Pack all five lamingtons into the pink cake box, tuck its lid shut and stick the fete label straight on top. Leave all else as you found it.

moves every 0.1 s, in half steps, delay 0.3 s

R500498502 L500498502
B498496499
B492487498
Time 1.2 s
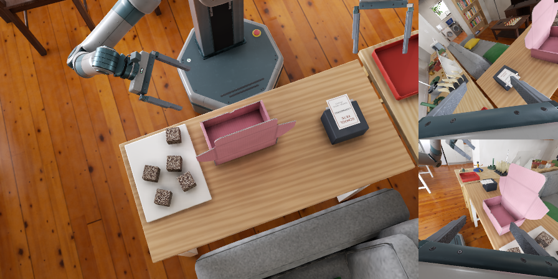C572 R456800388581558489481508402128e357823432 L608781403499557418409534524128e649802502

B483475496
B475463494
B470454492
B467450491
B467449491
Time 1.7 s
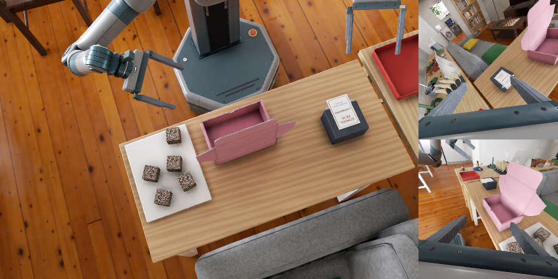C572 R448800390580558488480508402128e350823434 L600782404498557418409534525128e644802503

B469452491
B473458492
B479468494
B487480496
hold
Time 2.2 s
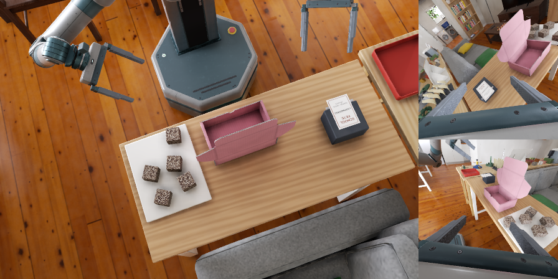C572 R413800397581558486477509403128e319823444 L565781406496557418410535528128e614802504

hold
hold
hold
hold
hold
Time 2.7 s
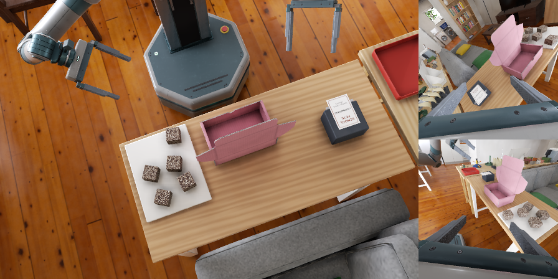C572 R405800399580558485476509403128e307822448 L557782407495557418411534529128e603802504

hold
hold
R512504486500512502460
R523512465501524504460
R542524435503544507460
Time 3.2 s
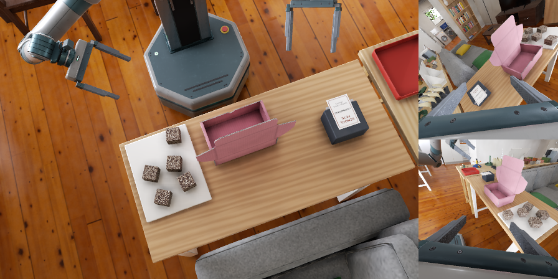C572 R404800400580558485476509403128e307823448 L556781407495557418411534529128e603802504

R557534413507556509472e504458444
R563538404507564509500e524462421
R563538404505566509500e557492399
R561536404505566509500e601524382
R561536402505570509500e641546369
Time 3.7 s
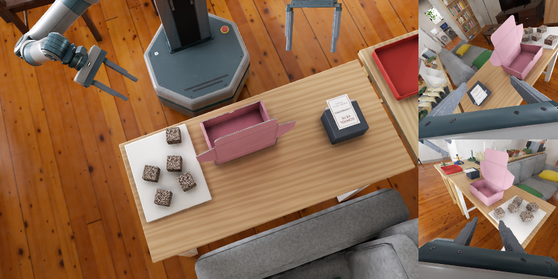C572 R410804391574561471457510410062e306818444 L556781407496557418411534529128e603802504

R564536398505572509500
R566538399505574509500e666522377
R567538401504574511500e653488383
R565538404506574511500e640458389
R562538406506572511500e636442399
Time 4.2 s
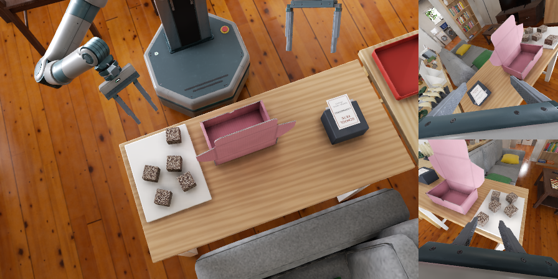C572 R424814367545568443417509445062e327822420 L556781407496557418411534529128e603802504

R560538406506572511500e639430407
R555532417504564511500e625430423
R544526434503552509500e604438443
R526514459501534506500e568460466
R511506481500518502500e539478484
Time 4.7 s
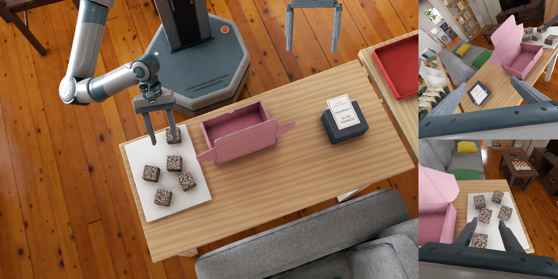C572 R437822349511574433401504489062e356815398 L557781407496557418411534529128e603802504

hold
hold
hold
hold
hold
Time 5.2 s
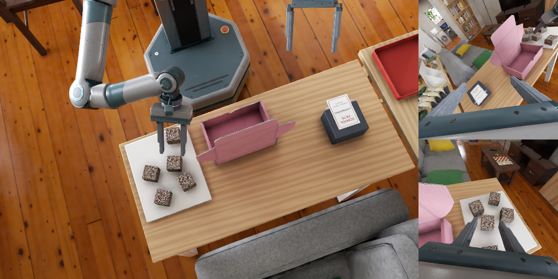C572 R442825340491574434401500514062e370807390 L557781407495557418411534529128e603802504

hold
hold
R496498501
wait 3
R497508495500498500500e492492499
R496522489500496500500e482480497
R495542479500494500500e466470497
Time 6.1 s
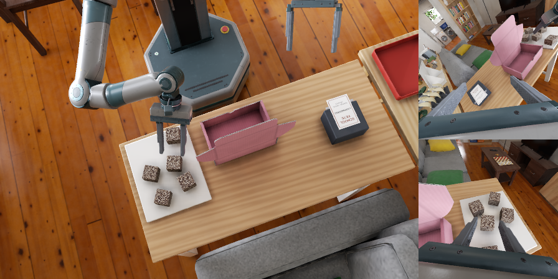C572 R442825340491574434401500513062e370807391 L557781407495557418411534529128e603802504

R494556473500492500500e460466498
R494564473500492500500e464474501
R494560475500492500500e473488504
R496552483
R498540488
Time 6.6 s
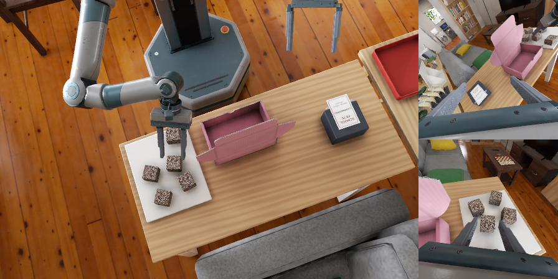C572 R442831337493574433401500511062e365803390 L557781407495557418411534529128e603802504

R499526494
hold
R498502502
R498498502500500498487
hold
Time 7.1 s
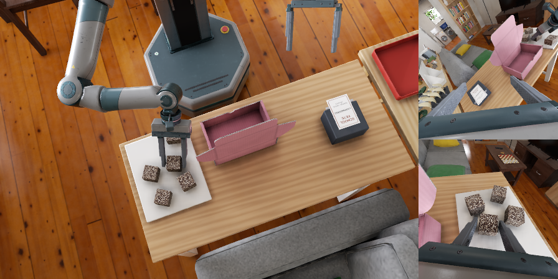C572 R441842333495574433400499507062e362802391 L557781407495557418411534529128e603802504

hold
hold
hold
hold
hold
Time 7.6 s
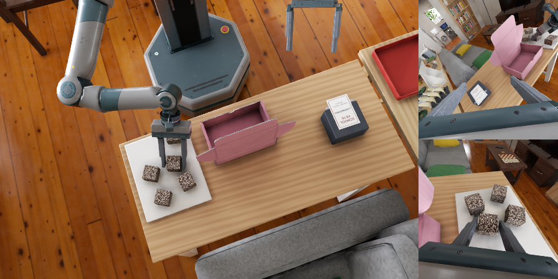C572 R441842333495575433400500507062e361803391 L557781407495557418411534529128e603802504

hold
R500498502500500500490
R500498502500500500490
R500498502500500500490
hold
R498500502500500500507
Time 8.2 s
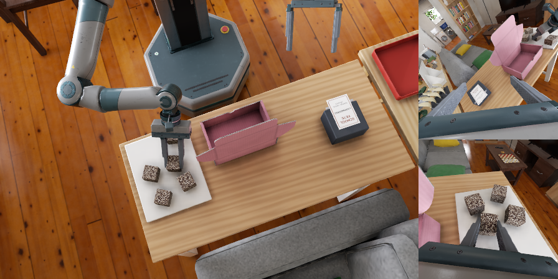C572 R441842333495574433400500507041e361803391 L557781407495557418411534529128e603802504

hold
hold
hold
hold
hold
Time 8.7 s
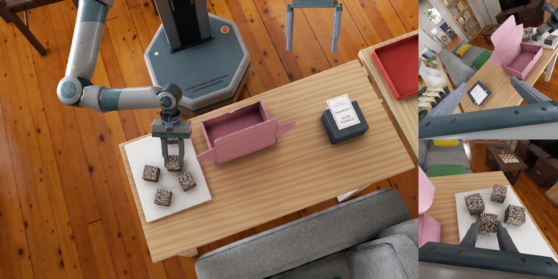C572 R441842333495575433400500507042e361803391 L557781407495557418411534529128e603802504

R499480504
R501458506
R508430511e507446481
R520414517500498500500e516426474
R547416525500492500500e533410469
R576430535500488500500e553432471
R605450542500482500500e581450474
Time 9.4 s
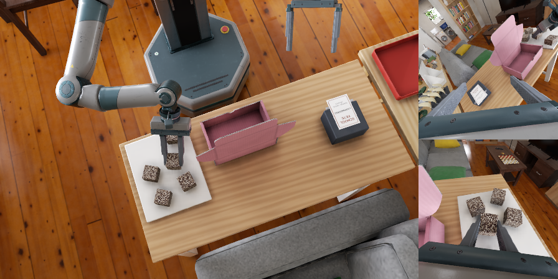C572 R442835334495574433400500507042e362800390 L557781407495557418411534529128e603802504

R622464547500480500500e595452476
R632476548500478500500e604456479
R634480548500478500500
R636488549500478500500
R636492549500478498500
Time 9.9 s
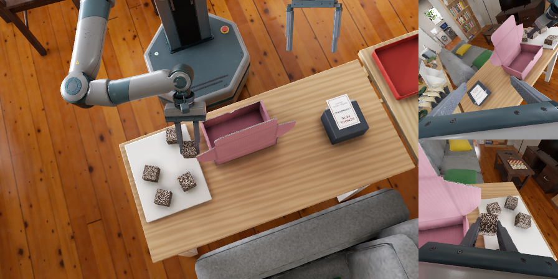C572 R461823341502574433400500497042e373786384 L557781407495557418411534529128e603802504

R639496547500478498500
R639500547500478498500
R639502547500478500500
R635504546500478500500e603496515
R615504541498480500500
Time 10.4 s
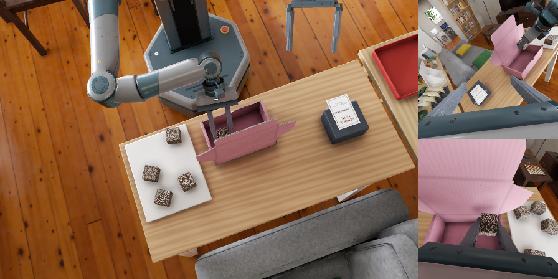C572 R490822351512575434402500482042e396782382 L557781407495557418411534529128e603802504

R588502531498484498500
R552500520
hold
hold
hold
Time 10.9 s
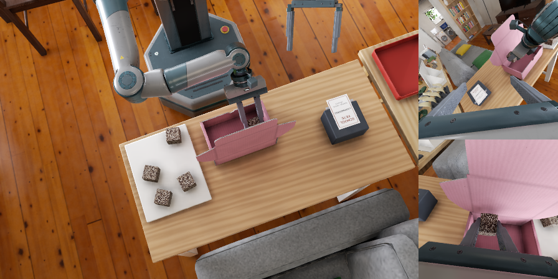C572 R514823359521574436405499468042e416781385 L557781407495557418411534529128e603802504

hold
R501514494
R502532486
R505558479
R506574475500498500500
R507576479
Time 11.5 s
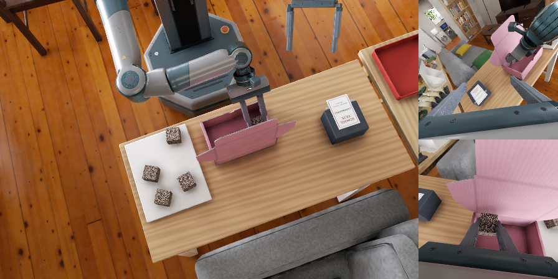C572 R516823359522574437406500467042e418782386 L557781407495557418411534529128e603802504

R504572486
R501560494
R498550500
R498530500
R496516501500500500509
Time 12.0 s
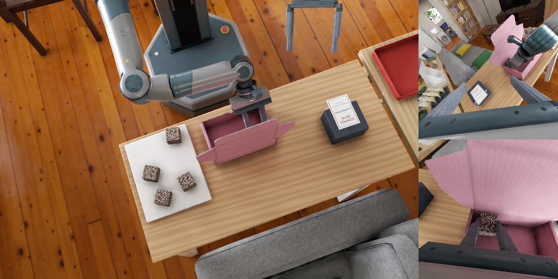C572 R518837355522574437406500467042e419790387 L557781407495557418411534529128e603802504

hold
hold
hold
hold
hold
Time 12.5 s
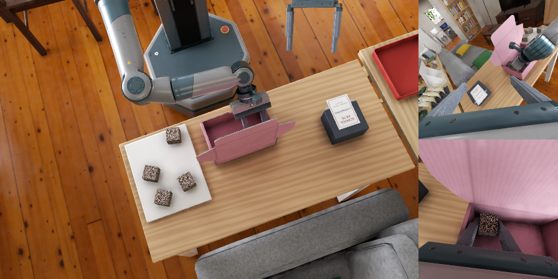C572 R518844354522574437406500466051e418794388 L557781407495557418411534529128e603802504

R497480504
R495458505
R489430508500502500500
R476416511500504500500
R449418505500508500500
R422430494500512500500e450460482
R395450484500516500500
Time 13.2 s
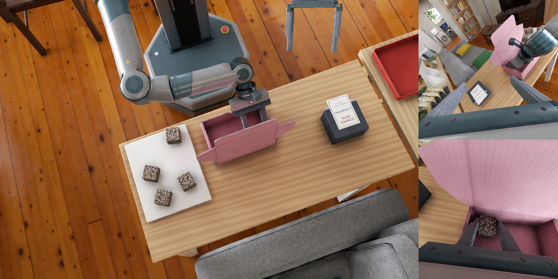C572 R518839355522574437406500467051e418791387 L557781407495557418411534529128e603802504

R376462478500520500511
R364474474500522500500
R361478471498522500500
R359482467498522500500
R359488467500524500500
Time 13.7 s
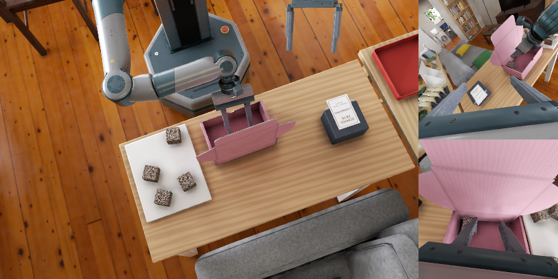C572 R499826353516574435403500476062e407784384 L557781407495557418411534529128e603802504

R360492463500524502500e401490501
R362496461500524502500
R361498459500522502500
R361502459500522500500
R361504459500522500500
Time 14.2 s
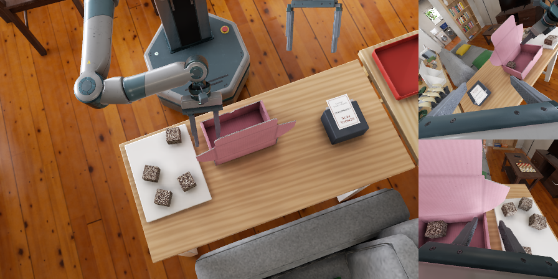C572 R470823346506574432400500492062e385783383 L557781407495557418411534529128e603802504

R362506459500522500500
R362508459498522500500
R366510460498522500500e411498529
R386510467498520500500
R411506475500514502500
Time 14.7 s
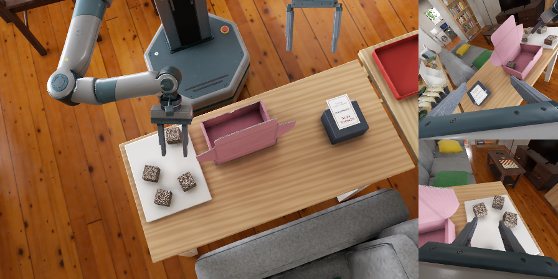C572 R442824337495574432400500508062e363783386 L557781407495557418411534529128e603802504

R447502486500508502500
R475500494
R492498499500502500500
hold
hold
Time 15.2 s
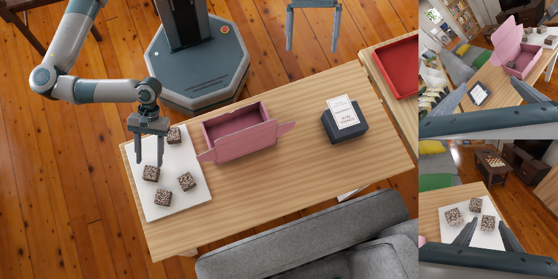C572 R422825331487573433402500518062e348783391 L556781407495557418411534529128e603802504

hold
hold
hold
R502498502
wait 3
R499510496
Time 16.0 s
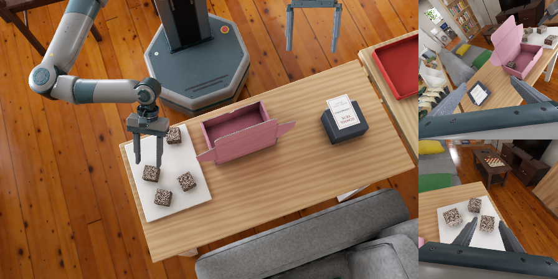C572 R422825331487573433402500519062e348783392 L557781407495557418411534529128e603802504

R498522490
R495542479
R494556473
R494562475
R495560479
R496548485
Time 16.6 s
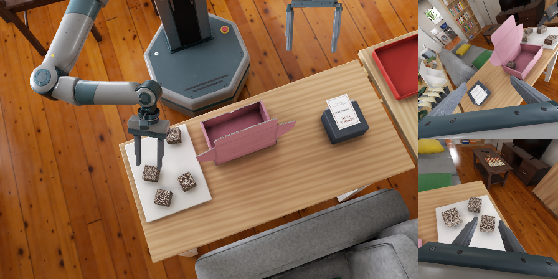C572 R422828329487573433402500519062e348784392 L557781407495557418411534529128e603802504

R496540489
R497524493
hold
hold
R500498502500500500487
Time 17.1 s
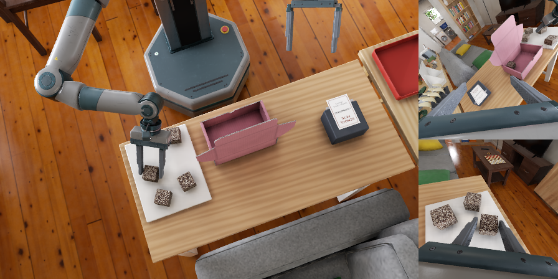C572 R421840325487573433402500519062e348790393 L557781407495557418411534529128e603802504

hold
hold
hold
R498498502500500500490
R498498502500500500490
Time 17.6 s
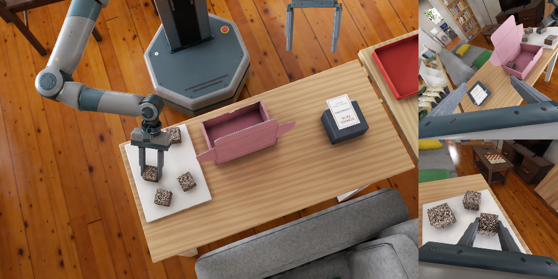C572 R421842324487573433402500519049e348791393 L557781407495557418411534529128e603802504

R498498502500500500490
R500498500500500500490
R500500500500500500507
hold
hold
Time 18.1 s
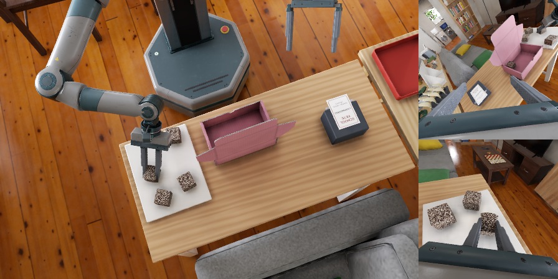C572 R421842324487573433402500519034e348791393 L557781407495557418411534529128e603802504

R498498502
R500492502
R499476504
R503456507
R506430511500498500500
R521420519500496500500
R547424525500492500500
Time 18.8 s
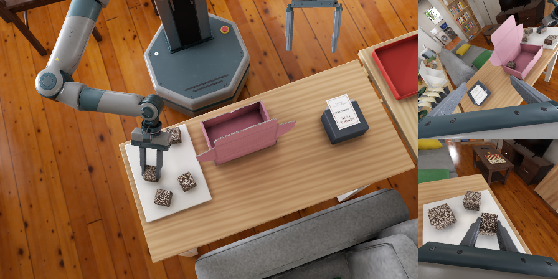C572 R421841324487573433402500519042e348790393 L557781407495557418411534529128e603802504

R578442534500486500500
R603458540500480500500e567484473
R621472546500478500500e575490473
R626480547500476500500e583494474
R630482548500476500500e591494475
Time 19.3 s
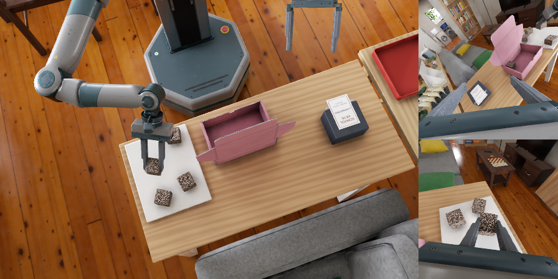C572 R428827328490573433401500515042e352785390 L556781407495557418411534529128e603802504

R630486548500474500500
R630488550500474498500
R630490550500474498500
R630494550500474498500
R630496550498474500500
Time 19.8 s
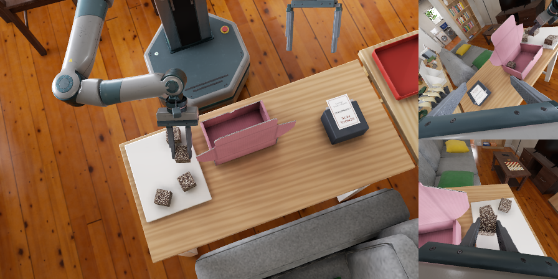C572 R454823337501573432400499498042e369783385 L557781407495557418411534529128e603802504

R630500550498474500500e600498497
R630500550498476500500
R621500546500476498500
R599500541500480498500
R571500529500486498500
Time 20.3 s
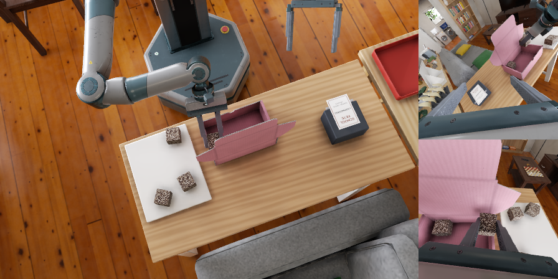C572 R479822346512573433402500482042e389784383 L557781407495557418411534529128e603802504

R538500518
hold
hold
hold
hold
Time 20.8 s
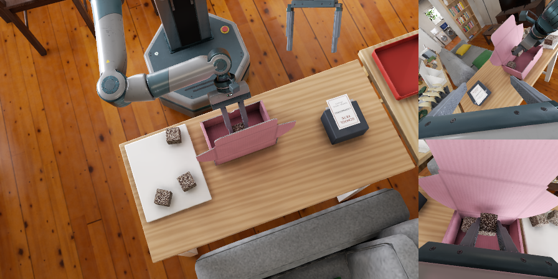C572 R501823354522573435405500468042e403783383 L557781407495557418411534529128e603802504

hold
hold
R496498499
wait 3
R499514494
R502532486
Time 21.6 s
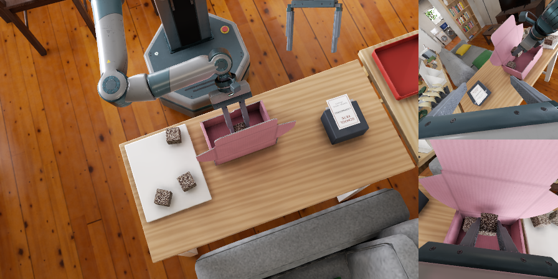C572 R502823354522573435405500467042e404784383 L557781407495557418411534529128e603802504

R504558476
R506572473
R506576477
R502572486
R501560494
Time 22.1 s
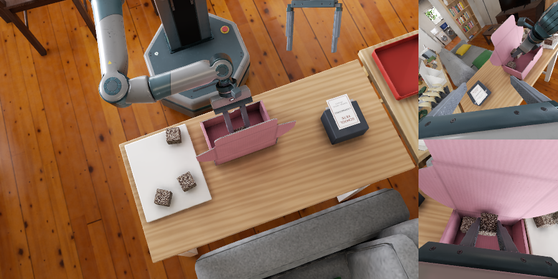C572 R502829352522573436405500468042e404786384 L557781407495557418411534529128e603802504

R498550500e499524506
R498530502e499514504
R498516502500500500509
hold
hold
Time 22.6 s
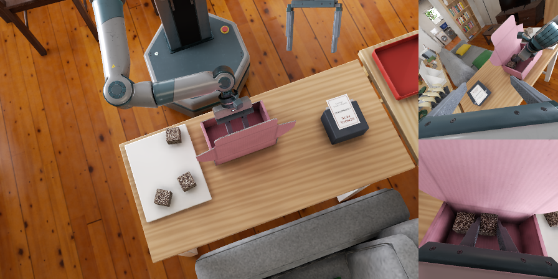C572 R503843349522573436405500467042e404794385 L557781407495557418411534529128e603802504

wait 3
R497476504
R493454507
R484424510500498500500
R470410510500496500500
R445408504500494500500
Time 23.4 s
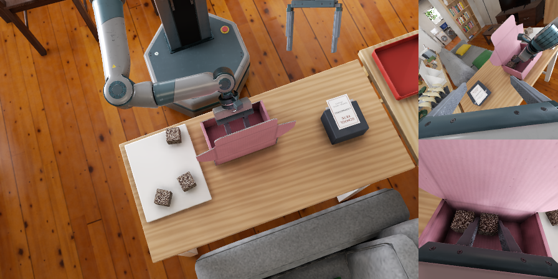C572 R503844349522573436405500467051e404795386 L557781407495557418411534529128e603802504

R418420496500492500511
R393438486502490500500e384458491
R376454478502488500500
R370470466502486500500
R371482459502486500500
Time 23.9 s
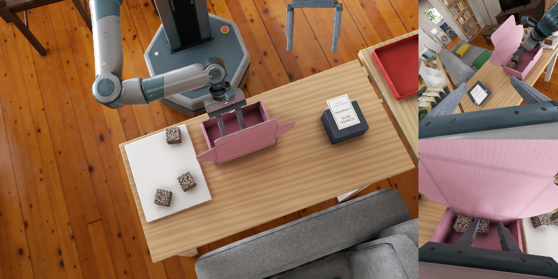C572 R496827350524573436406500465055e395786383 L557781407495557418411534529128e603802504

R379494446502488500500
R385504432502490500500e380496531
R395514418500492500500e396494531
R404518409500492500500e419500528
R424518414e446502520
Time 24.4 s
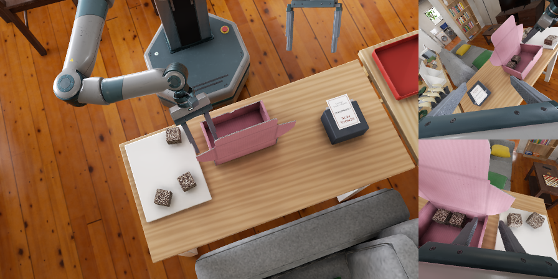C572 R470821343530574439410500456062e366782385 L557781407495557418411534529128e603802504

R444514429500496500500
R468506455
hold
hold
hold
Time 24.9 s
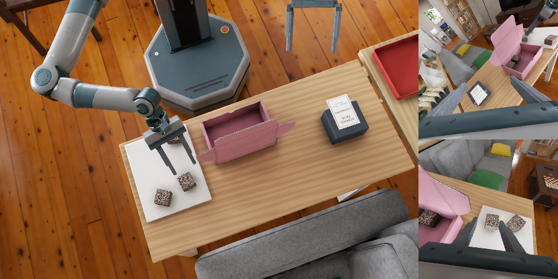C572 R452825326533574442413500451062e349781391 L556781407495557418411534529128e603802504

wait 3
R502498502
hold
hold
R500498502
hold
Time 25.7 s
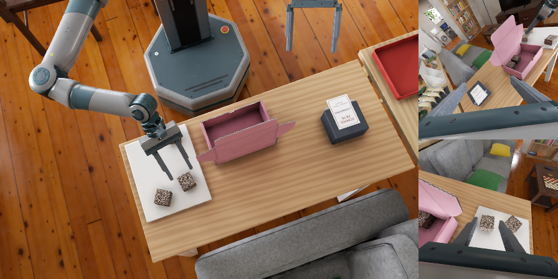C572 R450825323533574441413500451062e348782391 L557781407495557418411534529128e603802504

hold
R502510498
R505524491
R509544483
R512556475
R513562478500502500500
R513558482
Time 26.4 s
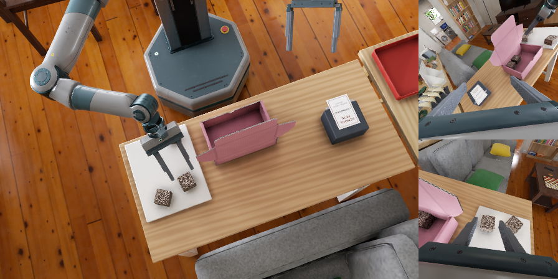C572 R451827322533574442413500451062e349782391 L557781407495557418411534529128e603802504

R508550487
R505540491
R501526494
hold
hold
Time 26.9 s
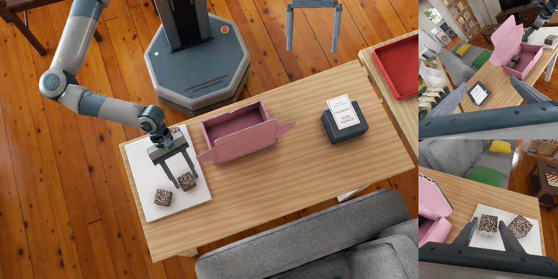C572 R454838318532574442412500452062e353789390 L557781407495557418411534529128e603802504

R500498502500500500487
hold
hold
R498498502
hold
hold
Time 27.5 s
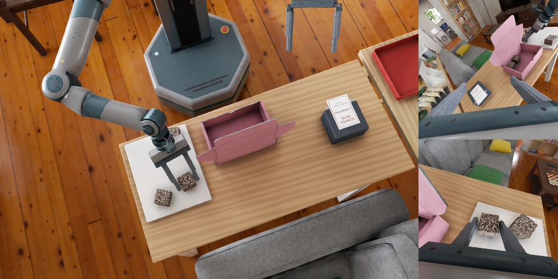C572 R454842317532574441412500452062e354791390 L557781407495557418411534529128e603802504

R500498502500500500490
R500498502500500500490
R500498502500500500490
R498498502500500500490
R498500502500500500507
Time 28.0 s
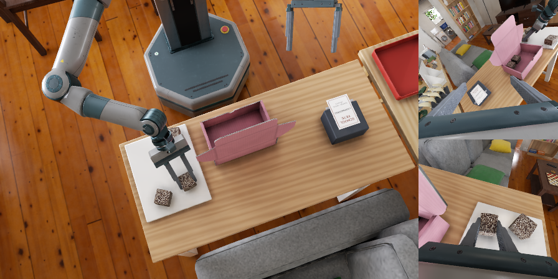C572 R454842317532574441412500452041e354791390 L557781407495557418411534529128e603802504

hold
hold
R497482504
R497464506
R494434511500500500497
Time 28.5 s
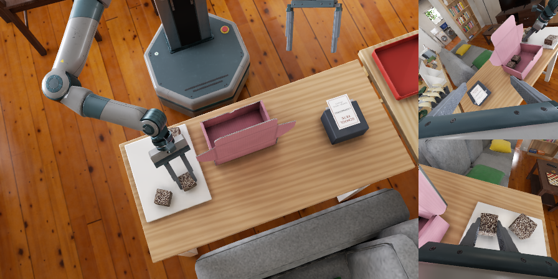C572 R454842317532574441412500452043e354791390 L557781407495557418411534529128e603802504

R494418523500502500496
R494416544500504500500
R497438550500504500500
R497466536
hold
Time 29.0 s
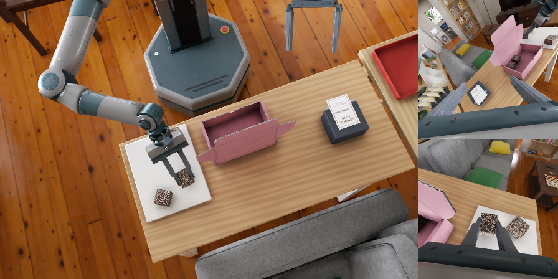C572 R453832319532574441412500452040e353787390 L557781407495557418411534529128e603802504

hold
hold
hold
R504492525500502500500
R513486550500504500500
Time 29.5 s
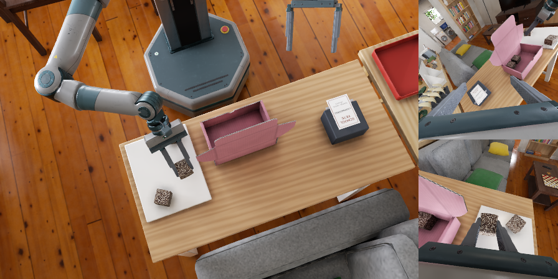C572 R453827324531574441411500454040e352784390 L557781407495557418411534529128e603802504

R532480582500508500500
R550476598500510500500
R572478598500512500500
R590482588500512500500e608496469
R611490567500512500500
R622496548500512500500
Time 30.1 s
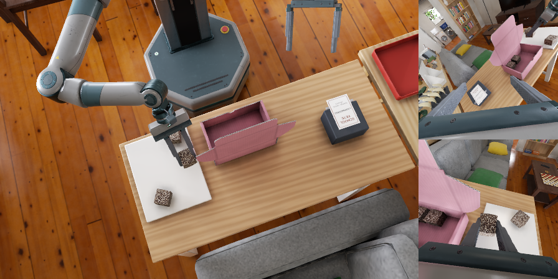C572 R456825333529574440410500456040e355784389 L556781407495557418411534529128e603802504

R613502529500510500500
R592502518500510500500
R555500508
R526498504
hold
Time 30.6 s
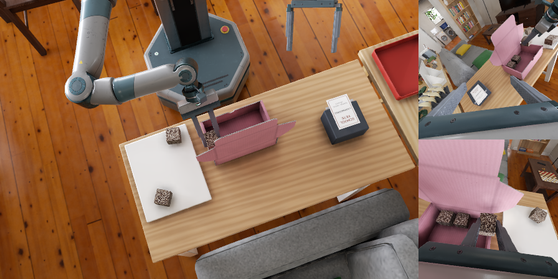C572 R480823348524574438406500465040e380785383 L557781407495557418411534529128e603802504

hold
hold
hold
hold
hold
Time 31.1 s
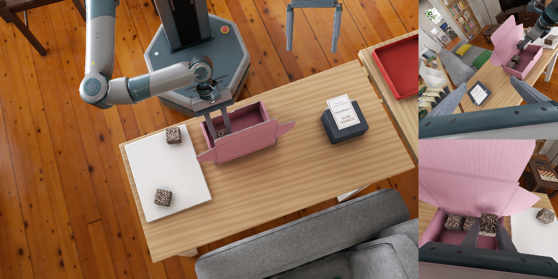C572 R487823349522574437405500467040e389785383 L557781407495557418411534529128e603802504

R496498501
hold
R496498501
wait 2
R499514494
R502532486
R506558477
R508574475
R505578479e505536507
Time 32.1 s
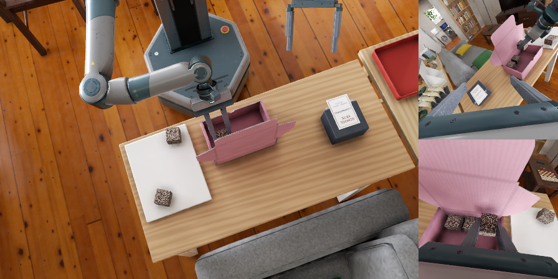C572 R487823349522574437406500467040e388785383 L557781407495557418411534529128e603802504

R504572486e501538508
R501560494e497532508
R498550500
R498532502
R498514502500500500511
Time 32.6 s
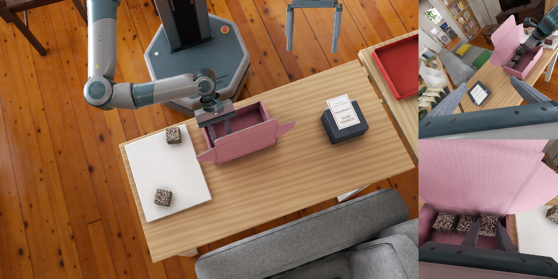C572 R488837344522575437405500467040e389792384 L557781407495557418411534529128e603802504

hold
hold
hold
hold
hold
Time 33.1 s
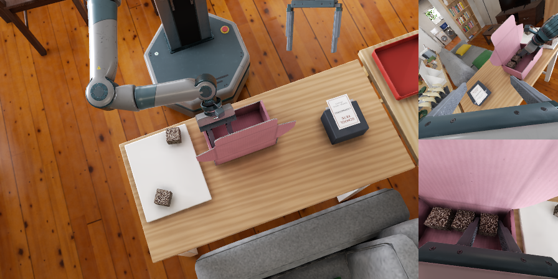C572 R489844344522574437406500467051e389796385 L557781407495557418411534529128e603802504

R497478504
R497454508
R495424519
R495406532500502500500
R490406551502508500500
R484420566506512501511e520454491
R467440572506514501500e511464494
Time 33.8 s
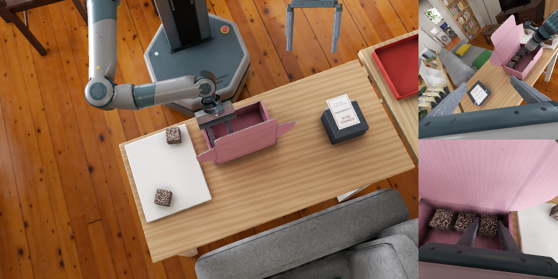C572 R488840345522575437406500467051e389793384 L557781407495557418411534529128e603802504

R447458569508516503500e491456493
R418476559508516503500e462462496
R394488545508516503500e430452498
R370502531508514503500e398456503
R357508521506514501500e379466510
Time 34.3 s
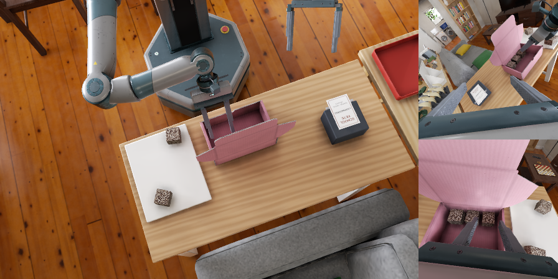C572 R484823357517576438403501474062e390785383 L557781407495557418411534529128e603802504

R348512516508514501500
R350512514508514501500
R369512511506512503500
R398510509504508503500
R436506507
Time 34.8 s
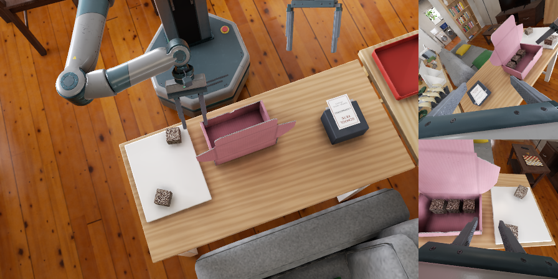C572 R459823364510579439401501484062e370777384 L557781407495557418411534529128e603802504

hold
R490500502502502500500
hold
hold
hold
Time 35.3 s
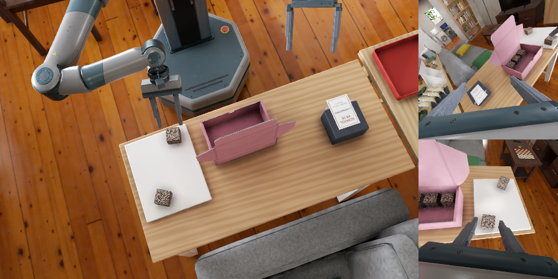C572 R440825366507580441401500489062e353778389 L556781407495557418411534529128e603802504

R499512496
R499526490
R499546482
R500558476e495528505
R500564476
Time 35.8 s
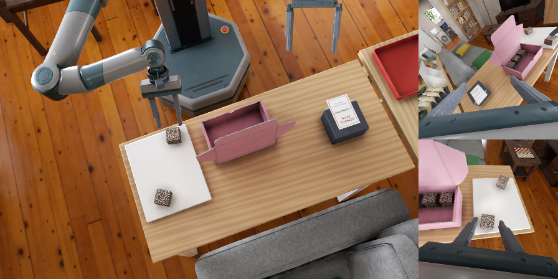C572 R440825365506581442401500490062e353778389 L557781407495557418411534529128e603802504

R499562480
R500552486
R499544492
R499526496
hold
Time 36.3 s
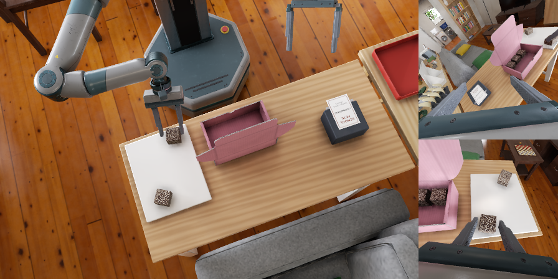C572 R440837361506581442401500490062e352784390 L557781407495557418411534529128e603802504

R500502500
R500498502500500500487
hold
hold
hold
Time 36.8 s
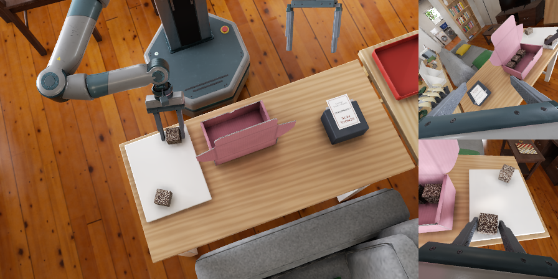C572 R440842359506581442401500490062e351787391 L557781407495557418411534529128e603802504

R498498500500500500490
R498498500500500500490
hold
hold
R499480504
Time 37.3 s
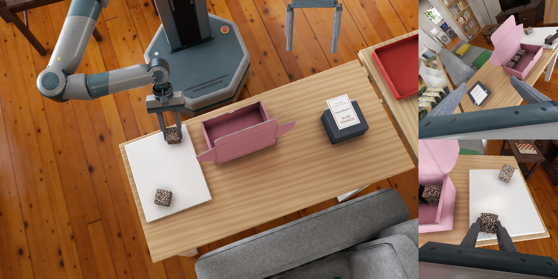C572 R440842359506581442401500490041e351787391 L557781407495557418411534529128e603802504

R501458506
R506428511e510462489
R518412517498498500500e527448484
R548414527500494500500
R580430534500492500500
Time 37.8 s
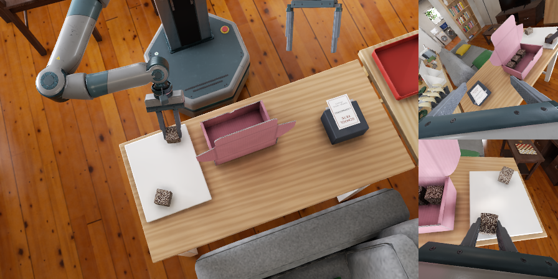C572 R440839360506581442401500490041e352786390 L557781407495557418411534529128e603802504

R610448537500488500500
R628462535500486500500
R637474530500484500500
R642480523500484500500e636488484
R644488511500486500500e631490489 Le498500500
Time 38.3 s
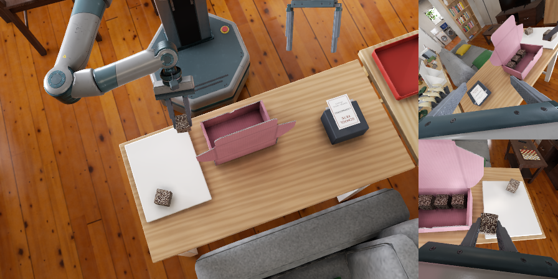C572 R454824365509581442401500485040e363777385 L557781407495557418411534529128e603802504

R645494501498486500500e628494497
R645504493498486498500e623500504
R641508487498486498500 Le499502496
R619510487500486498500
R593510487
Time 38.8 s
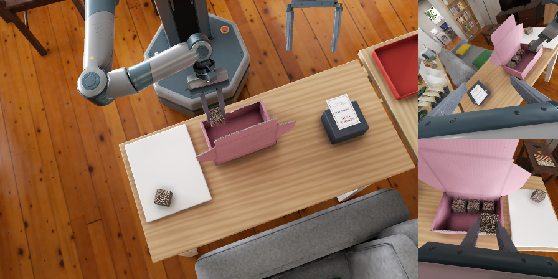C572 R481821368514581443403499476040e391775382 L557781407495557418411534529128e603802504

R556502490498494498500
R525498496498496498500
R504498499
hold
hold
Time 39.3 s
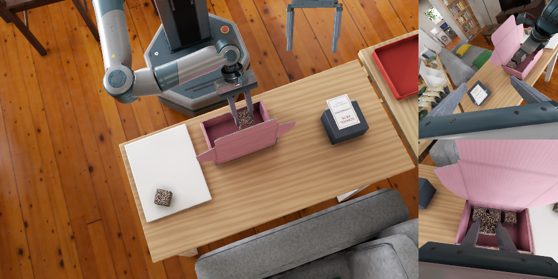C572 R506823365518581445405499468040e410776384 L557781407495557418411534529128e603802504

hold
R498514500
R498532498
R499558494
R501574492
R501580494e497542504
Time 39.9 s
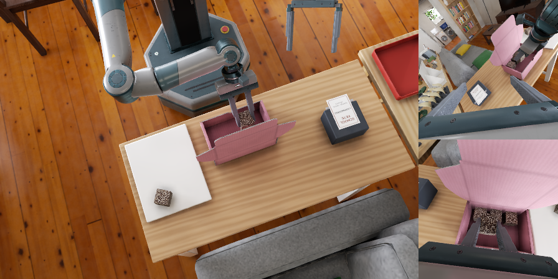C572 R506823365519581445406500467040e410776384 L557781407495557418411534529128e603802504

R500572498e501542506
R498560500e499536506
R498546502e501532506
R498532502e501522504
R498514502500500500511e502512502
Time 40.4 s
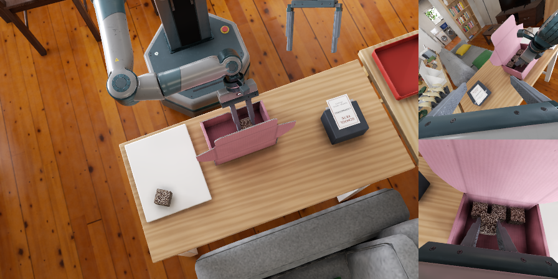C572 R506838364519581445406500467040e410784384 L557781407495557418411534529128e603802504

Re500502500
R498498502
hold
hold
hold
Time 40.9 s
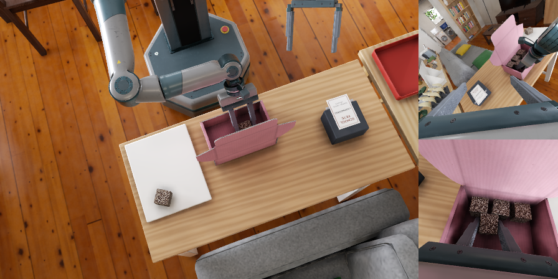C572 R506845364519581445406500467051e410788385 L557781407495557418411534529128e603802504

R497480504
R495460505
R489432506498498500500
R477416503
R457416490500494500500
R435426474500492500500
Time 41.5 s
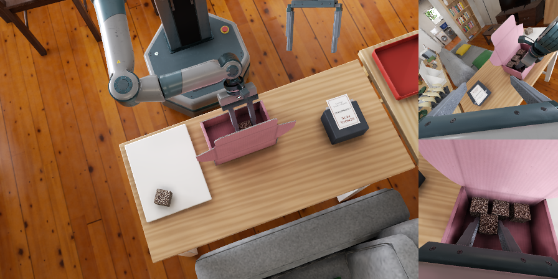C572 R506842364519581445406500467051e410787385 L557781407495557418411534529128e603802504

R411446459502488500500
R397460446500486500511e372476491
R388470439500484500500e365480498
R384478434500484500500e364486506
R385482430500484500500e362492514
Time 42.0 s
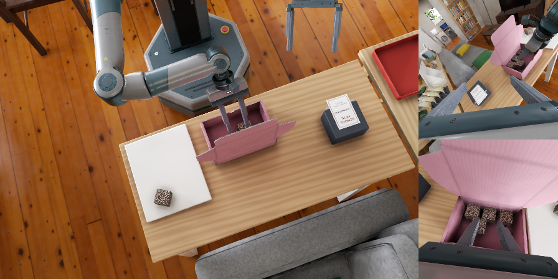C572 R497827361522581445407500463051e399778382 L557781407495557418411534529128e603802504

R387486429500484500500e372490519
R388490425500484500500
R390494421500486500500
R391498417500486498500
R393502415500486498500
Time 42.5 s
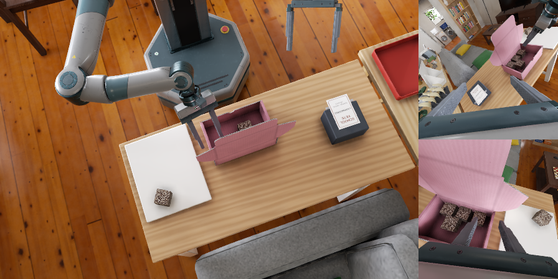C572 R476823349527581448412500453062e371775384 L557781407495557418411534529128e603802504

R394504413500484500500
R396504414500484500500e431500530
R398508412500484500500e441500528
R401510415498486500500e459500520
R416510427498488500500
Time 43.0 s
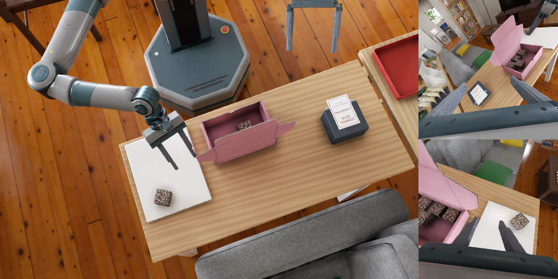C572 R452823330534581452418500443062e349775390 L557781407495557418411534529128e603802504

R436506444498492500500
R463502466
R482498485
hold
hold
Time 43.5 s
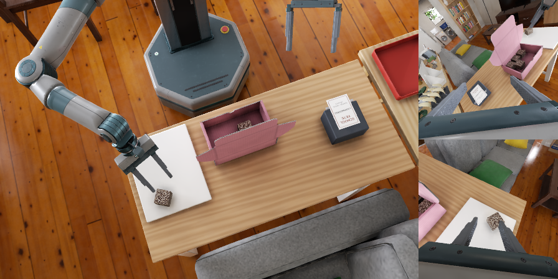C572 R433825313538581456424500435062e340775395 L556781407495557418411534529128e603802505

hold
hold
hold
R502498502
R504498503
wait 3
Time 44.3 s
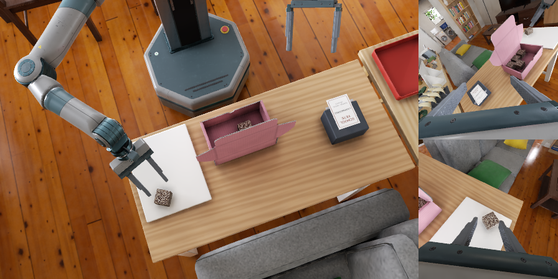C572 R431825311538581455424500435062e339775395 L556781407495557418411534529128e603802505

R500498500500512500500
R502498498500526500500
R507496495500548500500
R507496495500562500500
R507496493500574500500
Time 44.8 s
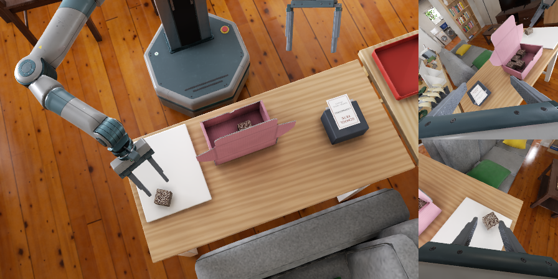C572 R431825311537581454422500437062e339776395 L556781407495557418411534529128e603802505

R507498495500576500500
R507496495498578500500
R506496499498576500500e590494467
R504496501498566502500
R504496501500554502500
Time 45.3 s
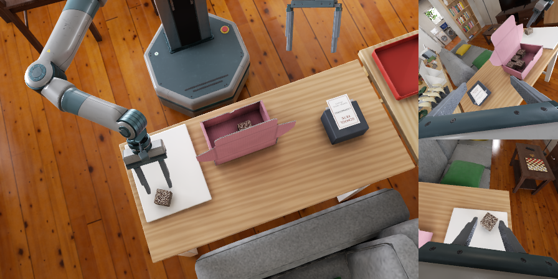C572 R433825310513581443402500478062e348775391 L557781407495557418411534529128e603802505

R502498502500534502500
hold
hold
hold
hold
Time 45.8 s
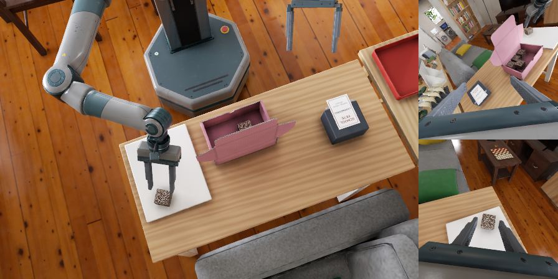C572 R434825309489581442402500518062e364774385 L557781407495557418411534529128e603802504

hold
R497510495
R496524489
R493546481
R493560477
R491566476
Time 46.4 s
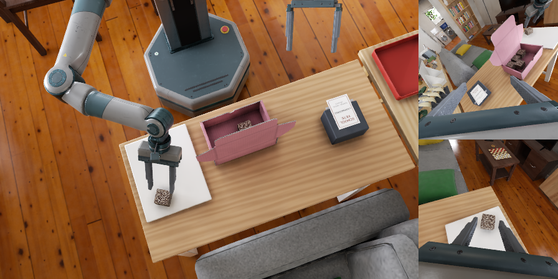C572 R434826309488581442402500519062e365774385 L557781407495557418411534529128e603802504

R493562481
R494550485
R495540491
R497524495
hold
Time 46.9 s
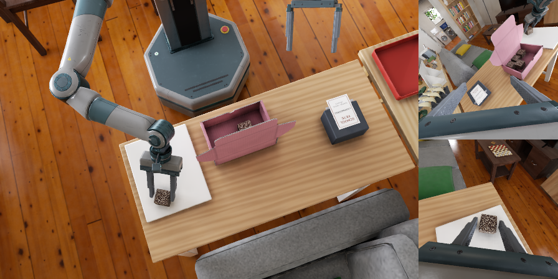C572 R433838304488581442402500519062e366780385 L557781407495557418411534529128e603802504

hold
R500498502500500498487
hold
hold
hold
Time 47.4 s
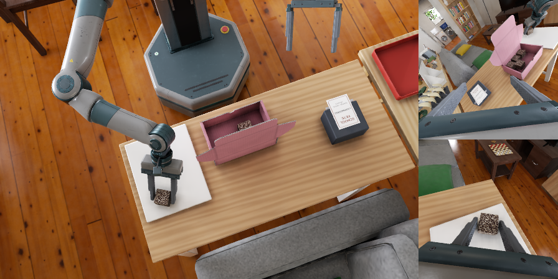C572 R432842303489581442402500519062e367783385 L557781407495557418411534529128e603802504

R498498502500500500490
R498498502500500500490
R498500502500500500490
R498500500500500500490
R498500500500500500507
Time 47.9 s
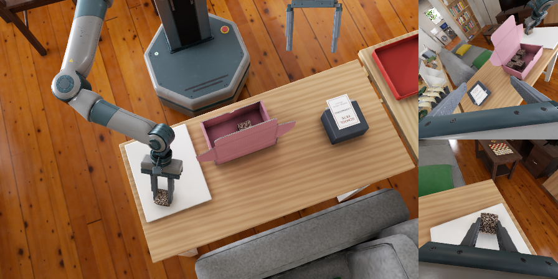C572 R432842303489581442402500519041e366783385 L557781407495557418411534529128e603802504

hold
hold
R499478504
R499456508
R504426517500498500500
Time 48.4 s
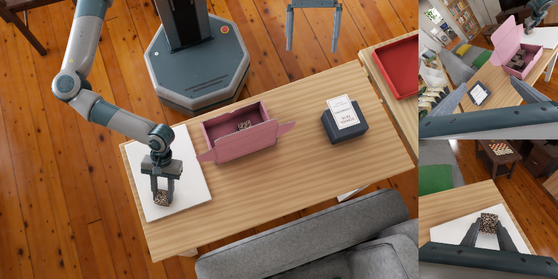C572 R432842303489581442402500519042e366783385 L557781407495557418411534529128e603802504

R512412530500496500500
R530418555500490500500
R548436582500486500500
R565458605500480500500
R578470615500476500500
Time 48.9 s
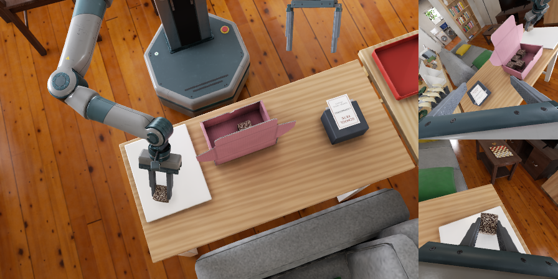C572 R434831306490581442402500517042e365779385 L557781407495557418411534529128e603802504

R587478620500474500500e525492494
R594482619502474500500e536490491
R600486614502474500500e548490489
R605490609502472500500
R614496602500472500500
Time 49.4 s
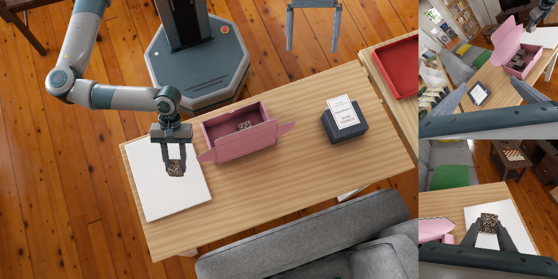C572 R448823327499580441400500502042e365776385 L557781407495557418411534529128e603802504

R619500597500470500500
R624502589500470500500
R623504583502470500500
R609504569502474500500e585504498
R587504551500480498500e567500500 Le498502498
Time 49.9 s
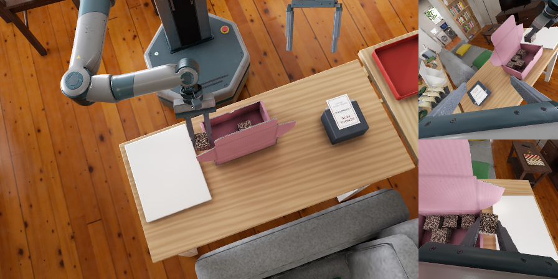C572 R471822349510581442402500482042e378775383 L557781407495557418411534529128e603802504

R552502532500488498500
R524502516
hold
hold
hold
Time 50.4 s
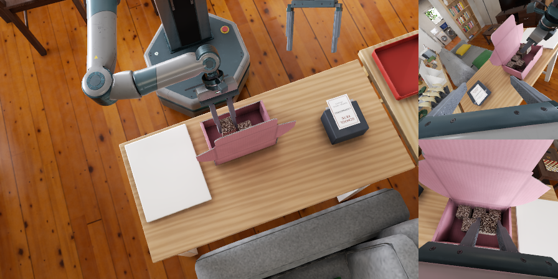C572 R491823360519581444405500468042e394775382 L557781407495557418411534529128e603802505

hold
hold
hold
R494498501
hold
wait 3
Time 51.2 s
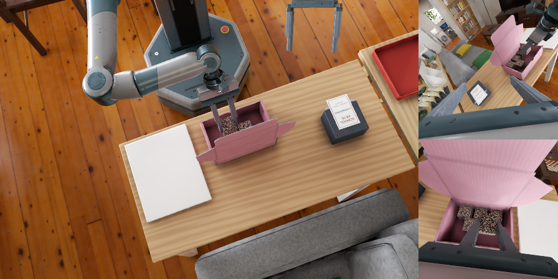C572 R491823360519581445406500467042e395775382 L557781407495557418411534529128e603802504

R498514498
R501532496
R501558494
R503574494
R501580496
R500572498
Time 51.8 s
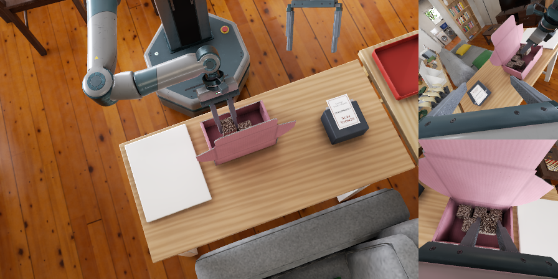C572 R491825360519581445406500467042e394776382 L557781407495557418411534529128e603802504

R498560500
R498548502
R498530502
R498514502500500500509
hold
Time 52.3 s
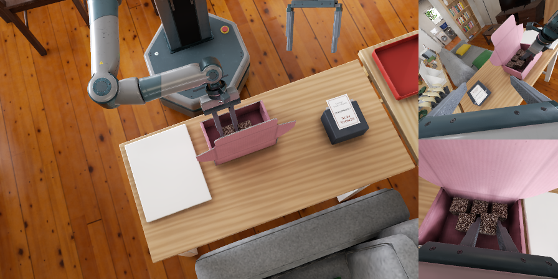C572 R491840359519581445406500467042e395786383 L557781407495557418411534529128e603802504

hold
hold
hold
hold
R497478504 L495500495502504498460
R495456505 L494504485507506497460
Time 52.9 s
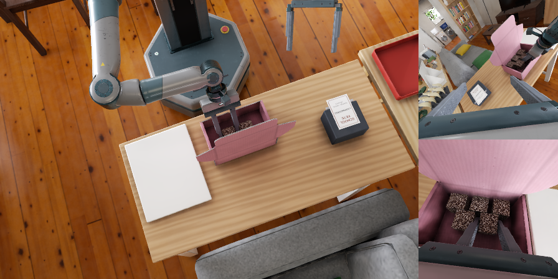C572 R491845359519581445406500467051e395789384 L557781407495557418411534529128e603802504

R491424507500494500500e491452493 L491510468515514494460
R483404504502488502500e477434491 L487516454521520493460
R468396495503474507500 L484518441528526490466
R454402485506460513500 L483520435530528488500
R439412473508446517500 L484520433532530489500
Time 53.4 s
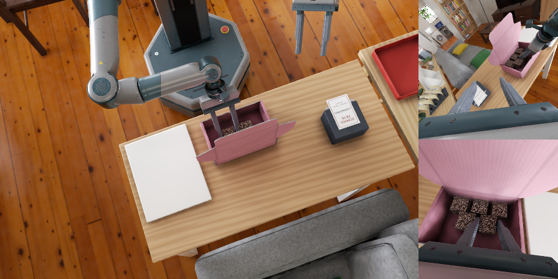C572 R491837360520581445406500466051e394785383 L556783404493561421413534535054e602801501

R432418468509436520483 L484520433532530489500
R430422465509430520500 L483520435532530489500e472448415
R431424463511428520500 L485520435530530486500e473438421
R431426461511428520500 L487520435530530486500e474424427
R435430460511428520500 L487520435530530488500e465424422
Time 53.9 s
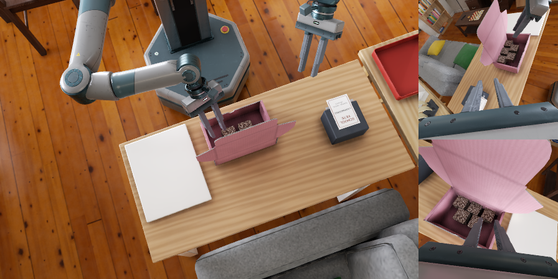C572 R481818355527586457423493437034e380770382 L553787390483578439425530559034e597795483

R440438457509428520500 L489518436530530488500e459418421
R448444454509428520500 L489518436530530488500e451418420
R457454447509428522500 L492518434530530488500e442412417
R466462442509428522500 L492518434530528488500
R477472438509428522500 L493516436528528488500
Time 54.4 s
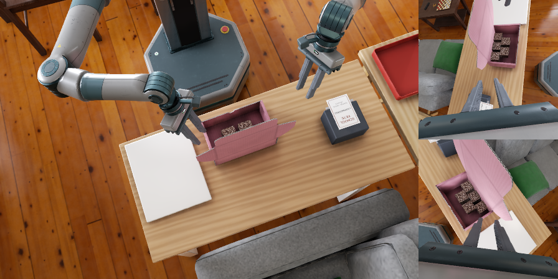C572 R467804346531593479465491407034e367761385 L551792376479591464443519580034e591781467

R483480435509430520500 L492516442526526488500e406430411
R490488444508440517500 L492512456520520489500e418438427
R492492456506454515500 L496506471513514492500e437452450
R496494475501472510500 L498500486507508495500e458472470
hold
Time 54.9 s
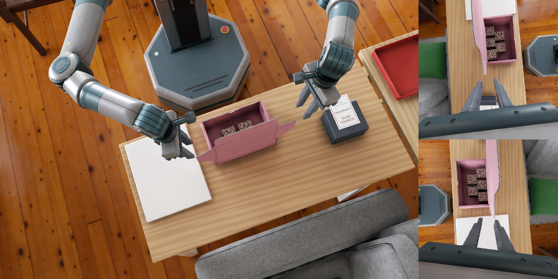C572 R461798333523597501517497401034e378755383 L549796362481598489463503593034e576765449

hold
hold
hold
hold
hold
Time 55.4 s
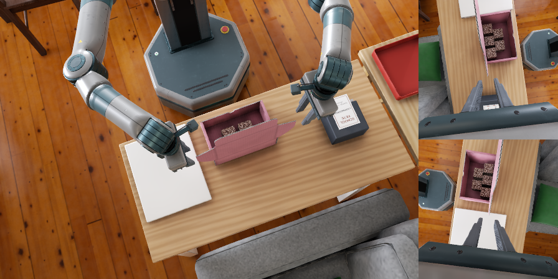C572 R461797329517598506533500406034e390752383 L549797359484598495467500595034e569758444

L499498504
R501498504 L499496506
hold
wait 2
L497498504
hold
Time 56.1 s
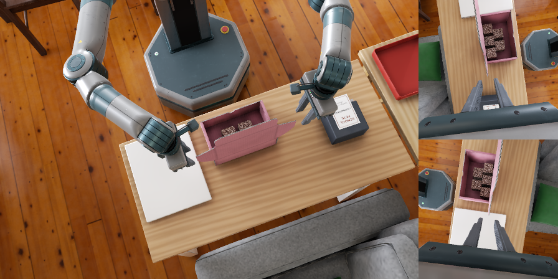C572 R461797328517598505533500406034e390752383 L549797359484599494467500594034e569758444

hold
R509510507 L490512499
R521526511 L481526495
R534546515 L467546491
R540558516 L459558488
R542560516 L457560488
R536554515 L461554488
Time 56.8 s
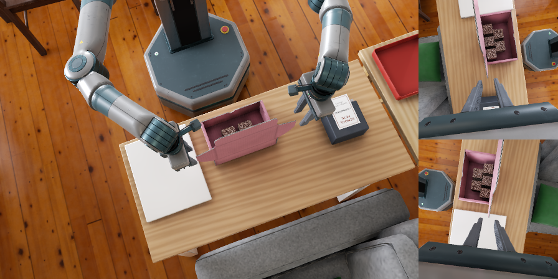C572 R463800329517598505533500406034e391753383 L547799359484599494467500594034e569759443

R523534511 L475536494
R511518508
hold
R499498504500500500482 L497498504500500500482
hold
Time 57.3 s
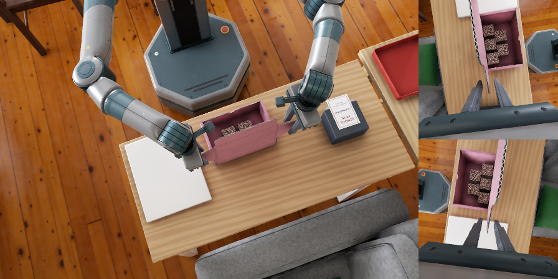C572 R470810332516598506533500406034e394759382 L540810356484599495467500594034e566766441

hold
L500498502
R500498502500500500484 L500498502500500500484
hold
hold
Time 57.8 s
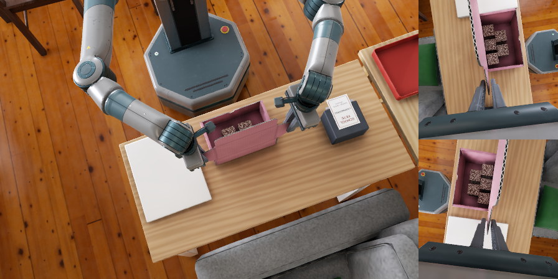C572 R470811332516598506533500406016e395759382 L539811356484599495467500594016e566766441

hold
R499498506500508500500 L497498506500492500500
R499498510500518500500 L497498510500482500500
R498498514500530500500 L494498513498468500500
R497498518500540500500 L491498517498458500500
R497498520500548500500 L489498517500452500500
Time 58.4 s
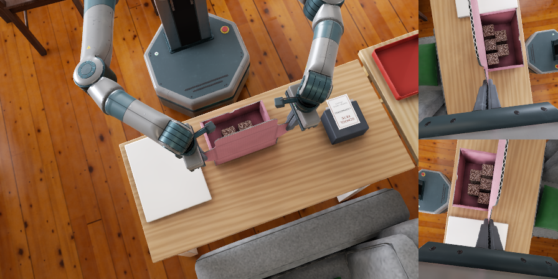C572 R470811332516598506532500405002e395759382 L539811356484599495466500594002e566766441

R497498522500550500500 L487498518500450500500
R499498522500552500500 L485498516500450500500
R501498522500550500500 L485498518500450500500
R503498523500552500500 L484498516500450500500
R503498523500550500500 L484498516498450500500
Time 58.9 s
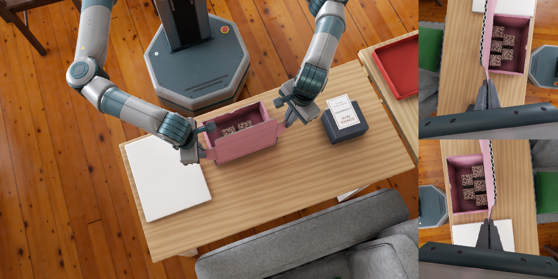C572 R470811335518598500505499400002e389759382 L538811359486598489441501581002e571768445

R505498523498550498500 L482500513498448500500
R505500523498550498500 L482500513498448500500
R507500523498550498500 L480500513496450499500
R509500522498550498500 L480500511496450499500
R509502522496550497500 L480502511496450501500
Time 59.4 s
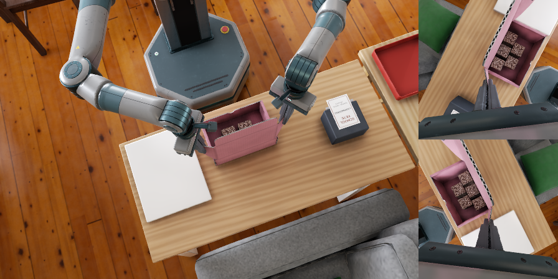C572 R470811339517598493468499405002e384759382 L535811362491598484416501555002e574769447

R509502522497550495500 L478502511494450501500
R511504522495550495500 L478504509494450501500
R511504520495550495500 L478504509492450501500
R511506520493550493500 L478506509490452501500
R511508520491548491500 L478508509488452500500
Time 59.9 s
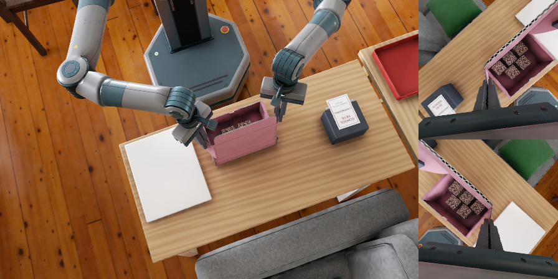C572 R472811342515598485439498421002e383758382 L532811364497598479403502524002e575770448

R511510522489546490500 L478510511486454502500e491524493
R509510522489544490500 L478512511486456502500
R509512522488538488500 L480512511484462502500
R507512519488532488500 L482514511482468501500
R503514519486524488500 L486516514480476499500
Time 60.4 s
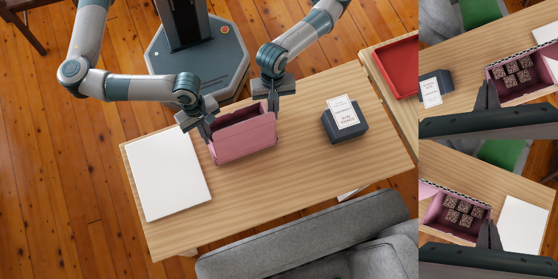C572 R474812346513596474415498447002e383758382 L528812365506596472401503488002e575772448

R501516518483516489500e494512499 L488516514480484497500
R497518520483508491500e486514500 L489518517481492495500
R495518519481504491500e488516500 L491518517481496495500
R495520518481502493500e486520500 L491520517479498493500
R495520518479500493500 L494522515479500493500
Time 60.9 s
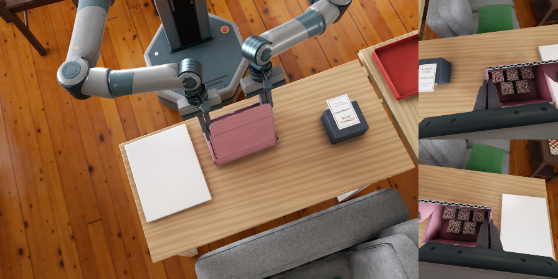C572 R476815350514589457404502471002e382760382 L524814367516589458407499463002e575777449

R496522516479500493500 L494522515479500493500
R494522515479500495500 L494522515479502493500
R494522513479498495500 L496522514479502491500
R494522513481498495500 L496522514481502491500
R494524511479498495500 L496524512479504491500
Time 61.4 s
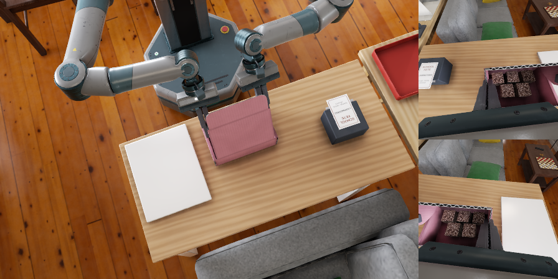C572 R475818353519579442404504473002e378764382 L523818370521580443408497461002e578783452

R494524511479498495500 L496524512481504491500
R495524509478498497500 L498524512481504489500
R497524510480498497500 L499524510481502491500
R497522508484498498500 L499522510485502492500
R497518508488498498500e500516500 L497518508489502494500
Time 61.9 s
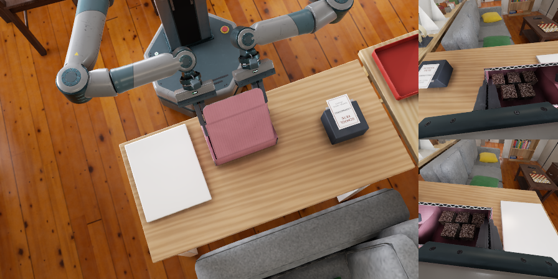C572 R474822355524566429404504471002e376770383 L522822372526566430407496463002e580789456

R497512506494498501500e502508500 L497512506494502497500
hold
hold
hold
L499504504
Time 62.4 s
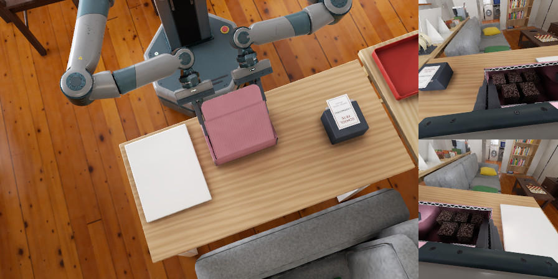C572 R474825356527555421405504470002e376776383 L522825373528555422407497464002e581795458

hold
L500498502500500500500
hold
hold
hold
L500498502500500500522
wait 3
L497492510502500500500
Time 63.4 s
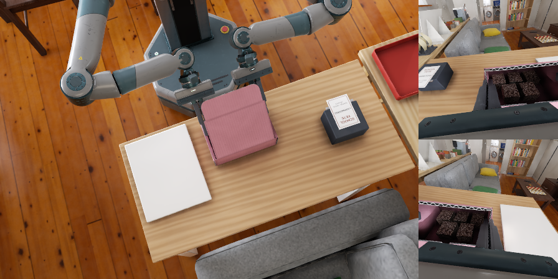C572 R474825356527554421405503469002e376776383 L522825373528554421407497464010e581796459

L487480534504502499500
L475460559506502499500e502466488
L465442576510504501500e501422478
L458428579514504502500e499372467
L451416574521506505500e489332464
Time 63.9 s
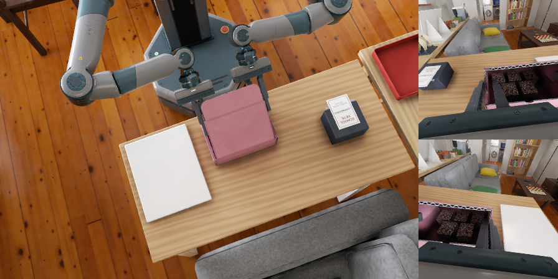C572 R474825356527554421405503469002e376776383 L521824376528555422406497465024e581795458

L446408563527508506476e484322471
L445406544531510507500e477348478
L448410521533510507500e476382484
L455418491533512507500
L461426462533512509500
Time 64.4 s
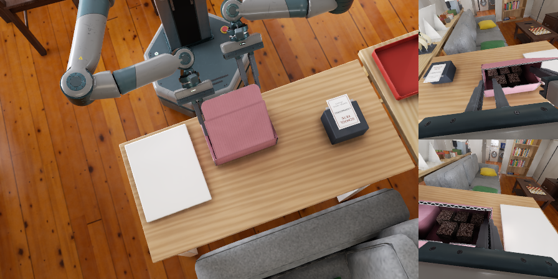C572 R474825356527555421405503469002e376776383 L511808390523565427405499469010e580771453

L471440437533512509500
L478458430529512508500
L484482443523510506500
L489506468514506504500
L490522499504504503500
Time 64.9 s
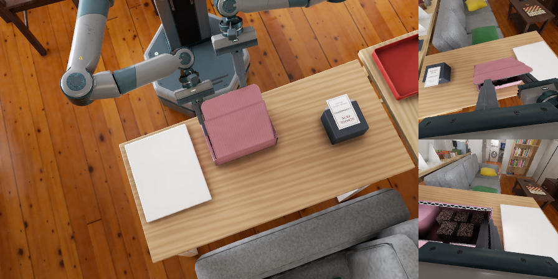C572 R474825356527555421405503469002e376776383 L504794387515580442403501476000e574752449

L489532523494502499500
L489534535486502498500
L488534537484500498500
L489538533484500498500
L490540529488500498500
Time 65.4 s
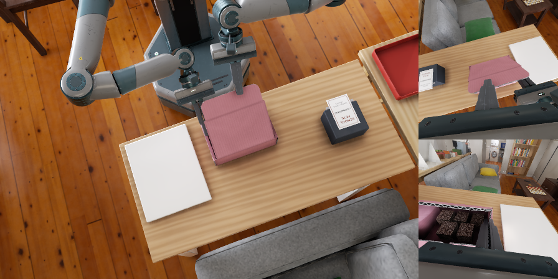C572 R474825356527554421405503469002e376776383 L500795381510585449402500481000e571752446

L493540523490500499500
L495532518
hold
hold
L499502506500500498500
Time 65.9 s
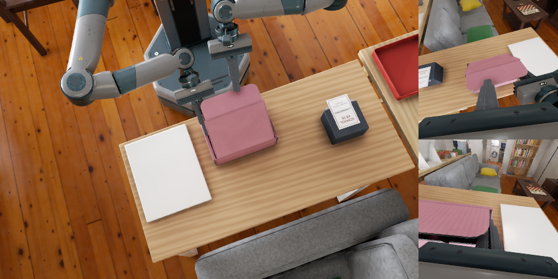C572 R473826357528554421405503469002e376776383 L499802386511580440402500481000e573757447

R500498500
hold
R500498500502502500522
hold
hold
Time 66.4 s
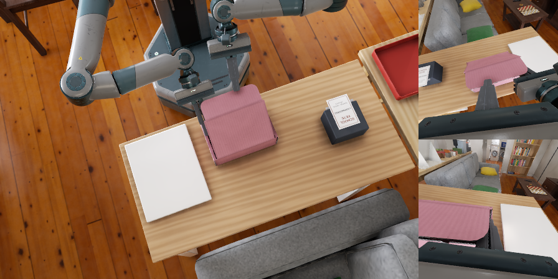C572 R473826357528555421405503469002e376776383 L498804388512579439402500481000e572759447

hold
R499498504
R493484523
R481468546502498500500
R465458561507490497500e454476507
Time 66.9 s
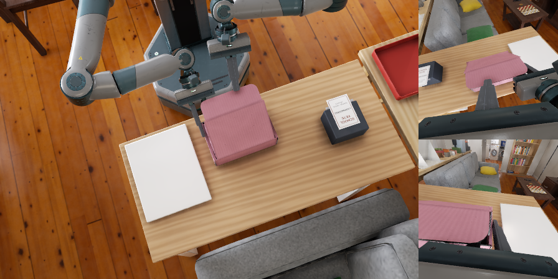C572 R473826356527556421405503470024e376776383 L498804388512579439402500481000e572759446

R451460559513480492500e405470516
R436472547524468487500e343472539 Le500506500
R426486534531458482500e298478565
R427488517537452479500 Le504496503
R433488504538452477540
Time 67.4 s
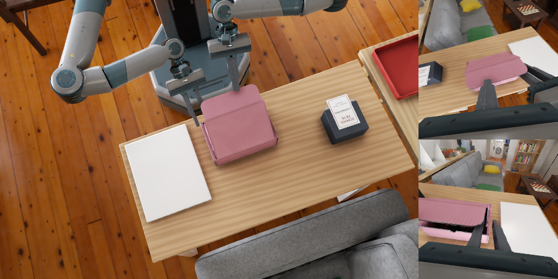C572 R469820364531558425406505465024e370772384 L498804388512579439402500481000e572758446

R452482485535454479540
R471478465532458478540
R495476441527462480532
R514474417523468481500e500496500
R533474402520472485500e543516470
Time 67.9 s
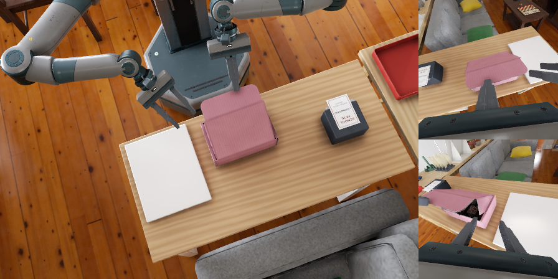C572 R454818367560568457425530441075e332768399 L498804388512579440402501481000e572758447

R548474394518474487500
R563480402518474489500
R575488416518474487500
R588496440518474487500
R599504460518476487500
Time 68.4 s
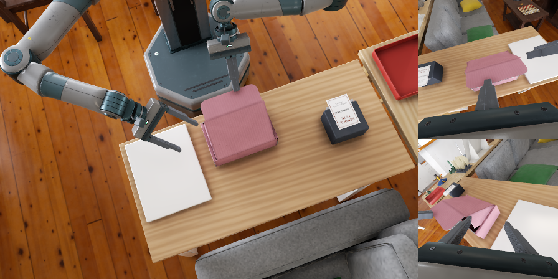C572 R459814349574565484444548433096e331767400 L498804388512579440402501481000e572758447

R610514484518474488500
R621522504520474489500
R628530521520474489500
R631534532518476488500
R624538535514480490500
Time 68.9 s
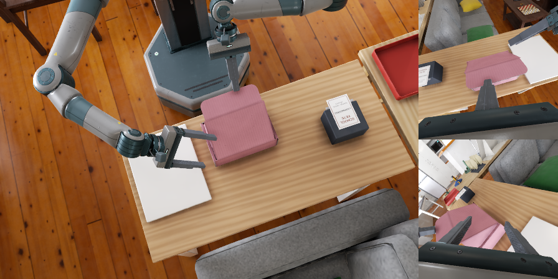C572 R478815338581559508462562431096e355776388 L498804388512579440402501481000e572758446

R615542539511486492500
R596540536507492495500
R572536531
R545524521
R523512511
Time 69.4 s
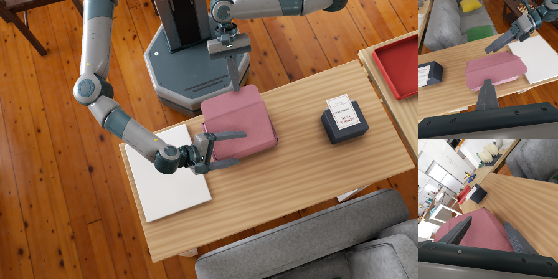C572 R503823343582551527477572435096e384786383 L498804388512579440402501481000e572758446

hold
hold
R500498502
hold
hold
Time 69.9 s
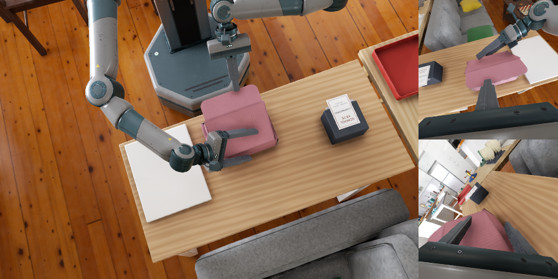C572 R511827347582550529478573435096e392790384 L498804388512579440402500481000e572758446

R499498506 L502502502
R497498510498498500500 L501502504498500500500
R496500514496498499500 L501504506
R496500516494498499500 L501510506494500499500
R496500514 L501524506492500499500
R499498510 L501538504490500499500
L502550498490500499500
R499498506500498498500 L503556490
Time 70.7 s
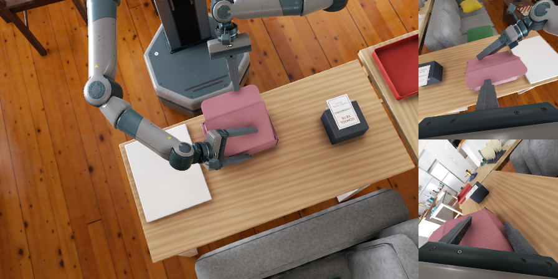C572 R511827348582550528479572434096e390790384 L498805388512578439402500481000e573758447

L507558481
L510554473
L511546467
R501498506500498500500 L513538464
L513530464
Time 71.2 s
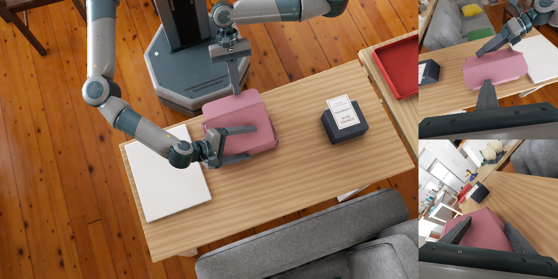C572 R511827349582550527480571432097e389791384 L499815388513575435402500481000e573767447

R501500508498496500500 L513524466e505514505
R499502510492494497500 L509522477
R498504512486490496500 L504518488
R496506516481488493500 L502516498
R496510516479486493500 L500512500
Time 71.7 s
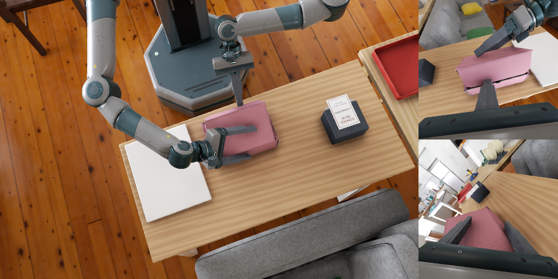C572 R510827349582550527480570431097e389791384 L501822382513575435402500481000e574772447

R495514518477484493500 L500508502
R495518518475484494500 L499504504
R496516516476484496500 L499500504
R496514514480488497500 L499496504
R496514512 L500494502
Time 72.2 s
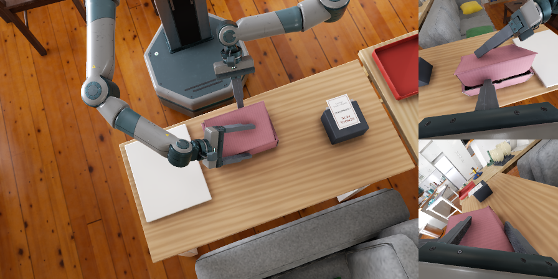C572 R510827350583549527488563424097e387792384 L501826380513575435402500481000e574774448

R497514510492494501500
R497512508
hold
hold
R497510508496496501500 L497492508
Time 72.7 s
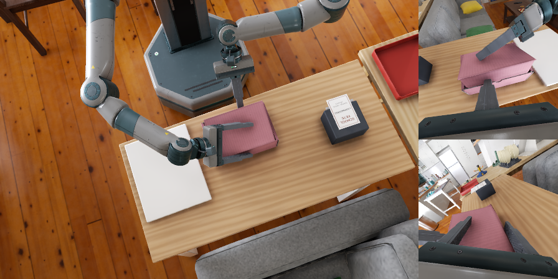C572 R510828352583549527496554416097e386794385 L501827381513575435402500481000e574775448

R497512508494494501500 L495488518
R497514510488492498500 L493484533
R497510510482488497500 L497482544
R496510512477486494500 L511478548
R496512514473484494500 L525476550e532482527
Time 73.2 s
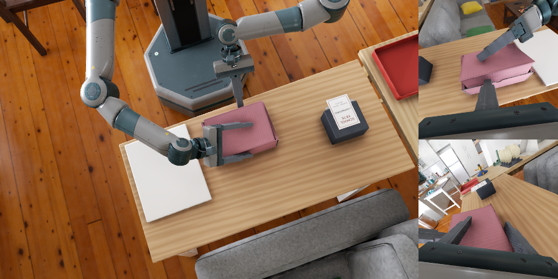C572 R510829352583549528497553415096e386794385 L501827382513575435402500481000e574775448

R496514514473484492500e498514502 L539474548
R498514512475484492500e500510502 L544476547
R499512510479486495500 L542478541
R499510508484490496500 L533482533
R497506506490494499500 L521488521
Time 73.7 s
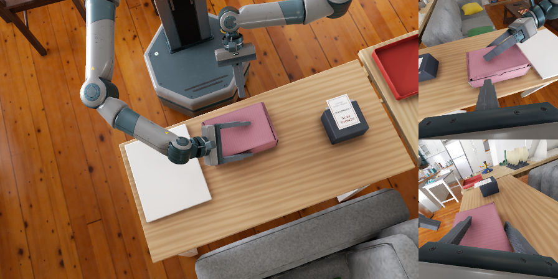C572 R509831354582550528507539408096e385796385 L504823391513574434402500481000e578772451

R497504504
hold
hold
hold
hold
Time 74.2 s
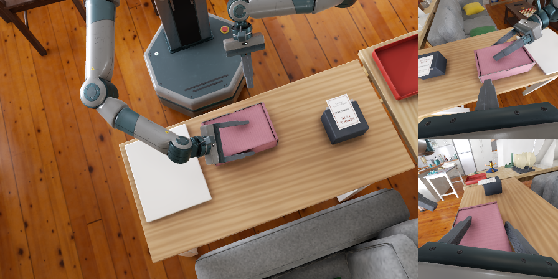C572 R509832355582550528514530406097e384797386 L510820397513574434402500481000e585770458

hold
L498498500
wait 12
L504500503500500502532
R500496500 L520502503497498510500
R500490498 L542506502495496521500
R501478494 L572512503492492539500
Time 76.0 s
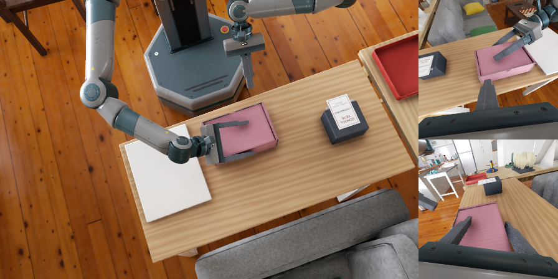C572 R509832355582550528514530406097e384797386 L510819397513574434402500481000e584770458

R503466492498500500500 L598516505490490553500e608546684
R499456492 L617518505487490563500e607548722
R493448493 L624516506484490566500e587536731
R485444492 L626516507484488568500e562528722
R479444491498502502500 L627512505484488570500e539512698
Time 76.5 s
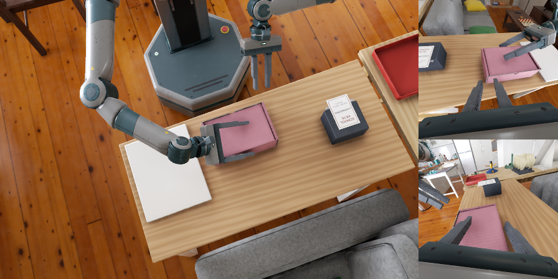C572 R509829353582550528514529405096e385795385 L522822396499573432405477477032e597776475

R474452486495504503500 L623512504484488566500
R468464483493508507500 L619510503485488562500
R467474479491510507500 L605506503488490555500
R466482481491510507500 L585502502489490545500
R470488483491510507500 L569500500491492535500
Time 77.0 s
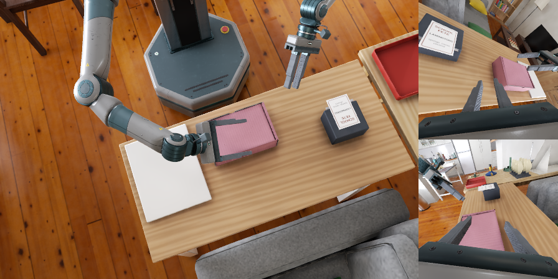C572 R506819351582551527513528405096e382789384 L545825397474561425426437475032e610780519

R472490486493508507500 L559502501492492529500
R474492486493508507500 L555502500494494527500e496526524
R474492486493508507500 L557502500494494527500
R474492486491510507500 L556504502494494529500
R473494488491510507500 L558502503491494531500
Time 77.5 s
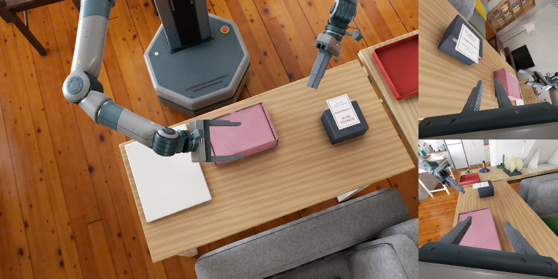C572 R500816347580557517505522403096e376783384 L565827398461543419454414476032e610779533

R474494486491510507500 L558502503491494533500
R472492486491510507460 L561500501491494533500
R472494488489512508460 L561500501493494533500
R471500492486514510460 L554500502494494529500
R476502496486514512460 L534500503
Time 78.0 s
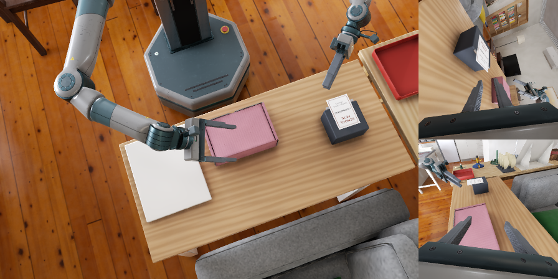C572 R495814344578562508497516401096e371779384 L577828398457531415475406479032e609788538

R484506502486514512460 L516498502
R489508506488514512472
R491508507488514510500
R493506507491512507500
R493504505493508505500
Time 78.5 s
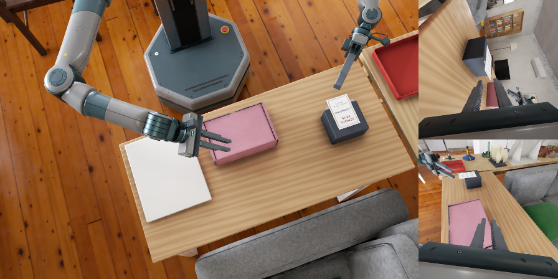C572 R491815342573568494486506401002e365773385 L586829398455521413490402481032e607795539

hold
R495500503498502502500
R498498502
hold
hold
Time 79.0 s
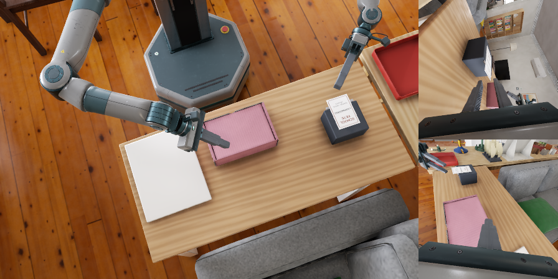C572 R490816343569571486480500402000e364769385 L586829398455521413490402481032e607795539

hold
hold
hold
R496498501
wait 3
L499498492
L499500482
L499502465
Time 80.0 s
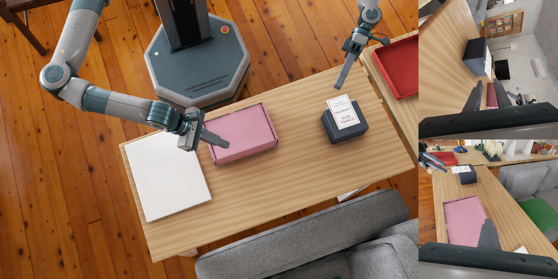C572 R490816343569571485479500402000e364769385 L586829398455521413490402481032e607795539

L498504457
L501502456
L502502462
R498498502 L502500476
hold
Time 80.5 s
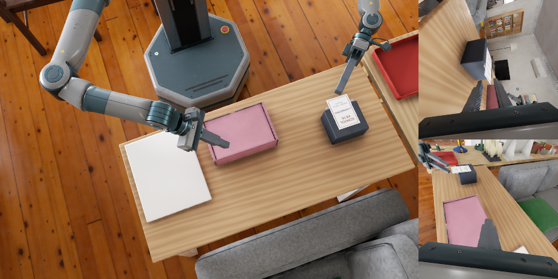C572 R489817343569571485479500402000e364769385 L586830392455521413490402481032e607797535

hold
L498498502498500500482
hold
hold
L498498502500500500500
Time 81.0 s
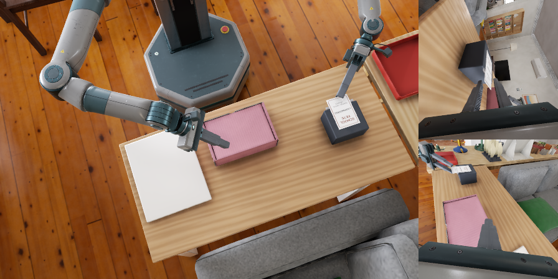C572 R490817343569571485479500402000e364769385 L587830388455521413490402481032e607799530

hold
hold
hold
L498496500500500500486
hold
hold
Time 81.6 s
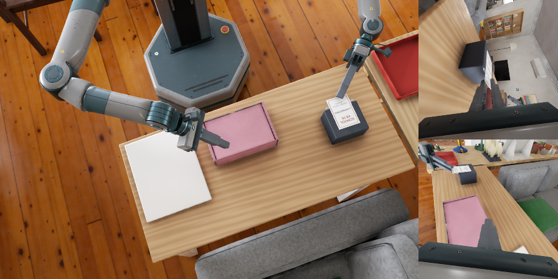C572 R489817343569571485479500402000e364769385 L587830388455521413490402482014e607800530

hold
hold
hold
L496486501
L494472501
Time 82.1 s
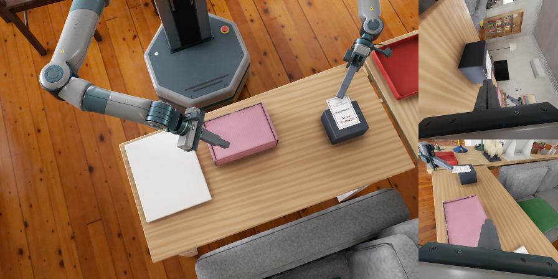C572 R490817343569571485479500402000e364769385 L587830388455520413491402482002e606800530

L492450501
L486436500
L474430498
L458436496500500500500
L431452490500500502500
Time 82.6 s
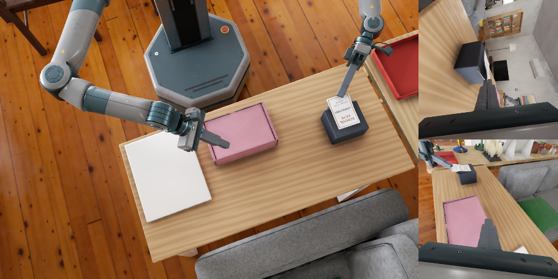C572 R490817343569571485479500402000e364769385 L586825388455520413491402482000e607798530

L407468484497500504500
L384482481497500504500
L370492479497500506500
L362496477497500506500
L358498477497500508500
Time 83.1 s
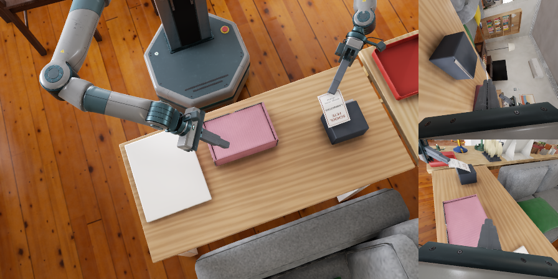C572 R490817343569571485479500402000e364769385 L574815385455520413492402482000e609792530

L358498477
L358498477499500506500
L360498477499500506500
L360500479499500506500
R498498502 L360502479499500506500
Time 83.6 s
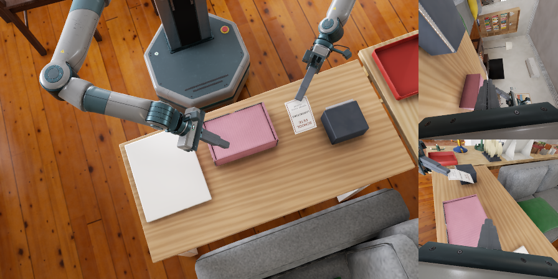C572 R489817343569571485479500402000e364769385 L546815380454516412496401484000e609789519

L360502477499500506500
L360502477499500506500
L364500478499500506500
L381500482
L407500488499500504500
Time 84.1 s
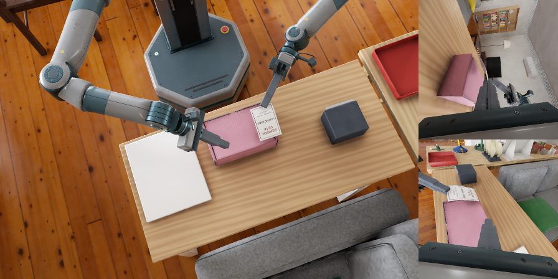C572 R489817343569571485479500402000e364769385 L520815376454513412501401485000e605783496

L444498494
hold
hold
L498498502498500500500
hold
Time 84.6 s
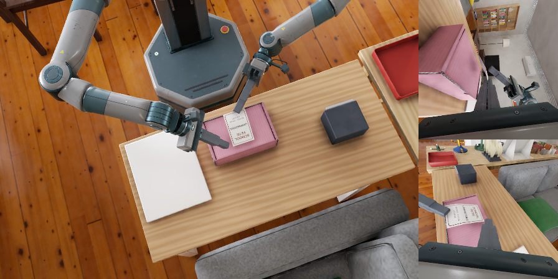C572 R489817343569571485479500402000e364769385 L497815372454511412504401485000e597786477

hold
hold
R509500505 L500508502e498504498
R519504509 L502522502e496516499
R536510515 L502540502e494530501
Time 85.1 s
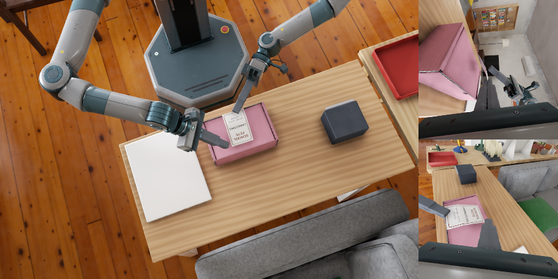C572 R489817343569571485479500402000e364769385 L496815372454510412504401486000e596787477

R546514519 L502552502
R553516522 L499552504
R551518522e548502491 L500542502
R544522519 L500526502
R534528513
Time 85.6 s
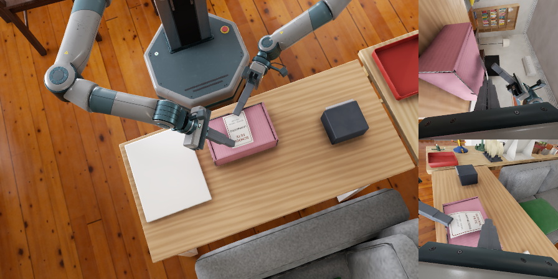C572 R494818345569571486479500402000e367769384 L497821372454510412504401486000e596790477

R523534509
R515540508
R511534506
R507530505
hold
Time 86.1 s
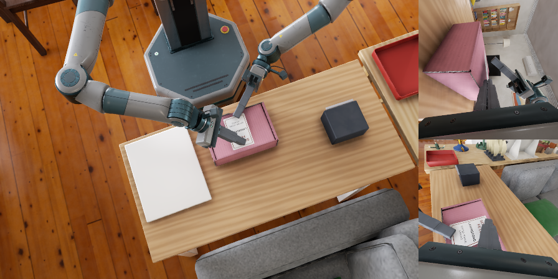C572 R503824348569571486479500402000e375771383 L497827372454510412504401486000e595796478

hold
hold
hold
L497498504500502500500
L497498504500502500510
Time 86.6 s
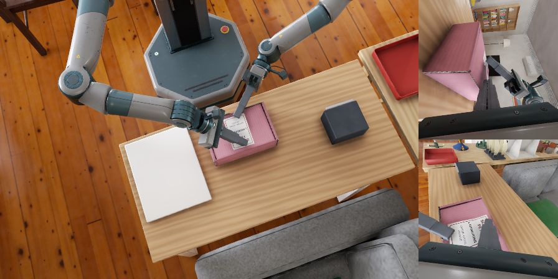C572 R505828348570570485479500402000e376773383 L497827372454510412504401486000e595796478

L498496502500502500508
L498496502
L499496504
L499494508500504498500
L498492524501512494500
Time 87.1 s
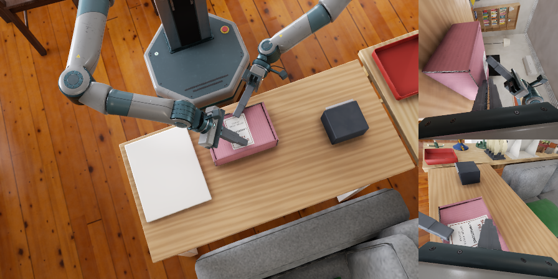C572 R505828348570570485479500402000e376774383 L497826372453510412504401486006e595795478

L496492540502520488500
L494494552502526486500
L494500556504528484500
L495512546504526486500
L497522534502522486500
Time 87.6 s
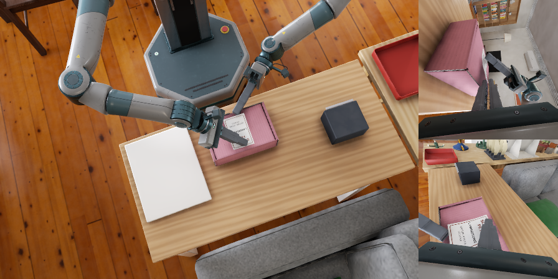C572 R505828348570570485479500402000e376774383 L496825376448513416499401485007e597793480

L497532520501518490500
R499508506 L497532508501512492500
R495510518 L494522497501508496500
R493510533 L494510489
R489510549 L496502489
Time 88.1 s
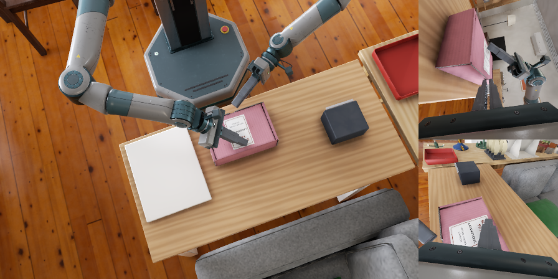C572 R505828348570570485479500402000e376774383 L496829384436520426487402485007e600789486

R486510556502500502500
R485510560
R485510562
R483510562e488496502
R483510562 L503498494500498500500
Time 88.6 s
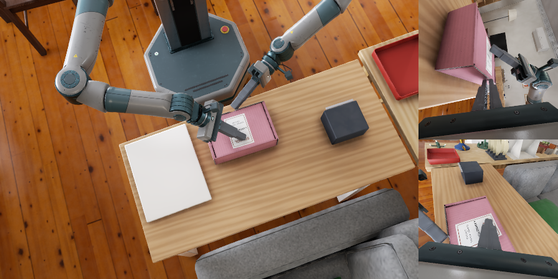C572 R503828354570570484478499402000e374773383 L494832383434521428486402485007e599791485

R485510562 L501498496
R485510562
R486510553
R487510545
hold
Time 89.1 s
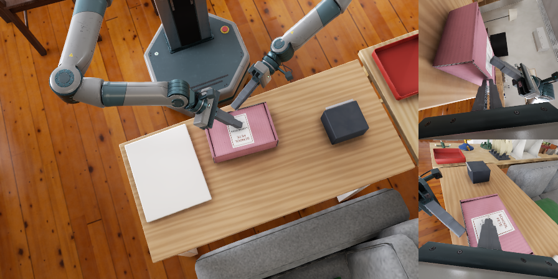C572 R500829365570569483478498402000e369773384 L495832383434521428486402484007e599791485

hold
R498508512
hold
hold
hold
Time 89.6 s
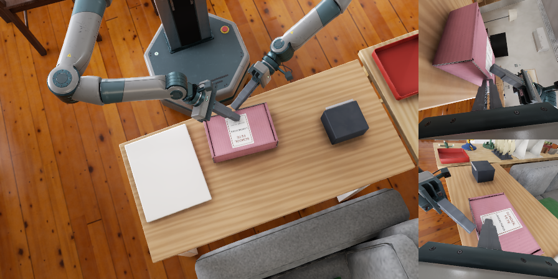C572 R499829371570570484479499402000e367774384 L495832382434521428486402485007e599791485

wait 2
R499500506 L506488503
R497490506 L511478510
R495474505 L519460519
R490454501500500500540 L528448528500500500540
R477438494500500500540 L540436532500500500540
R460434486500500500540e466454509 L552432530500500500540
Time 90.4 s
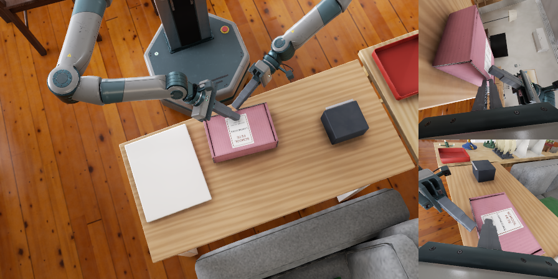C572 R499829372569571485479500402000e367773384 L496830383434521427486402485007e600790486

R445428478500500500530 L567430524500500500531
R431428472 L578430520
R426426469 L586428517
R426428469 L588428517
R437438474 L575440515
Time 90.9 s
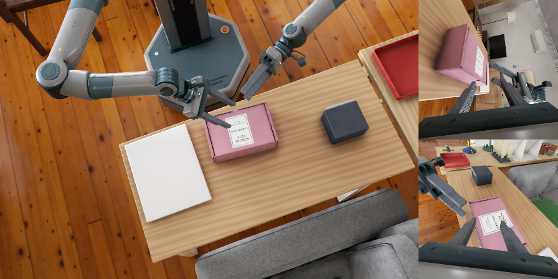C572 R492816369569571485479500402070e362766386 L506817388435521427486402484070e605780496

R452452481 L557454512
R471472490 L533472507
hold
hold
hold
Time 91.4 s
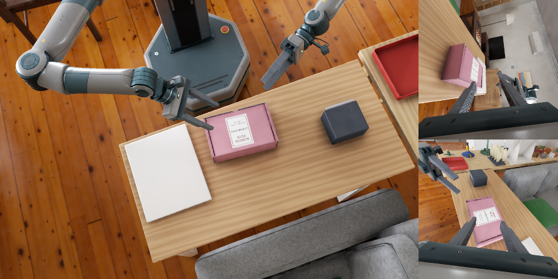C572 R479803364569571485479500402070e350760390 L522805391434521427486402484070e609774511

R498498502
hold
hold
hold
hold
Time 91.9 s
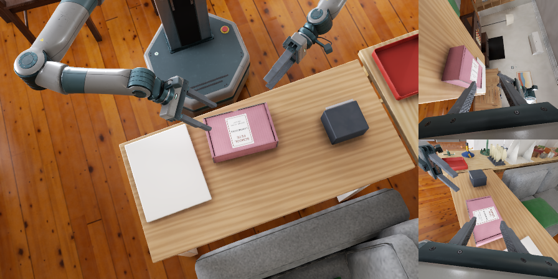C572 R478803363569571485479500402070e348760391 L523804391434521427486402484070e610774513

hold
hold
hold
hold
hold
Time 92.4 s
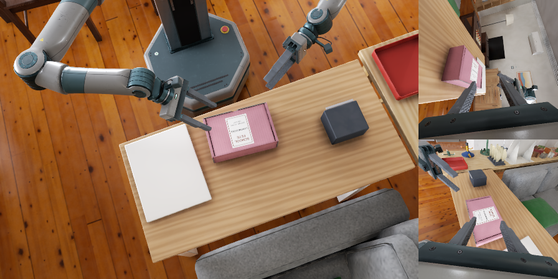C572 R478803363569571485479500402070e348759391 L523804391434521427486402484070e610774513

done
